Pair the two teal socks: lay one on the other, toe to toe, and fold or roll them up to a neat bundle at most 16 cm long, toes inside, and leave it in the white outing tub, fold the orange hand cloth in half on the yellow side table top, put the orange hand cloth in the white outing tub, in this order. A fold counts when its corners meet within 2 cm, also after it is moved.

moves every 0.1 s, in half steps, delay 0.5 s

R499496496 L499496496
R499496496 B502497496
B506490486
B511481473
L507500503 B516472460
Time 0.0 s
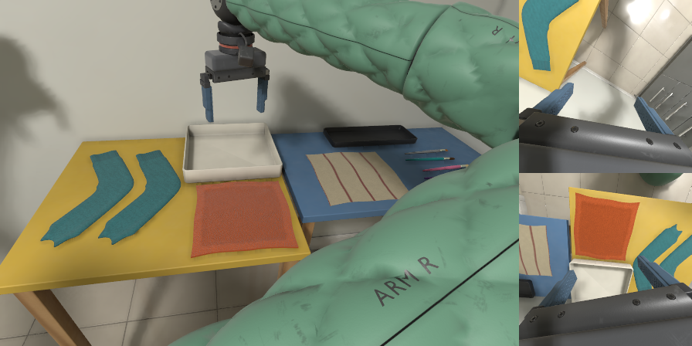C536 R492567391500600500412500452110e566521288 L324565396500600500412500452110e268539285

B520464449
B523458441
B525454435
B525453435
B524455437
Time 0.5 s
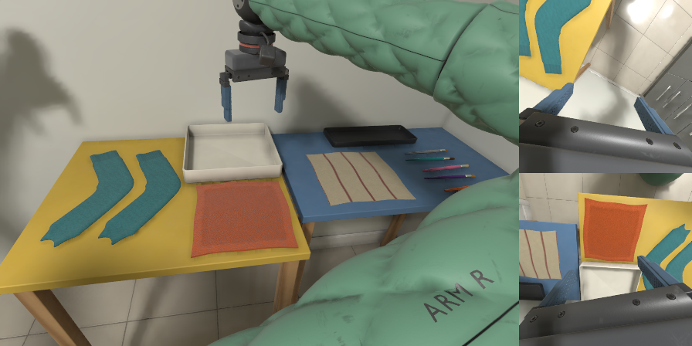C536 R506566391500600500410500457110e572522285 L338565405500600500410500457110e275539295

B522460443
B519466451
B514474464
B508485478
hold
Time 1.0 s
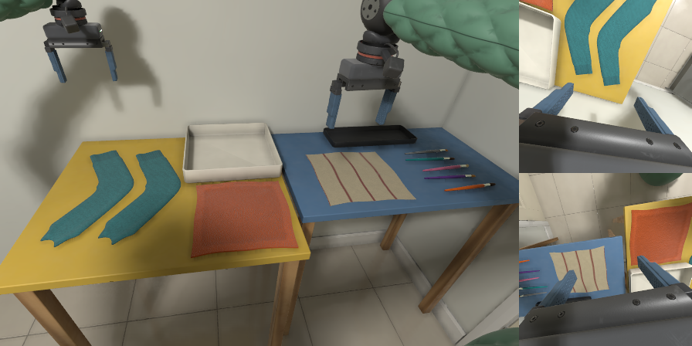C536 R567567384500600500402500479110e608521264 L407565437500600500402500479110e322539346

hold
hold
hold
hold
hold
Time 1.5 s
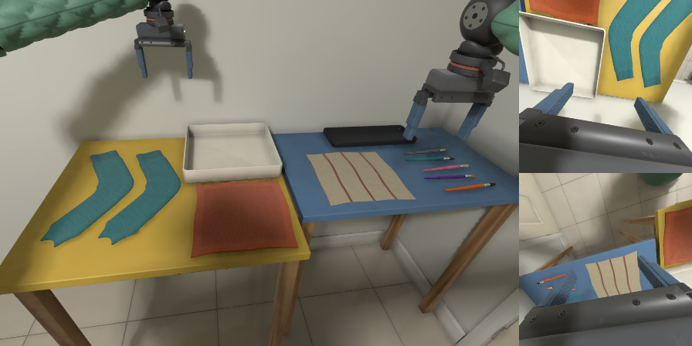C536 R595567375499600500400499490110e622521251 L442566445499600500400499490110e345539364

hold
hold
hold
hold
hold
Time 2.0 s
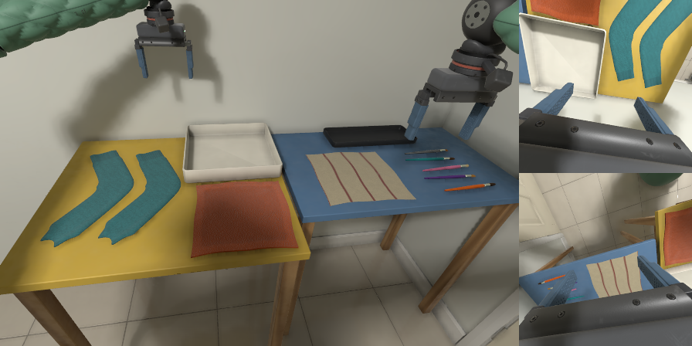C536 R595567375500600500400500491110e622522251 L442566445500600500400500490110e348539365

Re508534519
R499498496e515560524
Re517574527
Re515574531
Re513576532
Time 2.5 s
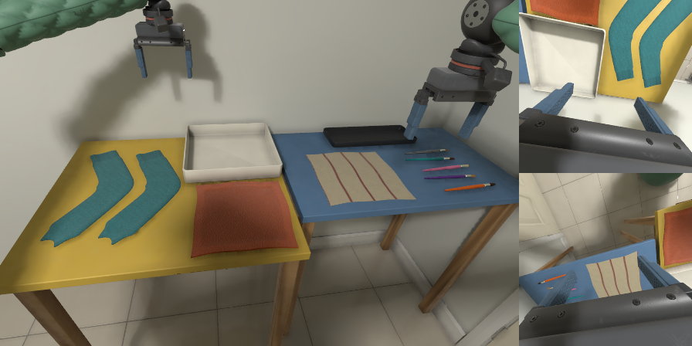C536 R595566375500600500400500490110e622521251 L441565445500600500400500490110e347539365

Re510572532
Re507566534
Re506564533 L498496497
Re506564530
hold
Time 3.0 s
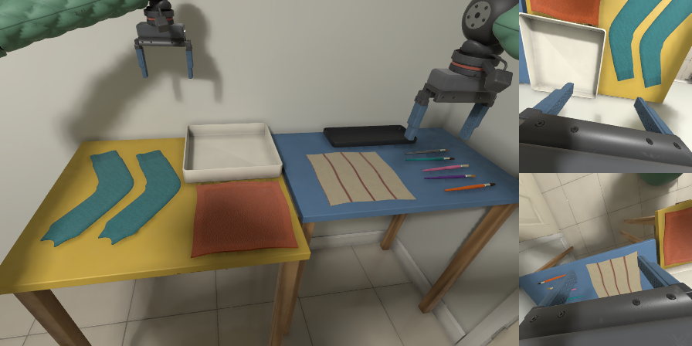C536 R595567375500600500400500490110e625531253 L442565445500600500400500490110e347539365

Re503548528
hold
Re503548528
hold
hold
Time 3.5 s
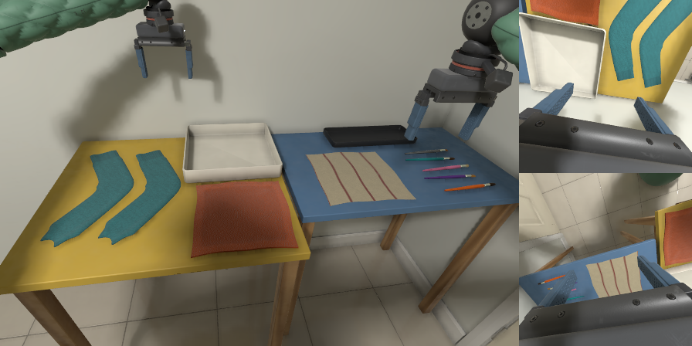C536 R595567375500600500400500490110e627543256 L442565445500600500400500490110e347539365

Re500528524
hold
Re501526522
hold
Re501520522
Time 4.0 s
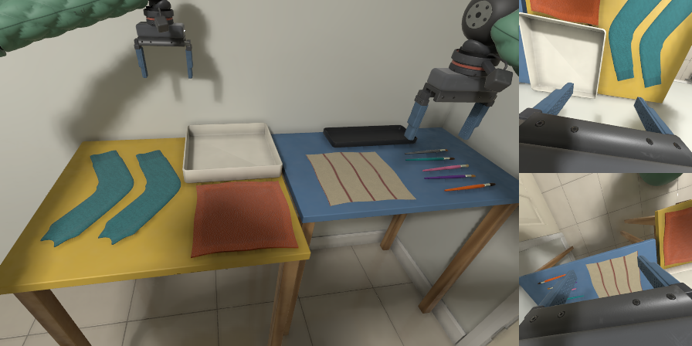C536 R595567375500600500400500490110e627549258 L442565445500600500400500490110e347539365

hold
hold
Re500514517
hold
hold
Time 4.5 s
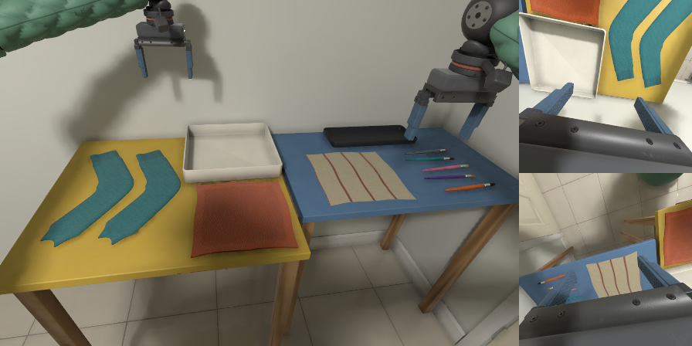C536 R595567375500600500400500490110e627552259 L442565445500600500400500490110e347539365

Re501514519
hold
hold
hold
hold
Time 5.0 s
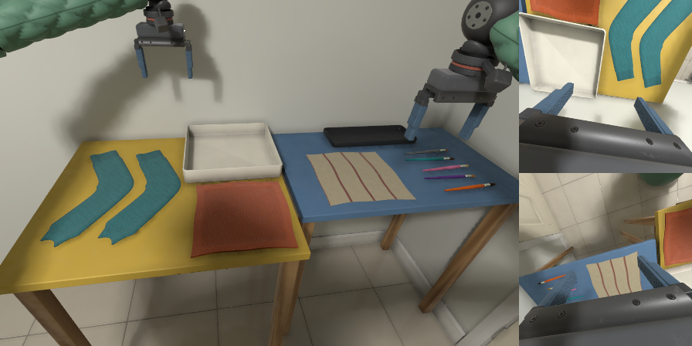C536 R595567375500600500400500490110e627554260 L442565445500600500400500490110e347539365

Re498514518 Le516506506
hold
hold
hold
hold
hold
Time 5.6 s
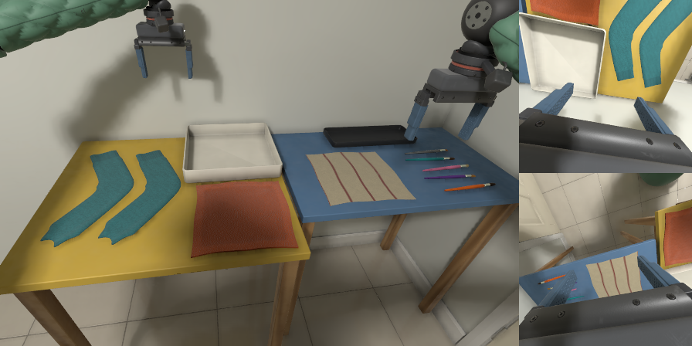C536 R595567375500600500400500490110e627555260 L442565445500600500400500490110e347539365

Re499512516 Le517506503
hold
hold
hold
hold
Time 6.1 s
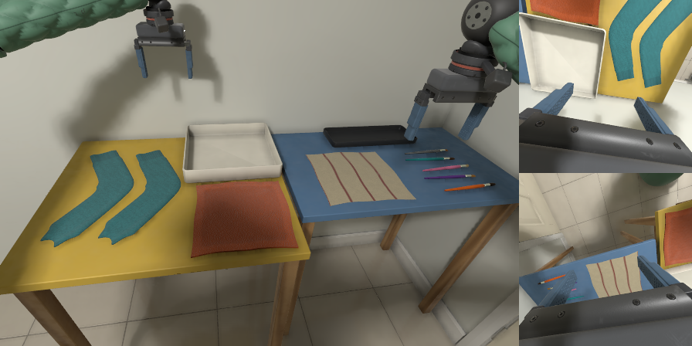C536 R595567375500600500400500490110e627556261 L442565445500600500400500490110e347539365

hold
hold
hold
hold
hold
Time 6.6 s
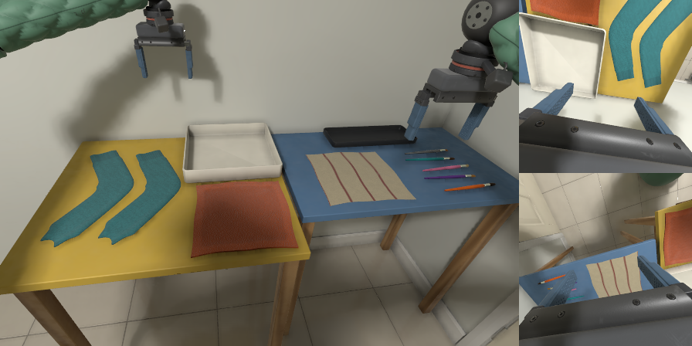C536 R595567375500600500400500490110e627557261 L441565445500600500400500490110e347539365

hold
R485498496500498500500 L496500498500496500500e517496503
R468504496500494500494 L495506496500490500494e510496500
R440512496500490500500 L489514495500480500500e506502501
R418518495500486500493 L487522495500472500493
R399524493500482500493 L485526496500468500495
R391526492500482500493 L485528496500464500493
R388530491500482500494 L483530497502462499495
R391528492501480502493 L484530494502464499494
R387528492501480502500 L485530493500464500500
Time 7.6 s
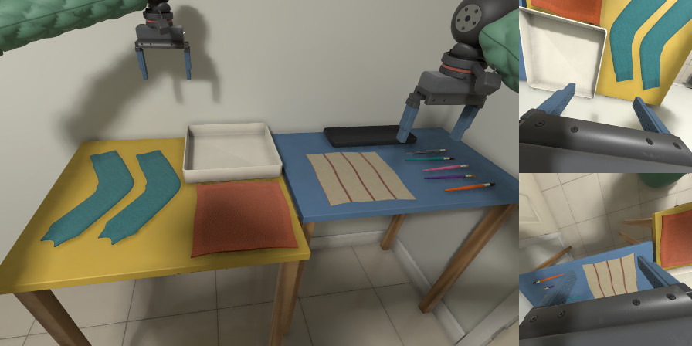C536 R589568374500600500401500487107e627558263 L441567445500600500401500483104e346538364

R387528492500480500495 L484532494500462500495
R388528494500480500500 L483532497500462500500
R389528493498480501495e478504572 L483532497500462500495
R391528492500482503500e475502572 L487528495500464500500
R388528491501482502495e473504579 L485528493500464500495
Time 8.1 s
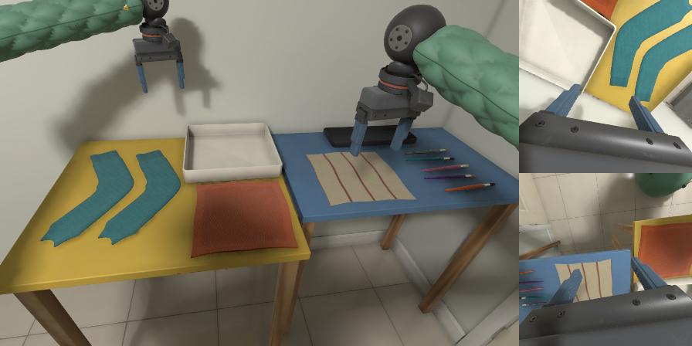C536 R559577373500600500405500469089e625558273 L437576444500600500413500451089e340543364

R391528492500482500500 L484530494500464500500
R392528493500480500495 L483528497500464500495
R389530493500480500500 L485530496502464499500
R388530491501480502495 L484532494502464499495
R388530491501482502500e450512592 L484530494500462500500
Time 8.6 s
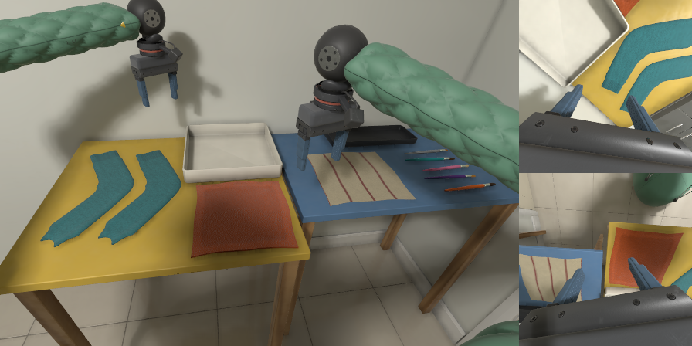C536 R534584372500600500411500455079e621559287 L434584444500600500432500427079e337546363

R391528492500482500495e443514592 L484530494500462500495
R391528492500480500500e434520596 L487530495500464500500
R391528492500480500495e433520592 L485528496500464500495
R388532491500480500500 L485532496500464500500
R390528495501482502496 L485530496500464500495
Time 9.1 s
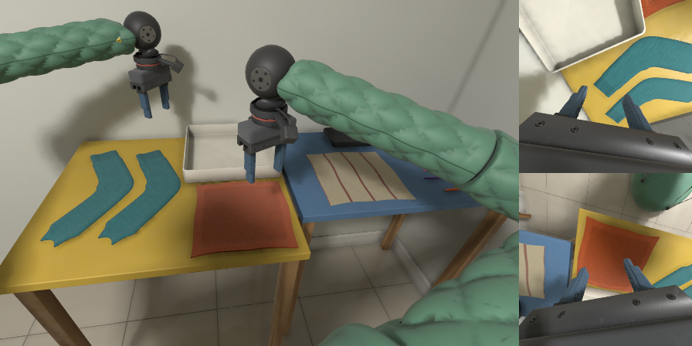C536 R505593371500600500420500440064e612562309 L430593444500600500459500409064e332551363

R389530493500482503500 L484530494500464500500
R393530491498482501495 L484530494500464500495
R391530492500480500500e408522578 L485530496502464499500
R389530493502480499495 L485532496502462499496
R392530493501482502500 L484530494500464500500
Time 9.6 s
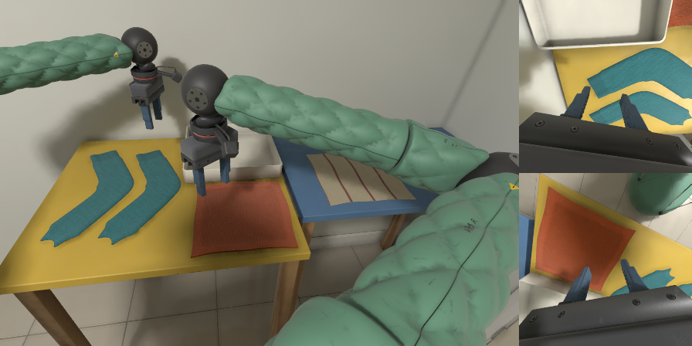C536 R478601370501600500431500427054e596565333 L426601443500600500491500400054e329555362

R392530493501482502494 L485528496500464500494
R397530493500482500500 L488528497500466500500
R408526492500484500500 L488526497500470500500
R429520494501488502500 L489518495500476500500
R456512497501492502500e463508517 L492510496500484500500
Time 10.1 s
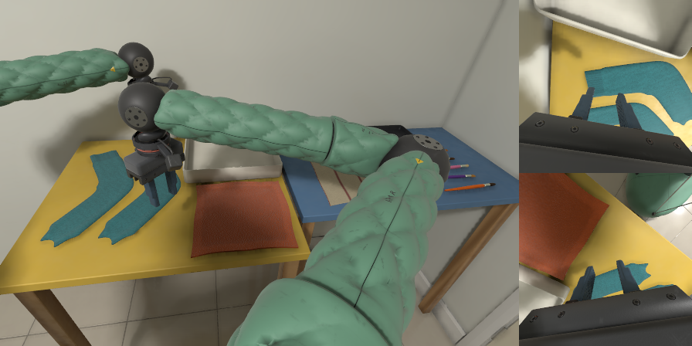C536 R450610369501600500445500417040e572570354 L422610443500600500524500403040e325560361

R480504497e483500507
R492498496e492502503
Re497512500
hold
hold
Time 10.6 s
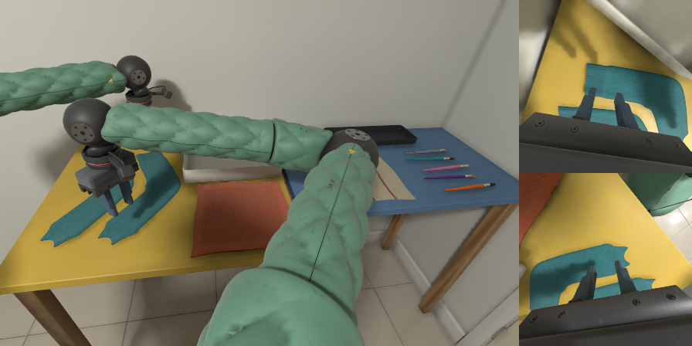C536 R424618368500600500458500409034e548576368 L419618442500600500551500414034e323564360

hold
hold
R500496497 L499496496
R500494497 L499494496
L499494496
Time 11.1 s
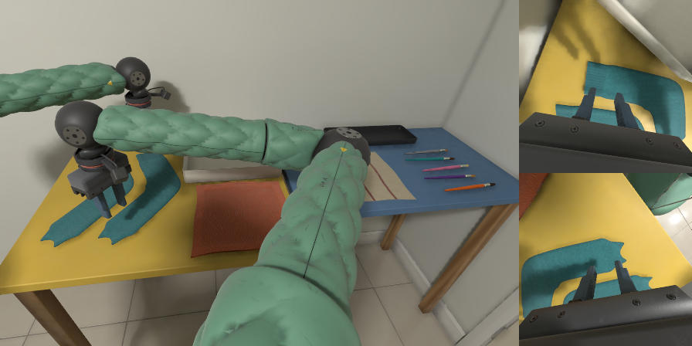C536 R423618368500600500459500409034e547576368 L419618442500600499553500415034e323564360

hold
hold
hold
R498518497 L498516501
R496538498 L497538502
R496554498 L497554502
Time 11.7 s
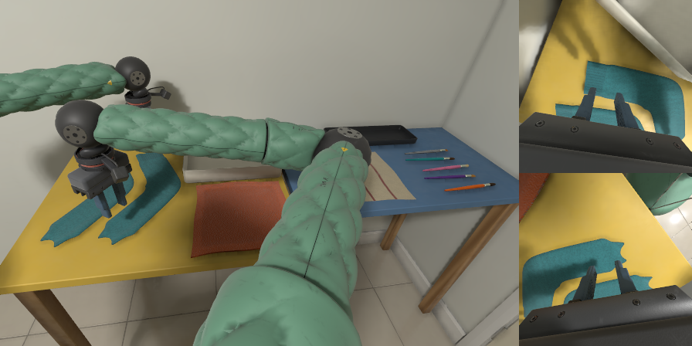C536 R423618368500600500459500409034e547576368 L419618442500600499553500415034e323564360

R497556500 L497554502503500500500
R497546500 L498544501
R499534498 L499534498
R498518497 L499518498
R498510497 L499510498
hold
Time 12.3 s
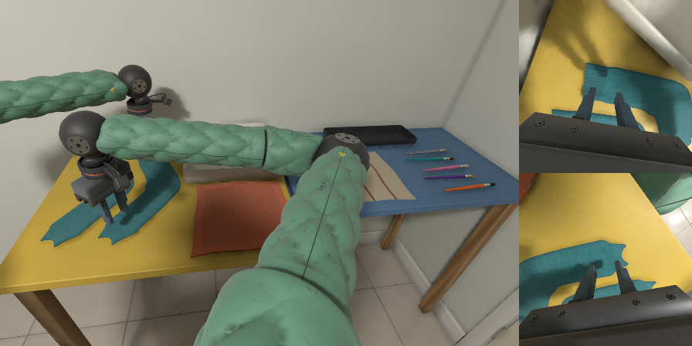C536 R422625368500600500459500409034e547580368 L419625442500600499553500415034e323567360

hold
R502502506500500500493 L503502493500500500493
R505502511 L505502487
R508502514 L507502483
R506502513 L508502484499500498493
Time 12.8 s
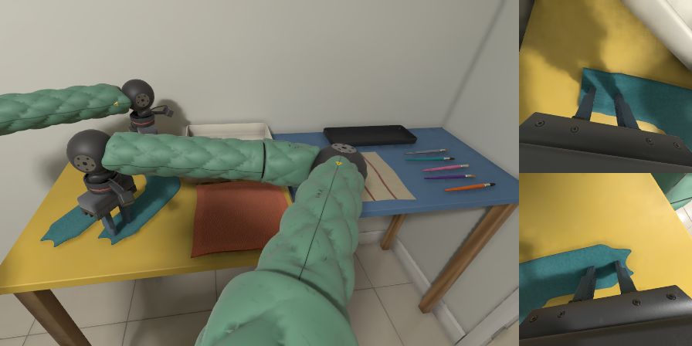C536 R422633368500600500459500409034e547585367 L419633443500600500553501415034e323571359

R503502508500500500493 L506502488
L503502493500500500493
R499502498500500500493
L498502497500500500495
R499502498500500500495
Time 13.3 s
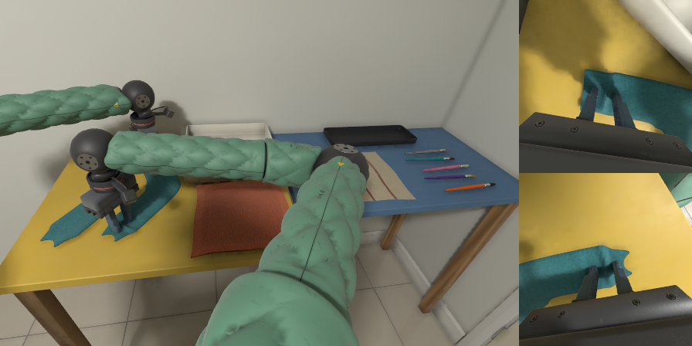C536 R423633370500600500459500409027e548584366 L419633441500600501553501415027e323572359

L499502498500500500497
R498502497499500498497
Re492498503
hold
R498500497 L498500497500500500497
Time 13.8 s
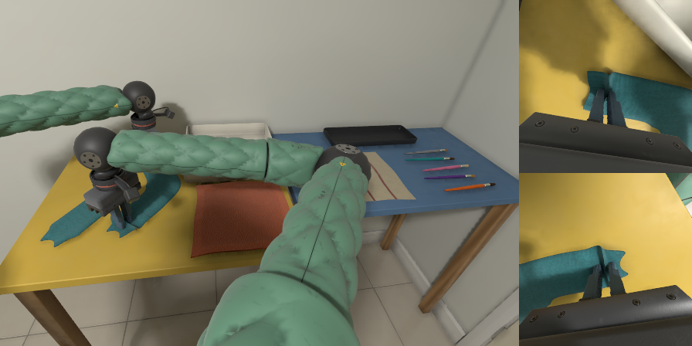C536 R424633371500600500459500409013e549584366 L420633440500600501553501415008e323572359

R498492497500498500497 L498492497
R493480497 L495480496
R485458496 L485458496500500500504
R474440494500500500504 L472438495
R455434493500498500500 L451430493500498500500
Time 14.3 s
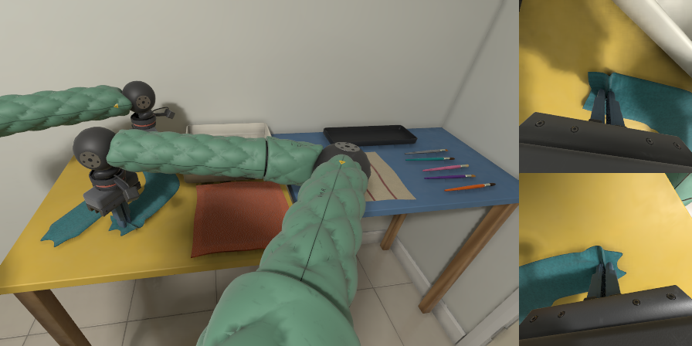C536 R424633371500600500459500409004e549583367 L420633440500600501553501415005e323572359

R438440493 L431440490500496500500
R431458493500496500500 L421458490499496498500
R435474492 L427472491499496498500
R454486494 L449486494
R469492495501498502500 L468492496
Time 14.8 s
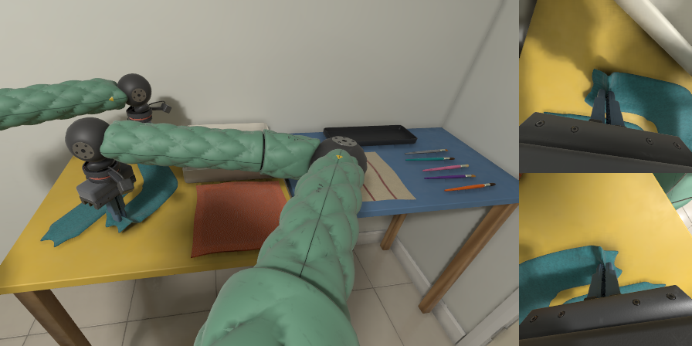C536 R421627371500600500460500409004e546580368 L417627440500600501553501415004e320568358

R489496498 L488498497
L498498497
hold
hold
hold
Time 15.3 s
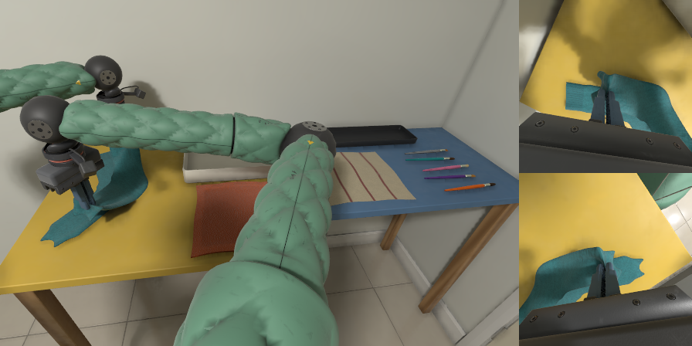C536 R406617370501600500461500408004e530576374 L401617438501600500555500417004e307564353

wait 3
L504498499
hold
L502496499
hold
L500496497
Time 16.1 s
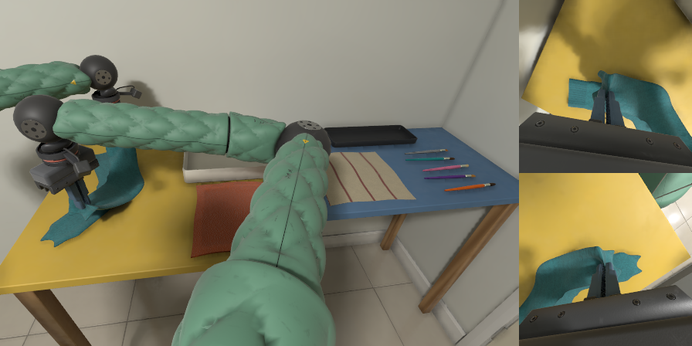C536 R404617370500600500462500407004e529576375 L399617438500600500555500417004e306564352

hold
R495498496497500500500 L495498496504498502500
R485498496496500501500 L482498496509498506500
R469504495491498504500e473514504 L465502496516498513500
R454512494486498505500 L448510493524496517500
R449528494485498506500 L443524492527496520500
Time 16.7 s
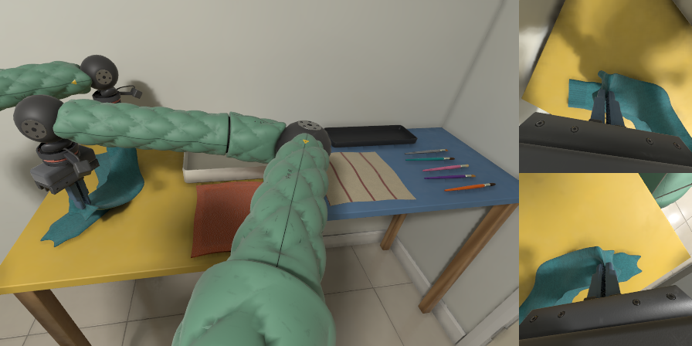C536 R404617370500600500462500407004e529576375 L399617438500600500555500417004e306564352

R455542495487498506500 L447540491524498517500
R471552501493498505500 L469552490
R491554504503498500500 L491554487499498498500
R501544502509500496500 L506544488485498489500
R503528498514500495500 L505528497474500481500
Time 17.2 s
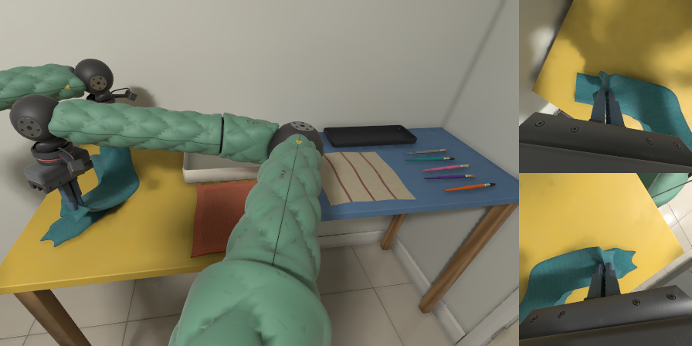C536 R399618369498600494463493407004e524578376 L393618438493599511557513419004e301562349

R501512494517500496500 L500512503473500480500
R500504493514500495500 L495504506478500483500
R497500490508500497513 L494500509487500492513
R497500485 L492500513
R497500482500500500529 L492500513497500500528
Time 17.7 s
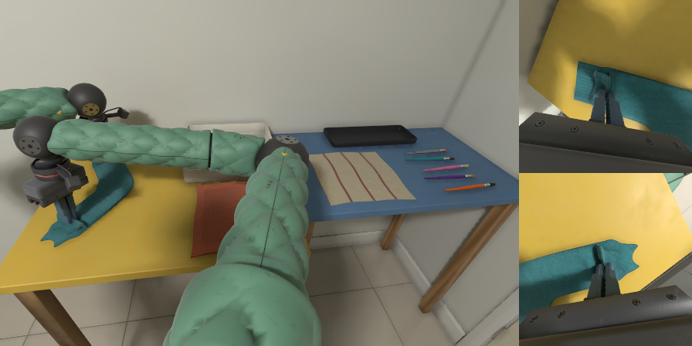C536 R392632370498600492464492407004e518586376 L386631435490598514557517420004e296569345

R497500482 L491500511500500500500
R496500483500500500506 L493498510500500500506
R498500487 L493498507
R499494491 L498494504
R502486496 L500484500
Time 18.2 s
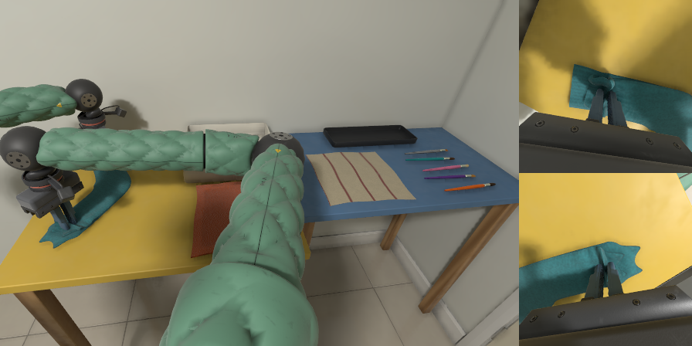C536 R391633368500600500464500407026e516584377 L384633438500600500558500419027e297571346

R505472504500498500500 L497472500
R510458517500494500500e507476503 L493460500
R517452537500486500505e518470502 L487448502501500502506
R525452563500476500500e524470500 L478436503
R533458584498470501509e535472497 L469434505
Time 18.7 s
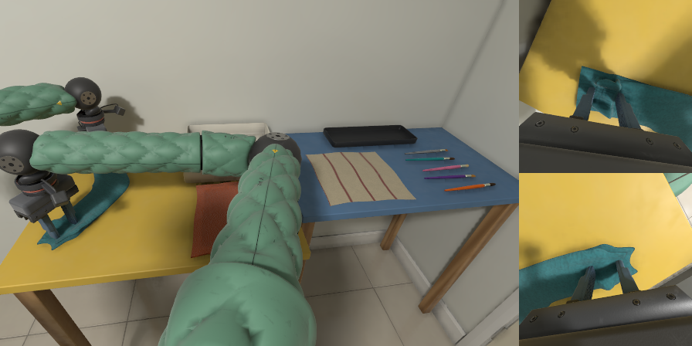C536 R390633365500600500464500407038e515585377 L382633440500600500558500419038e297571346

R537470594500466500500e534480496 L466442504
R539480595500464500505 L466450507
R537488589500466500500 L466462507
R529492572500474500500 L473478504
R520494552503482500500 L481484501
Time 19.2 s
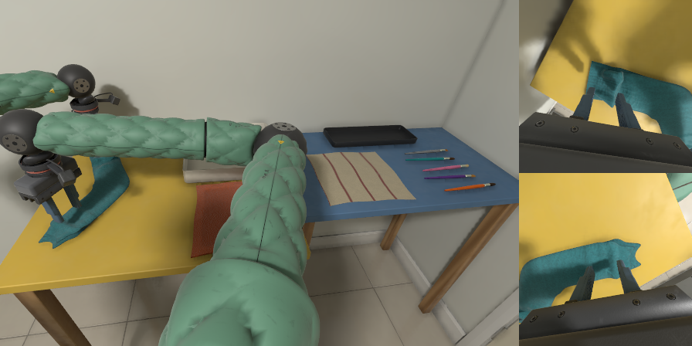C536 R393624373501600500473500404043e518578377 L379622441499600500558501419044e296566345

R511496526503490500500 L492492499
hold
R503498500500498500500 L502496499
R502498499
hold
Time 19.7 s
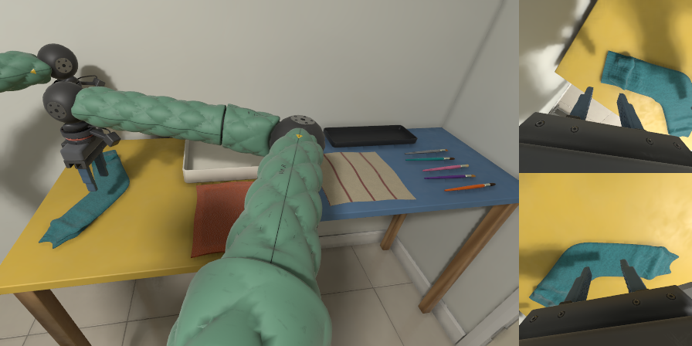C536 R402619395500600499502499400052e526573376 L370612443500600500558500419044e292561343

hold
hold
hold
R503496498
hold
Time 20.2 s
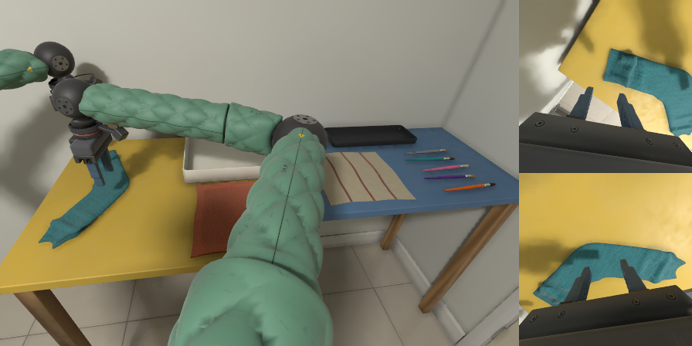C536 R403619399500600500507500400052e527573376 L369612443499600500558500419044e292561343

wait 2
R499512498
R494530499
R494546499
R494550499e492530499
R497544500e492526499
R499532498e496524498
R500520497e494518499
R502512496500500500493
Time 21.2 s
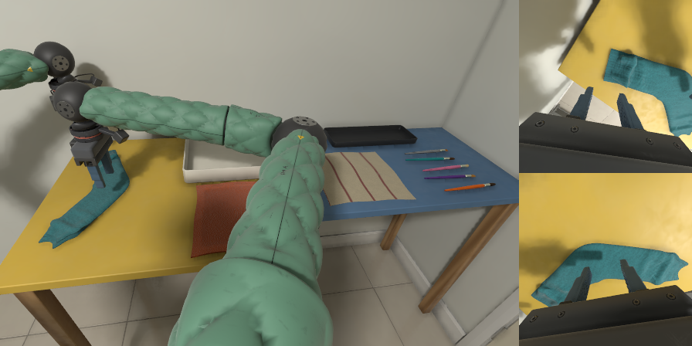C536 R403622399500600500507500400052e526575376 L369611443499600500558500419044e292561343

hold
R503502498
R503502498500500500493
hold
hold
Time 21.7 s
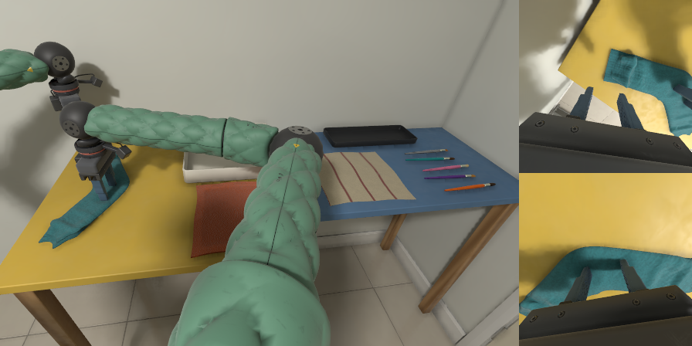C536 R402633399500600500507500400052e526580375 L369612443499600500558500419044e292561343

R502502499500500500493
R500502497
R499502498500500500493
R500502497
R503502498498500501493
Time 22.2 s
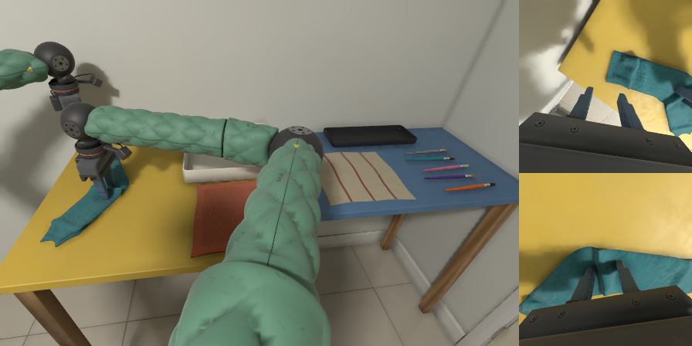C536 R402633399500600500507500400039e526580375 L369611443499600500558500419044e292561343

hold
R503502498500500500493
hold
R503502498500500500495
hold
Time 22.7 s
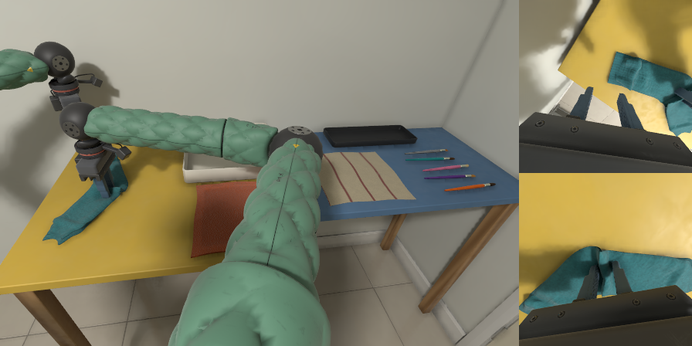C536 R402633399501600500507500400026e525580375 L369611443499600500558500419044e292561343

R502502499500500500497
hold
R502500499
R503486498502500496500
R503466498506500491500
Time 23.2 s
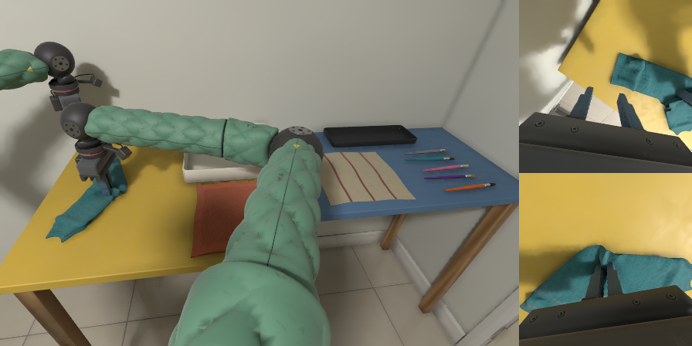C536 R402633399500600500507500400008e526580375 L369612443499600500558500419044e292561343

R503432500511500485500
R505406504512500479500
R511390505513500476500e465418513
R515390507513500476500 Le511502509
R518390512514500478500
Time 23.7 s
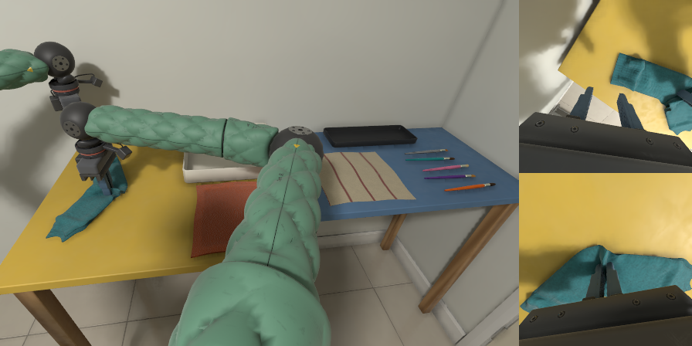C536 R402632399501600500507500400006e525579375 L369612443499600500558500419044e292561343

R524394517513498481500e478422501
R533400523509490481500e494392492
R542400531506482484500e505354479
R551404540503474483500e513338466
R560412546500468483500e515354460
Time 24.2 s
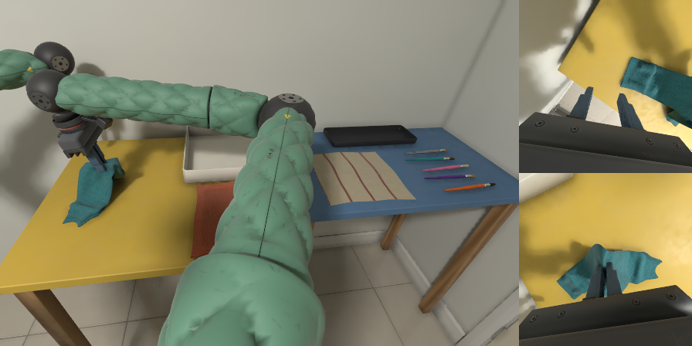C536 R404610401519598510508509401006e519561378 L369612443499600500558500419044e292561343

R566420551496464483500e524402465
R570430553494462485500e530432469
R575440560494458485500e534444468
R579450562494456485500e539466475
R584462566492454486500e549494482
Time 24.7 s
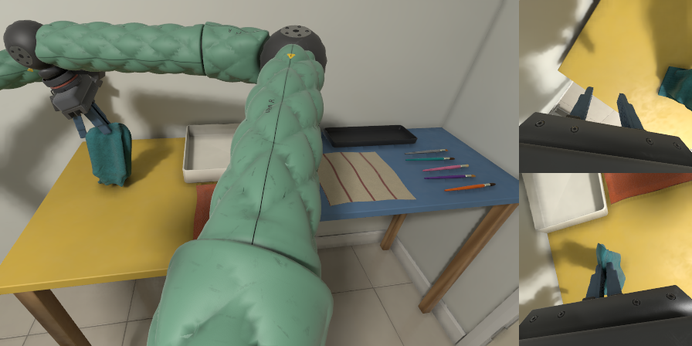C536 R413585408532592520521514403006e519528374 L369612443499600500558500419044e292560343

R586478566492454489500e553514489
R586488569491456491500e559524490
R586492569493458493500e556526489
R587494571495456496500e558528488
R588492568496456498500e561538489
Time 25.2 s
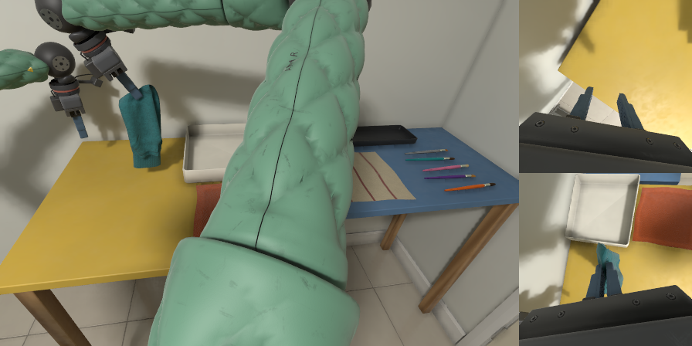C536 R430569423537589528555504416006e529507364 L369612443499600500558500419044e292560343

R586492566497456500500e561552493
R588494568497458500500
R586496569498458501500
R582496567500458503500
R584494566501458504500e544540486
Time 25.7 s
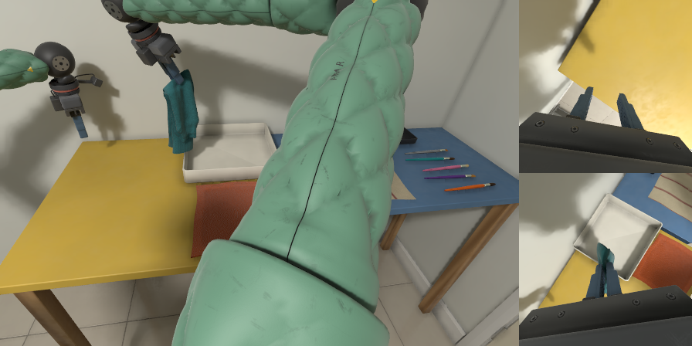C536 R452566440531589535582494443006e546509358 L369612443499600500558500419044e292560343

R580494564503458505500e538538488
R581494565505460507500e535542490
R577496563506462508500e527542496
R559496549505470507500
R539496531503478505500
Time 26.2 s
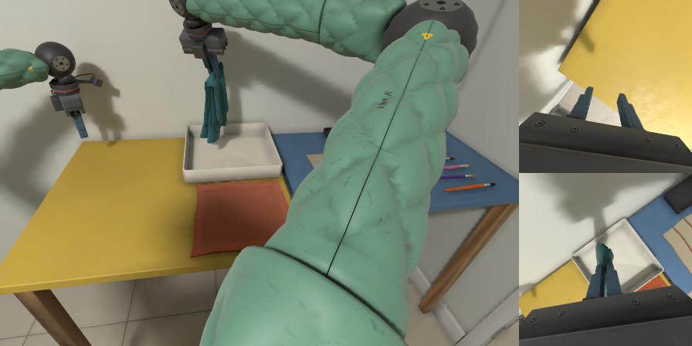C536 R475565458516590541597493478006e563520353 L369612443499600500558500419044e292560343

R516494513502488503497
R504496502
R496494498502500499500
R498496497502500499504
hold
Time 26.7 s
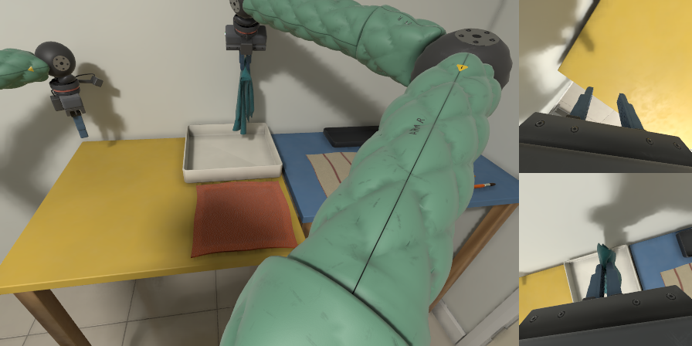C536 R495565474496589546599499511006e574528348 L369611443499600500558501419044e292560343

R498496497500500500500
R498496497
hold
hold
hold
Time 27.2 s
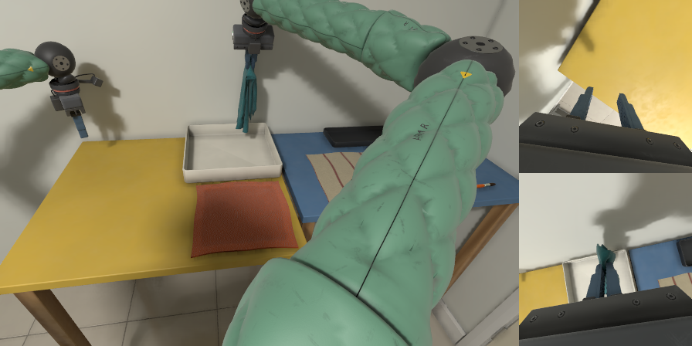C536 R497565476492588547599500516006e576529347 L369611443499600500558501419044e292560343

hold
R495494496
hold
hold
hold
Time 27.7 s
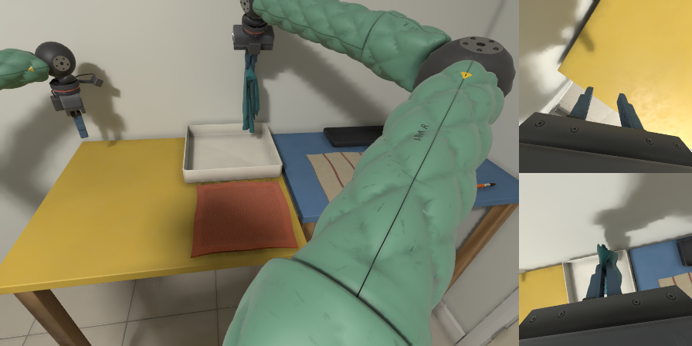C536 R497565476492588547599500516006e576529348 L369611443499600500558501419044e292560343

hold
hold
hold
hold
hold
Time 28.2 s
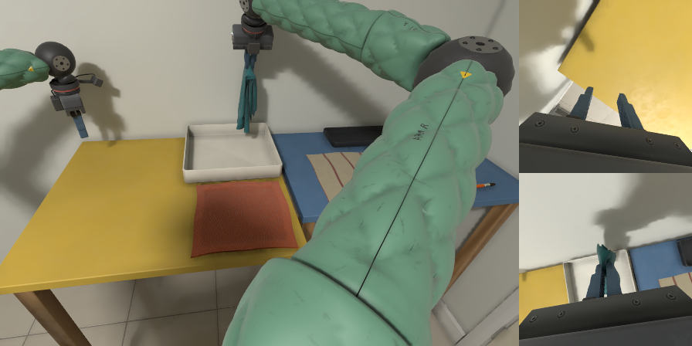C536 R497565476492588547599500516006e575529348 L369611443499600500558501419044e292560343

hold
hold
hold
hold
hold
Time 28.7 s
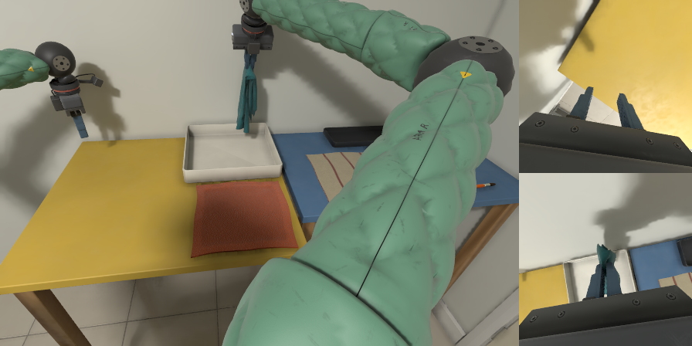C536 R497565476492588547599500516006e575529348 L369611443499600500558501419044e292560343

hold
hold
hold
R496510498 L514498485502502499500
R496526498 L530498474502504499500
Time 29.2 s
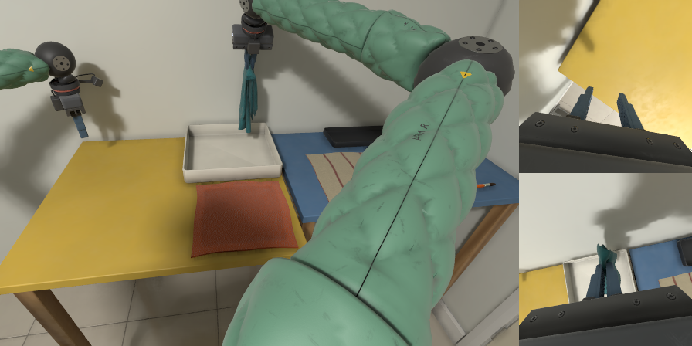C536 R497565476492588547599500516006e575529348 L369611443499600500558501419044e292560343

R496552498 L540498467500506500500
R492568496500496500500e490532517 L543498464500508500500
R470572492500488500500e483532522 L547500462499508498500
R447564488499482498500e472532530 L551500458499508498500
R434556486497480500500e466528532 L550500457500508500500
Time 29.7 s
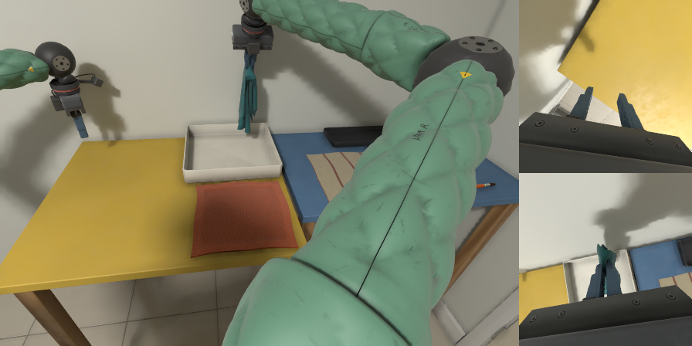C536 R497565476492588547599500516006e575529348 L370611443499600500558501418044e291560342

R428556485497482500500 L555500453500510500500
R431552486497488500500 L558500454500510500500
R430554484497490500500 L561498451499510498500
R428552485500500500500 L560500450499510498500
R431548486503510500500e450516536 L562500449500510500500
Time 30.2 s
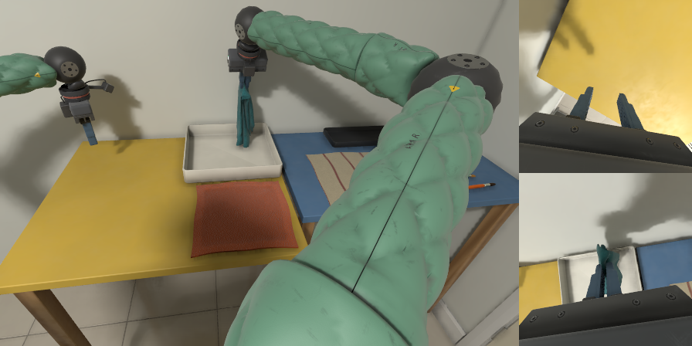C536 R491582476490588546597500523006e575536350 L382612434500600500553500415044e292561343

R441542486503524500500 L565500446500510500500
R461530491504534502500 L565500446500510500500
R495524496498540501500 L564500449499510498500
R523520501492544499500 L568500447499512498500
R549522507486544500500 L568500447500512500500
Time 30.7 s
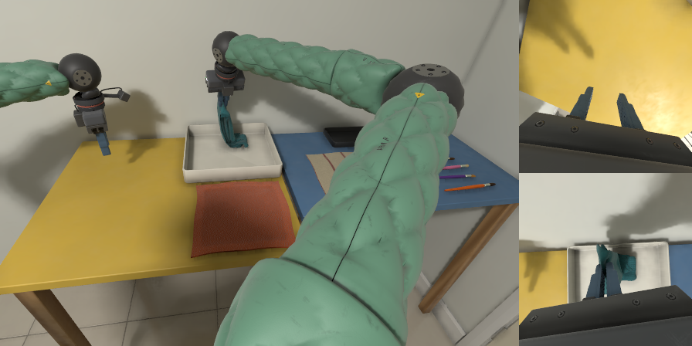C536 R473597473486589542595500532006e568541356 L397613422500600500545500411044e296562345

R563528509485542503500e484514512 L566500448500512500500
R573536509487536506500 L566500448500510500500
R573540509491528509500 L563500448500510500500e543504523
R569546510494520512500 L562500449499510498500e540504521
R563546509494514516500 L560498450499510498500
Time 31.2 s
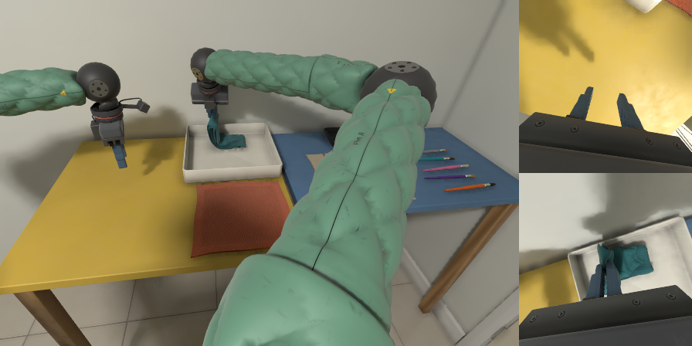C536 R467606471498590544600501503006e561541361 L414613408500600500536500407044e302563350

R545540505496508515500 L558500451500510500500
R528524505498504511516 L558496454500510500500
R512508499 L552500456499508498500
R506496498501500502534 L550500457499508498500
R504484499 L547500459500508500500
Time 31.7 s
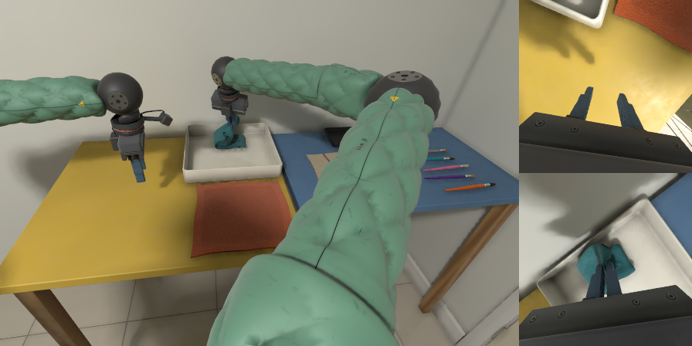C536 R485616474503594534596506474006e564545359 L431614395500600500527500404044e312562355

R506476501500500500511 L547498462500508500500
R504456499e489488505 L542500465502506499500
R503438493500502500500e492478503 L538500471502506499500
R506440467497510502500 L526500481
R515460435493520505500 L517500493
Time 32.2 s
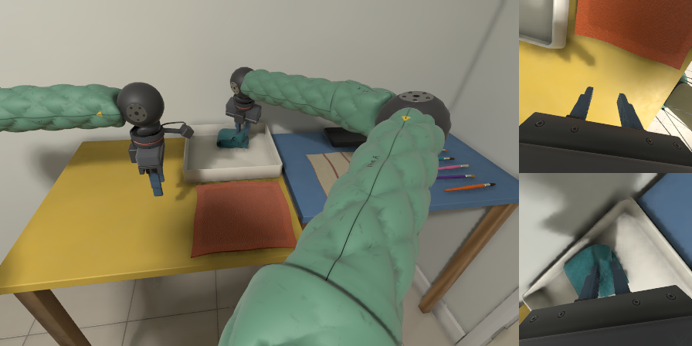C536 R492623475497595532594514470033e569551356 L445615384500600500519500402044e322563359

R525478411490530507500 L516500501
R531484395487536509500e551496458 L518500502
R534490385485538510500e555498453 L521502502
R532494384486538508500e554504452 L520502500
R531498382486540508500e553508450 L521502502
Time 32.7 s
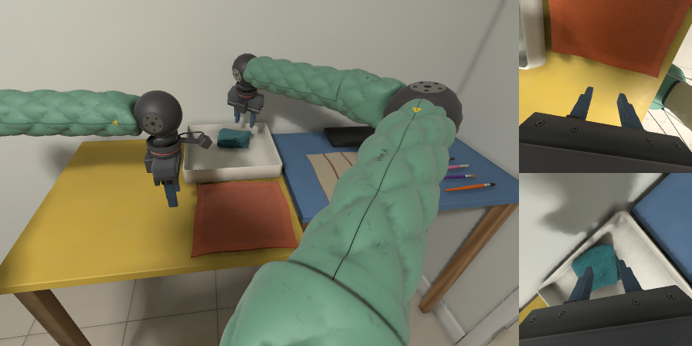C536 R494612473497595532593514467044e572546354 L456615376500600501514500401044e331563363

R531498382486540508500e548508451 L518502502
R532500384485540506500e549510448 L518502502
R531502385486540505500e544512449 L520502500
R532502384485540503500e545514446 L521502502
R532502384485540503500e546512440 L521504502
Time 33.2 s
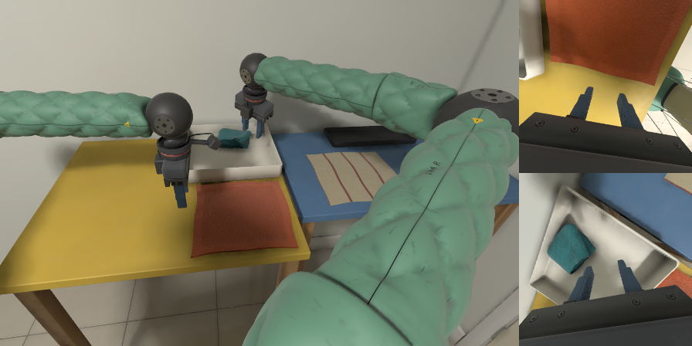C536 R502609448498597523578516440044e587545341 L461616377500600500514500401044e336563364

R532510386487540502500e539516445 L520502503
R529520386487540502500e538522443 L518502502
R528530394488536501500e533522447 L517498503
R526536405487532499500e530522452 L516502501
R517530431490524500500 L512500499
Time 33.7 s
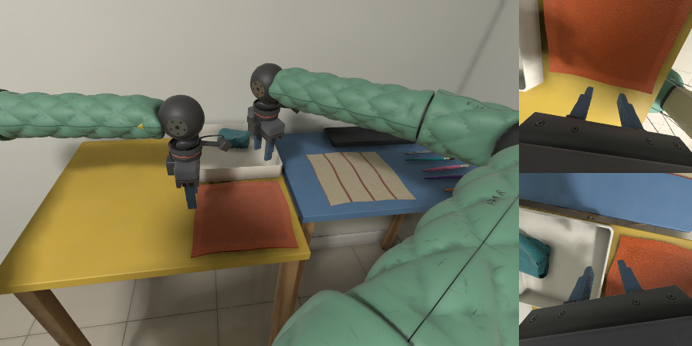C536 R510610418499599513551511415044e602546324 L467618378500600500514500401044e341564365

R510520456494516499500 L507498500
R504508478497508500500
hold
hold
hold
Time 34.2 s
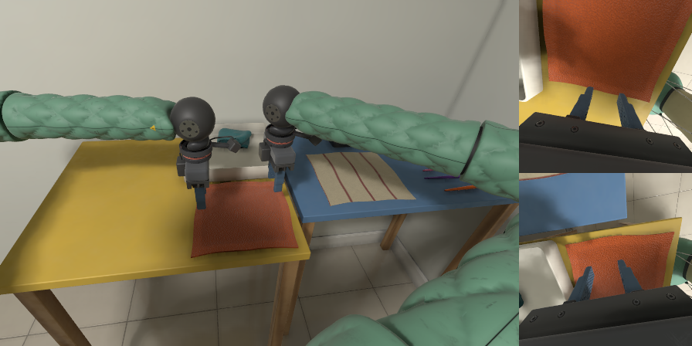C536 R517616391500600503521503402044e612551307 L472619379500600500514500401044e346565366

hold
hold
L496498498
hold
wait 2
R499512498 L498512497
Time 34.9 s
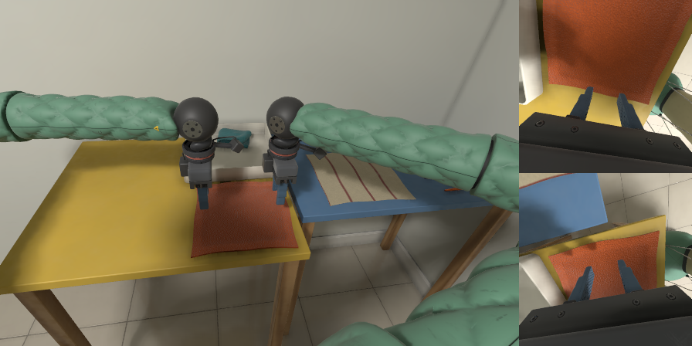C536 R519619385500600500513500401044e614552304 L473619379500600500514500401044e347565367

R500530497 L498530497
R500546497 L498546497
R498552497 L497550500498500501500
R498546497 L496546498
R499534498 L498534497
R499518498 L498520497
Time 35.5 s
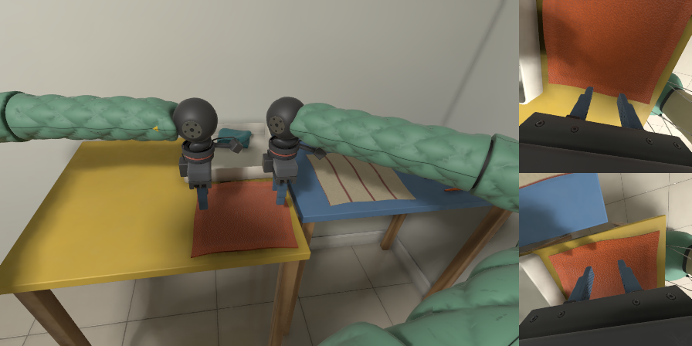C536 R519620386500600500513500401044e614552304 L472620379500600500514500401044e347565366

R498508497 L499510498
R498502497e497496507 L499504498
R499502498500498500500
R499502498
R499502498500500500493 L499502498499502498493
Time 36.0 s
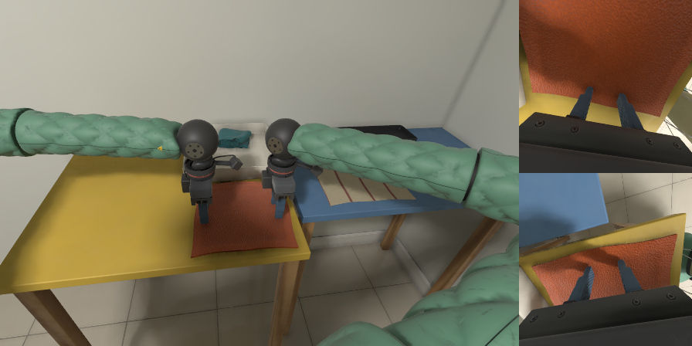C536 R519632386500600500513500401044e614556305 L472632379500600499514499401044e347572366

R498502497
L496502498500500500500
R498502497500500500493 L498502497500500500493
hold
R498502497500500500497 L498502497500500500497
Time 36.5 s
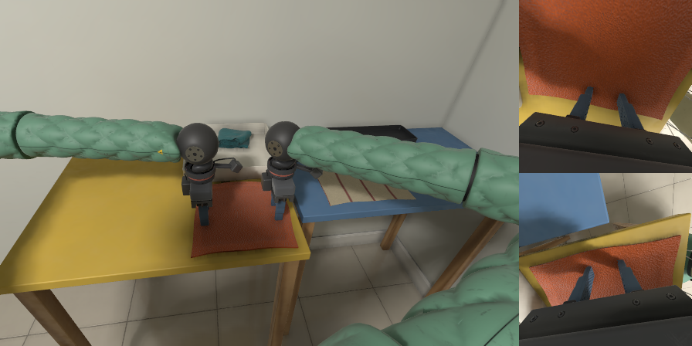C536 R519633385500600500514500401044e614555305 L472633379500600500514500401044e347573366

hold
hold
R499502498500500500493 L498502497500500500493
R500502497 L500502497
R503502498499500498493 L502502499500500500493
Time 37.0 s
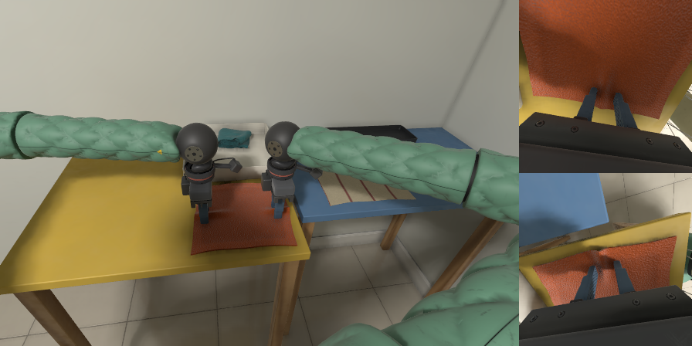C536 R519633385500600500514500401031e614555305 L472633379500600500513500401031e346573366

hold
R502502499500500500494 L499502498498500501494
hold
R500502497500500500497 L499502496500500500497
hold
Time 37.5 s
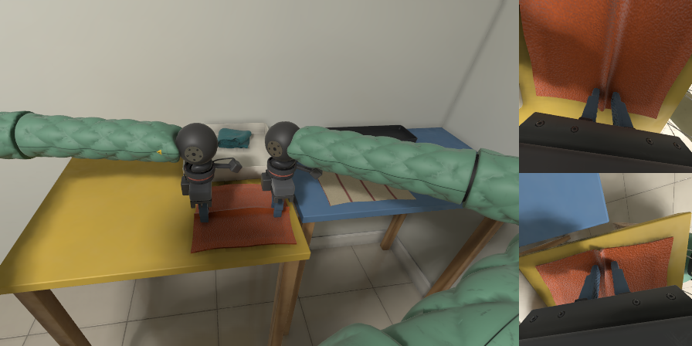C536 R519633385500600500514501401022e614555305 L472633379500600500513500401022e347573366

R499502496499500498497 L499502496499500498497
hold
R500500497 L498500497
R499490496 L498490497
R501474494 L499476496
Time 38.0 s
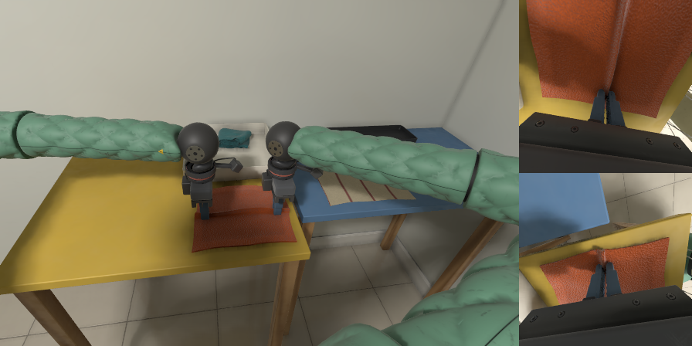C536 R519633386500600500514500401006e614556305 L472633379500600500513500401006e347573366

R502448489500500500504 L500448490500498500504
R502424482 L500424480
R502410469 L502410469
R504410458e514482471 L505412455
R508424445500498500500 L508422443
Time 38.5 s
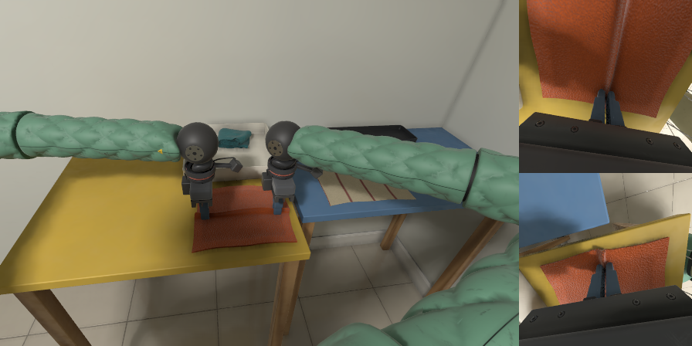C536 R519633386500600500514500401005e614555305 L472632379500600499513499401005e347573366

R509432437 L512432430500498500500
R512446427499496498500 L511446423
R511458429 L511458426500496500500
R507472444500498500500 L507472441
R503482463500498500500 L504484460
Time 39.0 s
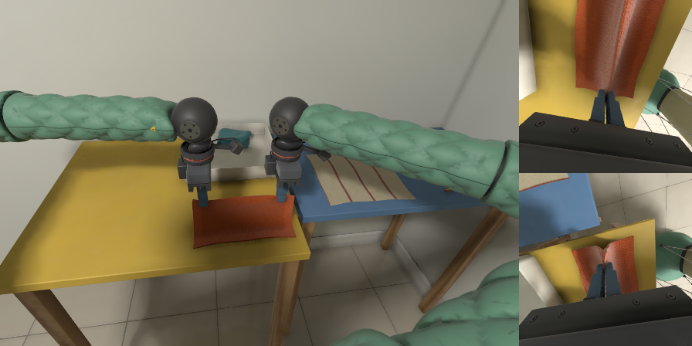C536 R521613379500600500514500401005e618552296 L473613372501600500514500401005e348561367

L500492480
R499496496 L500496493
R499498498
hold
hold
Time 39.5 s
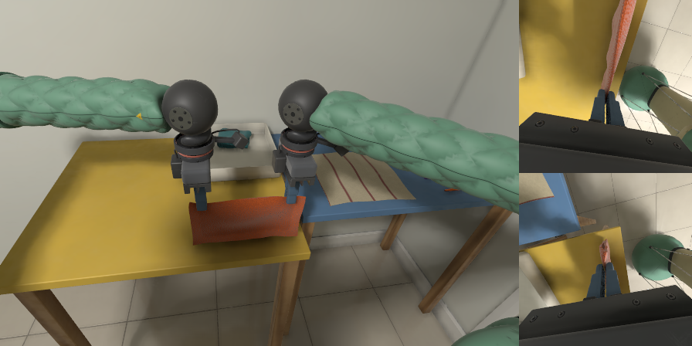C536 R523602363500600500516500401005e622554285 L476602355501600500516500401005e351556367

hold
hold
hold
hold
hold
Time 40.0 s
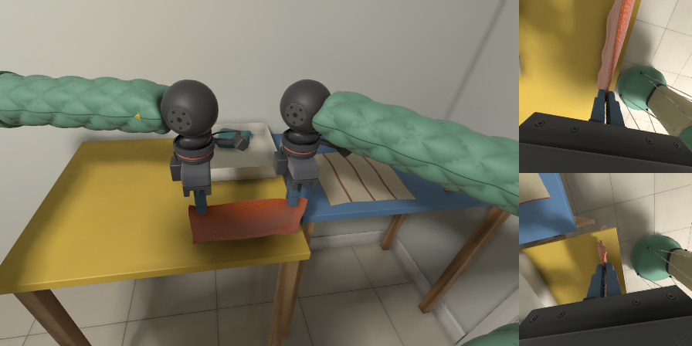C536 R523602362500600500517500401005e622554284 L476602354501600500516499401005e351556367

hold
hold
hold
R496506505497500500500 L496508505498500501500
R496518515494500499500 L494522516496498501500
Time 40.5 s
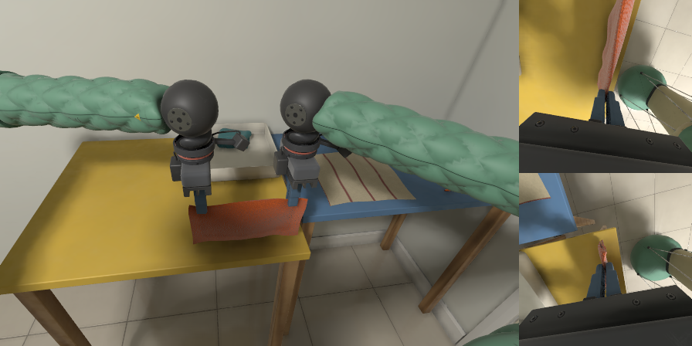C536 R523602362500600500517500401005e622554284 L477602354501600500516499401005e351556367

R492534533489500498500 L492538533490498500500
R489546550485500496500e474490570 L489546550484500499500
R487550561479500495500e466486586 L487550561479500495500
R486548564478500496500e459490591 L485548565477500495500
R486548564477500495500e452492595 L486548564477500495500
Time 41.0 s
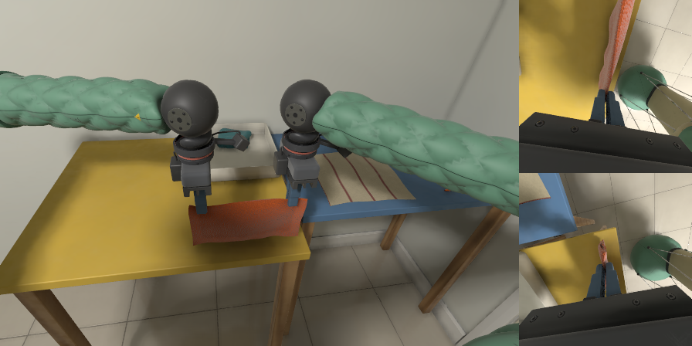C536 R523603362500600499517499401005e622554285 L476603354500600499516499401005e351557367

R488546563477500495500 L488546563477500495500
R488546563477500495500 L486546564475500496500
R486542564478500496500 L486544564478500496500
R486538569480500497500 L487540568482500496500
R486532569486500498500e439508583 L487534568486500498500
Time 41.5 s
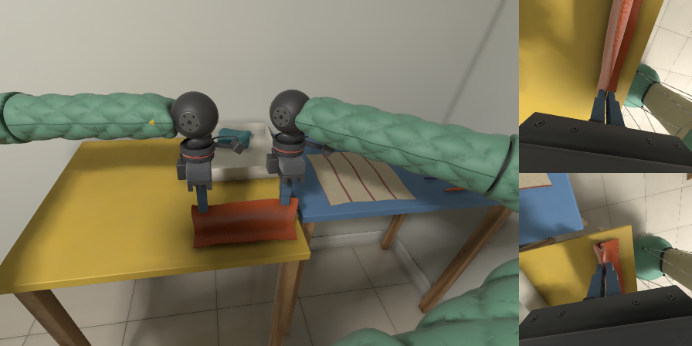C536 R521614375502599484516484403005e615551302 L474615367502599484516484403005e347568366

R489522554493500497500e451502562 L488520555492500499500
R492512537496500498511 L491510536496500501511
R494500516 L494502516
R496494505500500500521 L498496504502500499521
R498492501 L498492501
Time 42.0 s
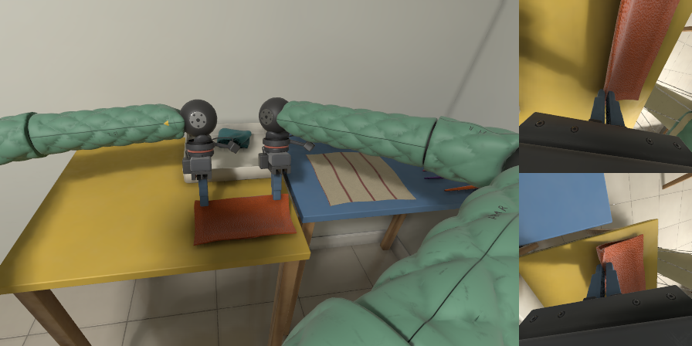C536 R518627393506593464516463408005e603552324 L471627385506593464515464408005e348580365

R498490501502500499504 L498490501502500499504
R498484504504500499500 L498484504503500500500
R497474507508500501500 L497474510508500501500
R495458513515500504500 L496458515515500504500
R494444519522500504500 L496446518522500504500
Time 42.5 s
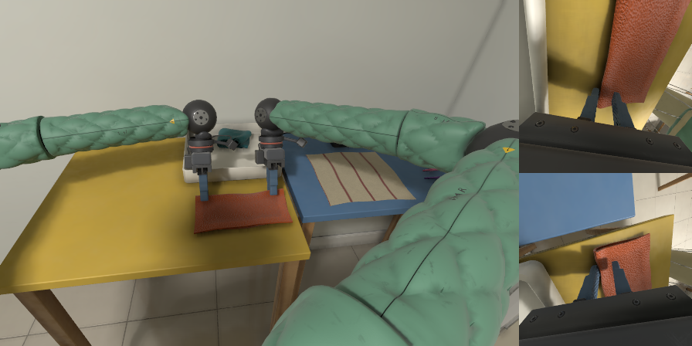C536 R517630402507591460515459410026e596552332 L470630394506591460515459410026e350582365

R495448513528500505500 L497448512528500505500
R497458507531500505500e520490473 L496458505531500505500
R498470501526500506500 L497470502525500504500
R498478501518500504500 L498480501517500503500
R497490500508500501500 L497490500508500501500
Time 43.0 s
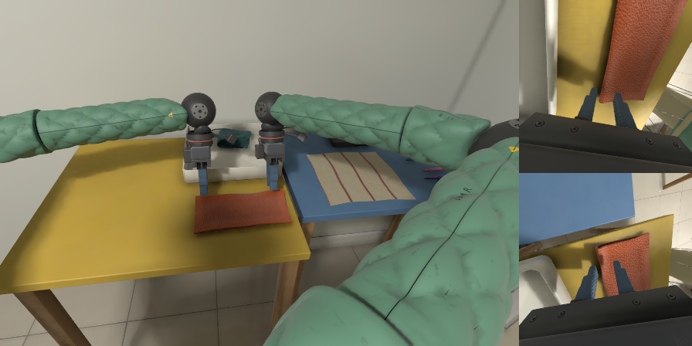C536 R516625404506594465516465408030e597550331 L469626396505594465515465408030e350578366

hold
R499496498
hold
hold
hold
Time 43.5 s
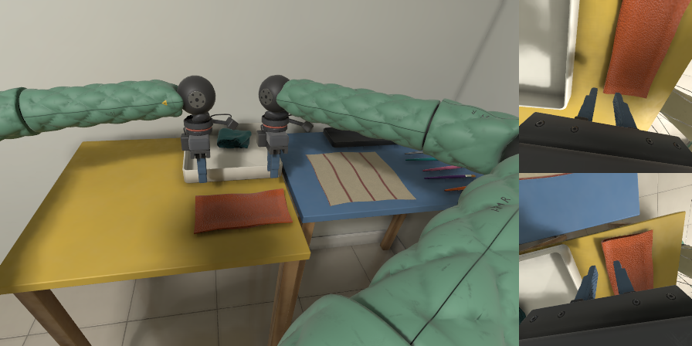C536 R516616406502599487517487402030e603548323 L469616398502599486516486402030e348567367

L499496498
R500498497
hold
hold
hold
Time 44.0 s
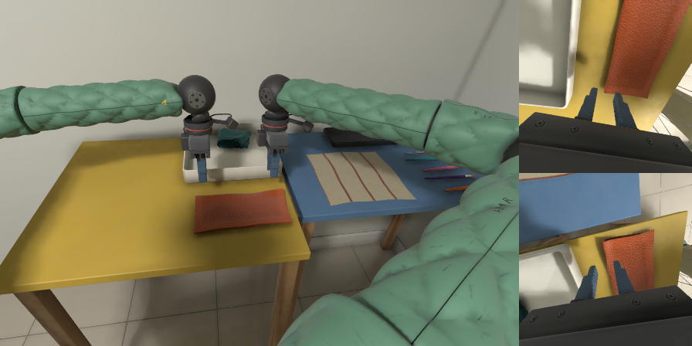C536 R516616406502599488516488402030e603548323 L469616398501599488516487402030e348566367

R501518492502500499500 L499520488502498499500
R506540484 L500542480
R507554483 L499556478
R506556484 L502556482
R502548489e496514508 L499548488502498499500
R500536493 L499538491
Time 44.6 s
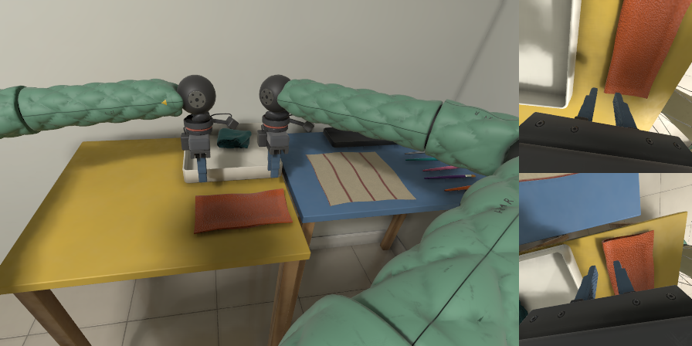C536 R516616406502599488517488402030e603548323 L469616398501599488516487402030e348566367

R498520497 L499522496
R499514496500500500493 L499512496500500500493
R500504493 L500504493
R501500487500500500493 L501500487
R501498484502500499493 L501500484500500500493
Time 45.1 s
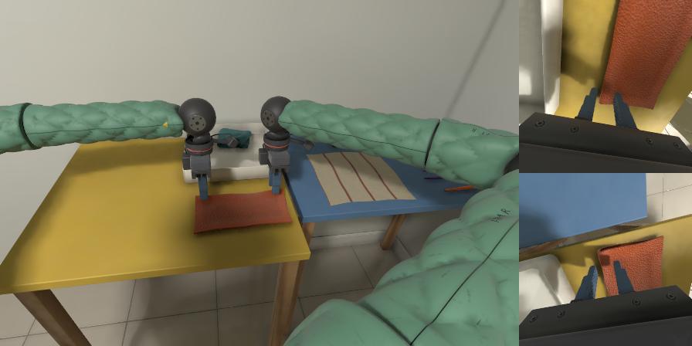C536 R518629403502599488516488402030e605552321 L469629395502599488517488402030e346573366

R501500484 L501500484
R502500489500500500494 L499500488500500500494
L500500493
hold
R498500497500500500496 L499500498500500500497
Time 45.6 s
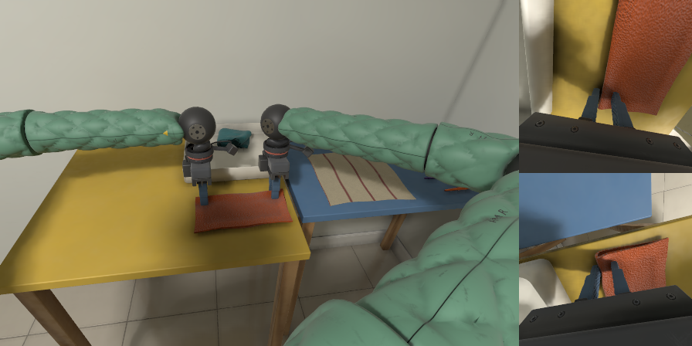C536 R518633402502599488517488402022e605553321 L469633393502599489518488402023e346575366

L499500498500500500497
R499500496500500500497 L498500497500500500497
hold
hold
hold
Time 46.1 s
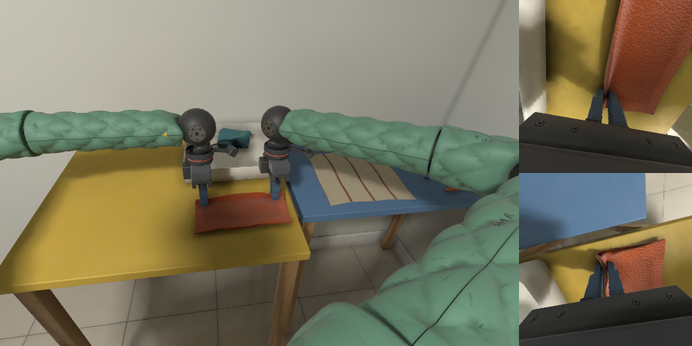C536 R518633400502599489517488402011e606553319 L470633391502599489518488402011e346576366

R500498497 L500498497
R500486497504500499500 L500488497506500501497
R499470498508500501500 L499472498510500503504
R496442498515500504500 L497442500517500503504
R497416502520500503500e512484479 L497416502520500503500
R494400512516500501500e501472494 L492400513514502502500
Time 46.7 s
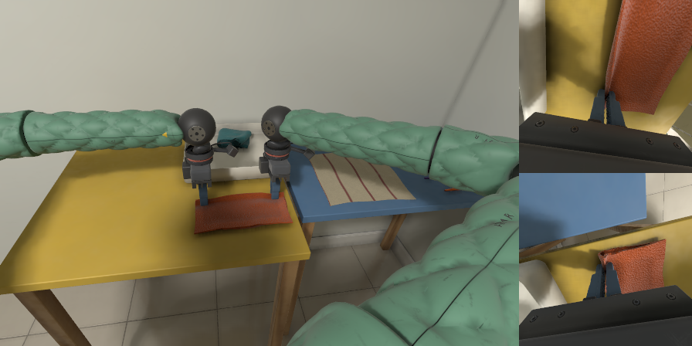C536 R518633400502599489517489402005e606553319 L470633391502599488518488402006e346576366

R487402524e486468518 L487402524
R480408541 L480408544
R479420550500502500500 L477422551
R482444540500502500500 L481444543
R487462526 L488462528
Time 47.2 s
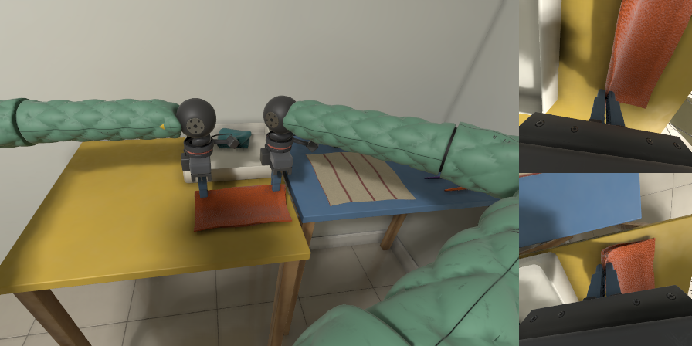C536 R518620401500600500517500401005e609550314 L470620392500600500518500402005e346564366

R493480510 L495480511
hold
R500496497 L498498497500502500500
hold
hold
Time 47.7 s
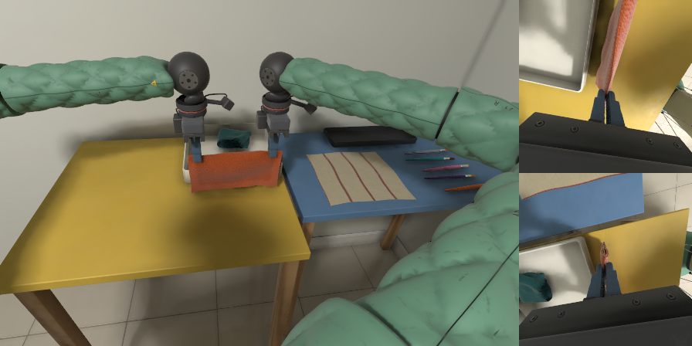C536 R514601411500600500516500401005e603544321 L466601403500600500517500402005e345555366

hold
hold
L499496498
hold
hold
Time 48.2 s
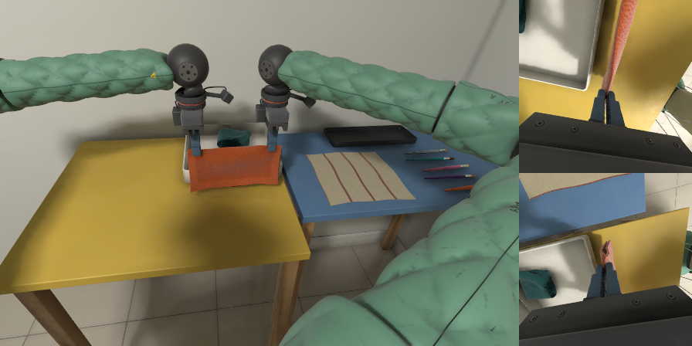C536 R514600412500600501516501401005e603543322 L465600404500600500516500401005e345555366

hold
hold
hold
hold
hold
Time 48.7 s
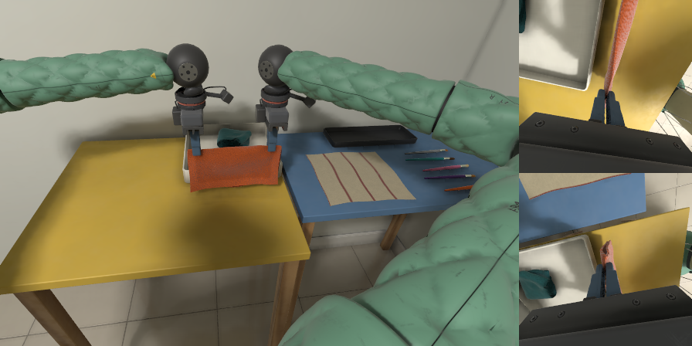C536 R514600412500600501516501401005e603543321 L465600404500600500516500401005e345555366

hold
hold
hold
hold
hold
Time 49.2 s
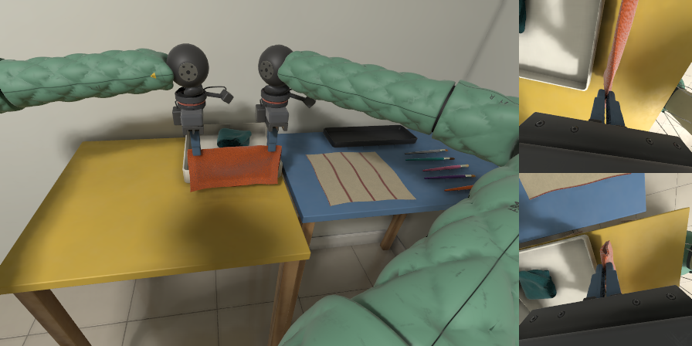C536 R514600412500600501516501401005e603543321 L465600404500600500516500401005e345555366

hold
hold
hold
hold
hold
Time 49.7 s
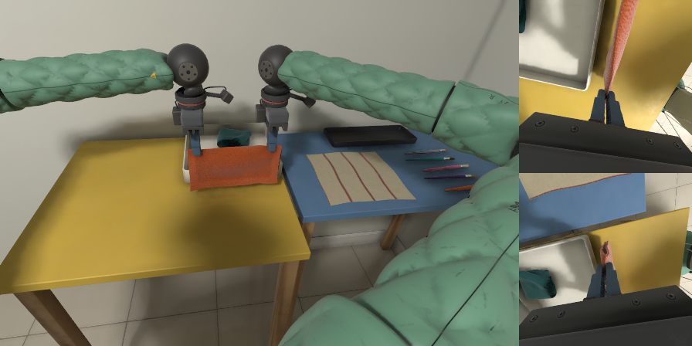C536 R514600412500600501516501401005e603543321 L465600404500600500516500401005e345555366

R495498511497500500500 L494498509499500498500
R493502525494500499500 L493502525496500498500
R488510545489500498500 L489510547490500497500
R486516564486500498500e444496569 L488516563486500498500
R485522572483500497500e430498582 L485520572483500497500
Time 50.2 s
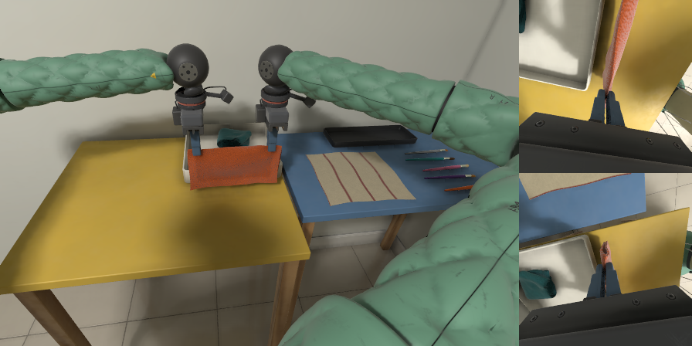C536 R514600412500600501516501401005e603543321 L465600404500600500516500401005e345555366

R485524572482500496500e428502578 L485524572482500496500
R486530569482500496500e424512579 L486532569482500496500
R487536568482500496500e418518581 L486536566480500497500
R488542563482500496500e417524576 L488540563483500497500
R487548558480500497500e415532573 L487548561483500497500
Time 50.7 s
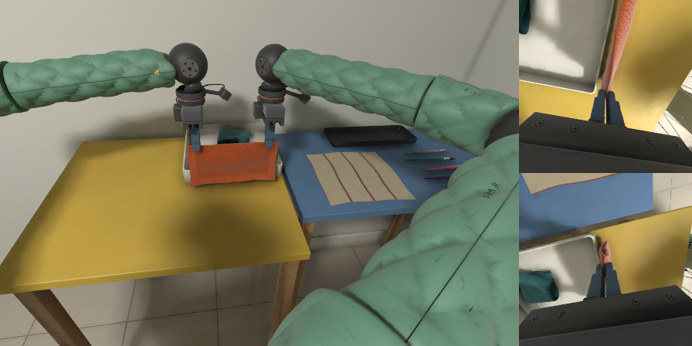C536 R512602421501600493516493402005e597543330 L464602413501600494516494402005e347558366

R486550556482500496500e411538571 L489554557483500497500
R488552555483500497500e408540568 L488552555483500497500
R488552555485500496500 L487554554486500498500
R491550553488500497500 L488548553488500497500
R491536539493500497500 L492536537492500499500
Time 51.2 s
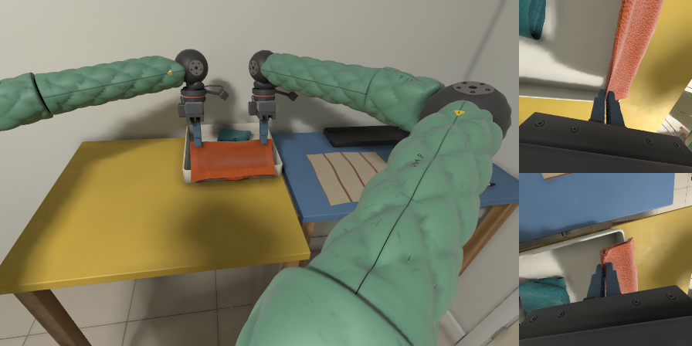C536 R510612439504597476515476404005e579544348 L461611431504597477516476404005e357564368

R494520526496500498511 L495522523496500501511
R495506511 L497506510
R497496502500500500521 L497496502500500500521
R500492500 L496492498
R498490501500500500504 L499490498502500499504
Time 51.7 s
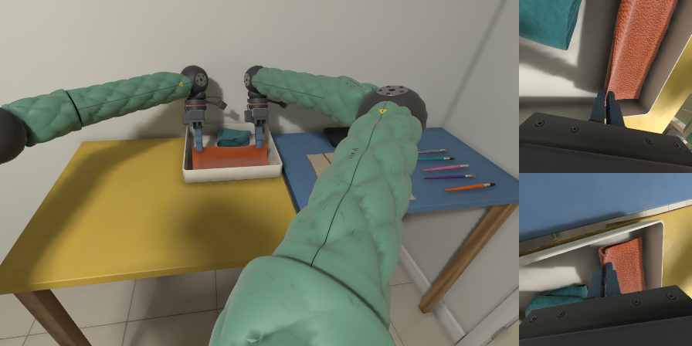C536 R507626454506592461515461409005e560552362 L458626447507592462515462409005e373572368

R498484504504500499500 L500484503504500499500
R496472508508500501500 L496474508508500501500
R495456513517500503500e492486503 L495458513515500504500
R494442516522500504510 L494442516522500504509
R497432507527500503500 L496432505527500503500
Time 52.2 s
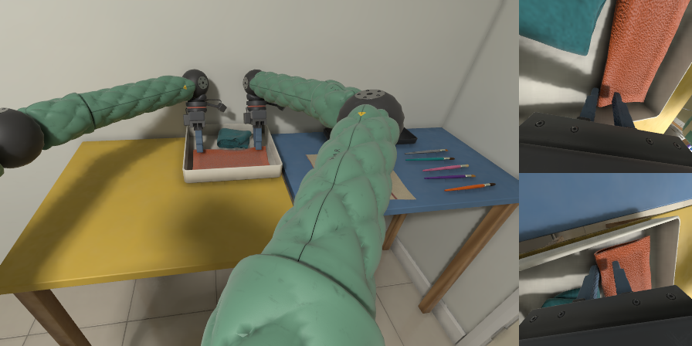C536 R506629458506591460514459410026e555554365 L457629450507591460515459410026e379572368

R500428490528500505514 L499428488528500505515
R506420467531500505500e563468458 L503422466531500505500
R508416443529500506509 L508418443531500505509
R512426420523500505500 L512426420524500503500
R515440404518500504507 L515440404517500503507
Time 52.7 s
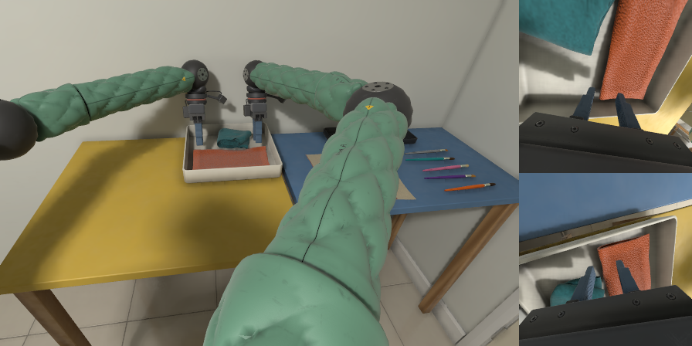C536 R506621462505595469515469406040e557549364 L457621454505595470516469406039e376567369

R515460401511500502500e569496438 L517462400511500502500
R516474405506500501500e557496445 L516474405
R511486426 L511486426
R507494451 L507494451500500500500
R501496477 L503498476
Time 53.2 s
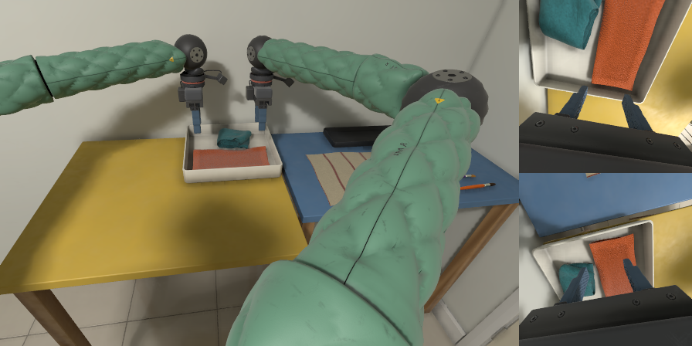C536 R507602451501600494516494401063e578540349 L459602444501600495516495401063e358554368

hold
R498496497500500500500
hold
hold
hold
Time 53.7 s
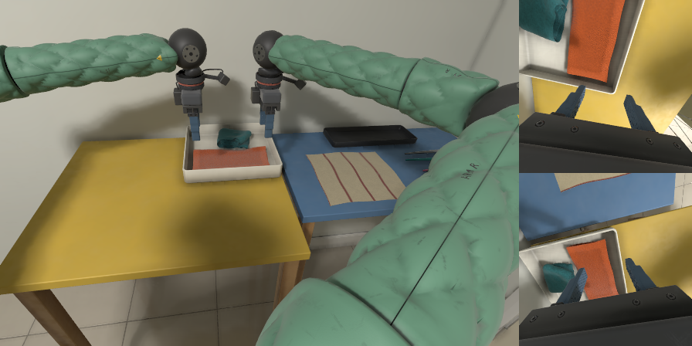C536 R511596431500600500516500401070e592539334 L462596423500600501516501401070e348551366

hold
hold
hold
hold
hold
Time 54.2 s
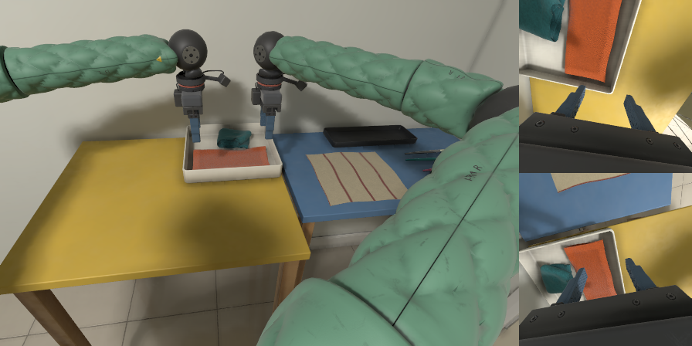C536 R511597430500600500516500401070e593539333 L462597422500600501516501401070e348551366

hold
hold
hold
hold
hold
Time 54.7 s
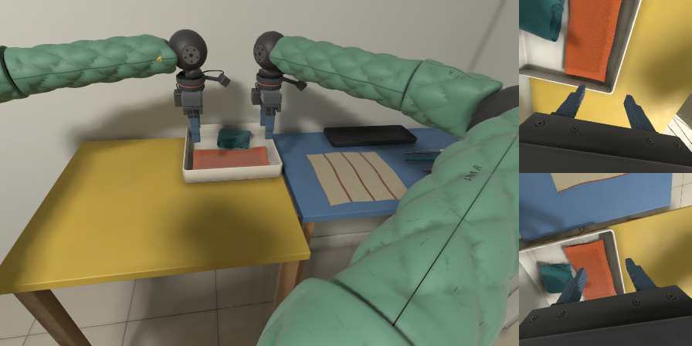C536 R511597430500600500516500401070e593539333 L462597422500600501516501401070e348551366

hold
hold
hold
hold
hold
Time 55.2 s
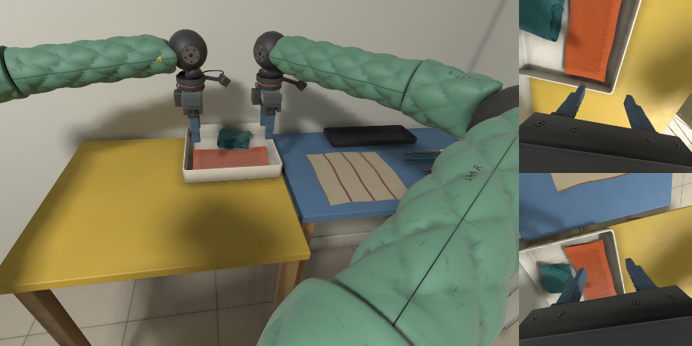C536 R511597430500600500516500401070e593539333 L462597422500600501516501401070e348551366

done
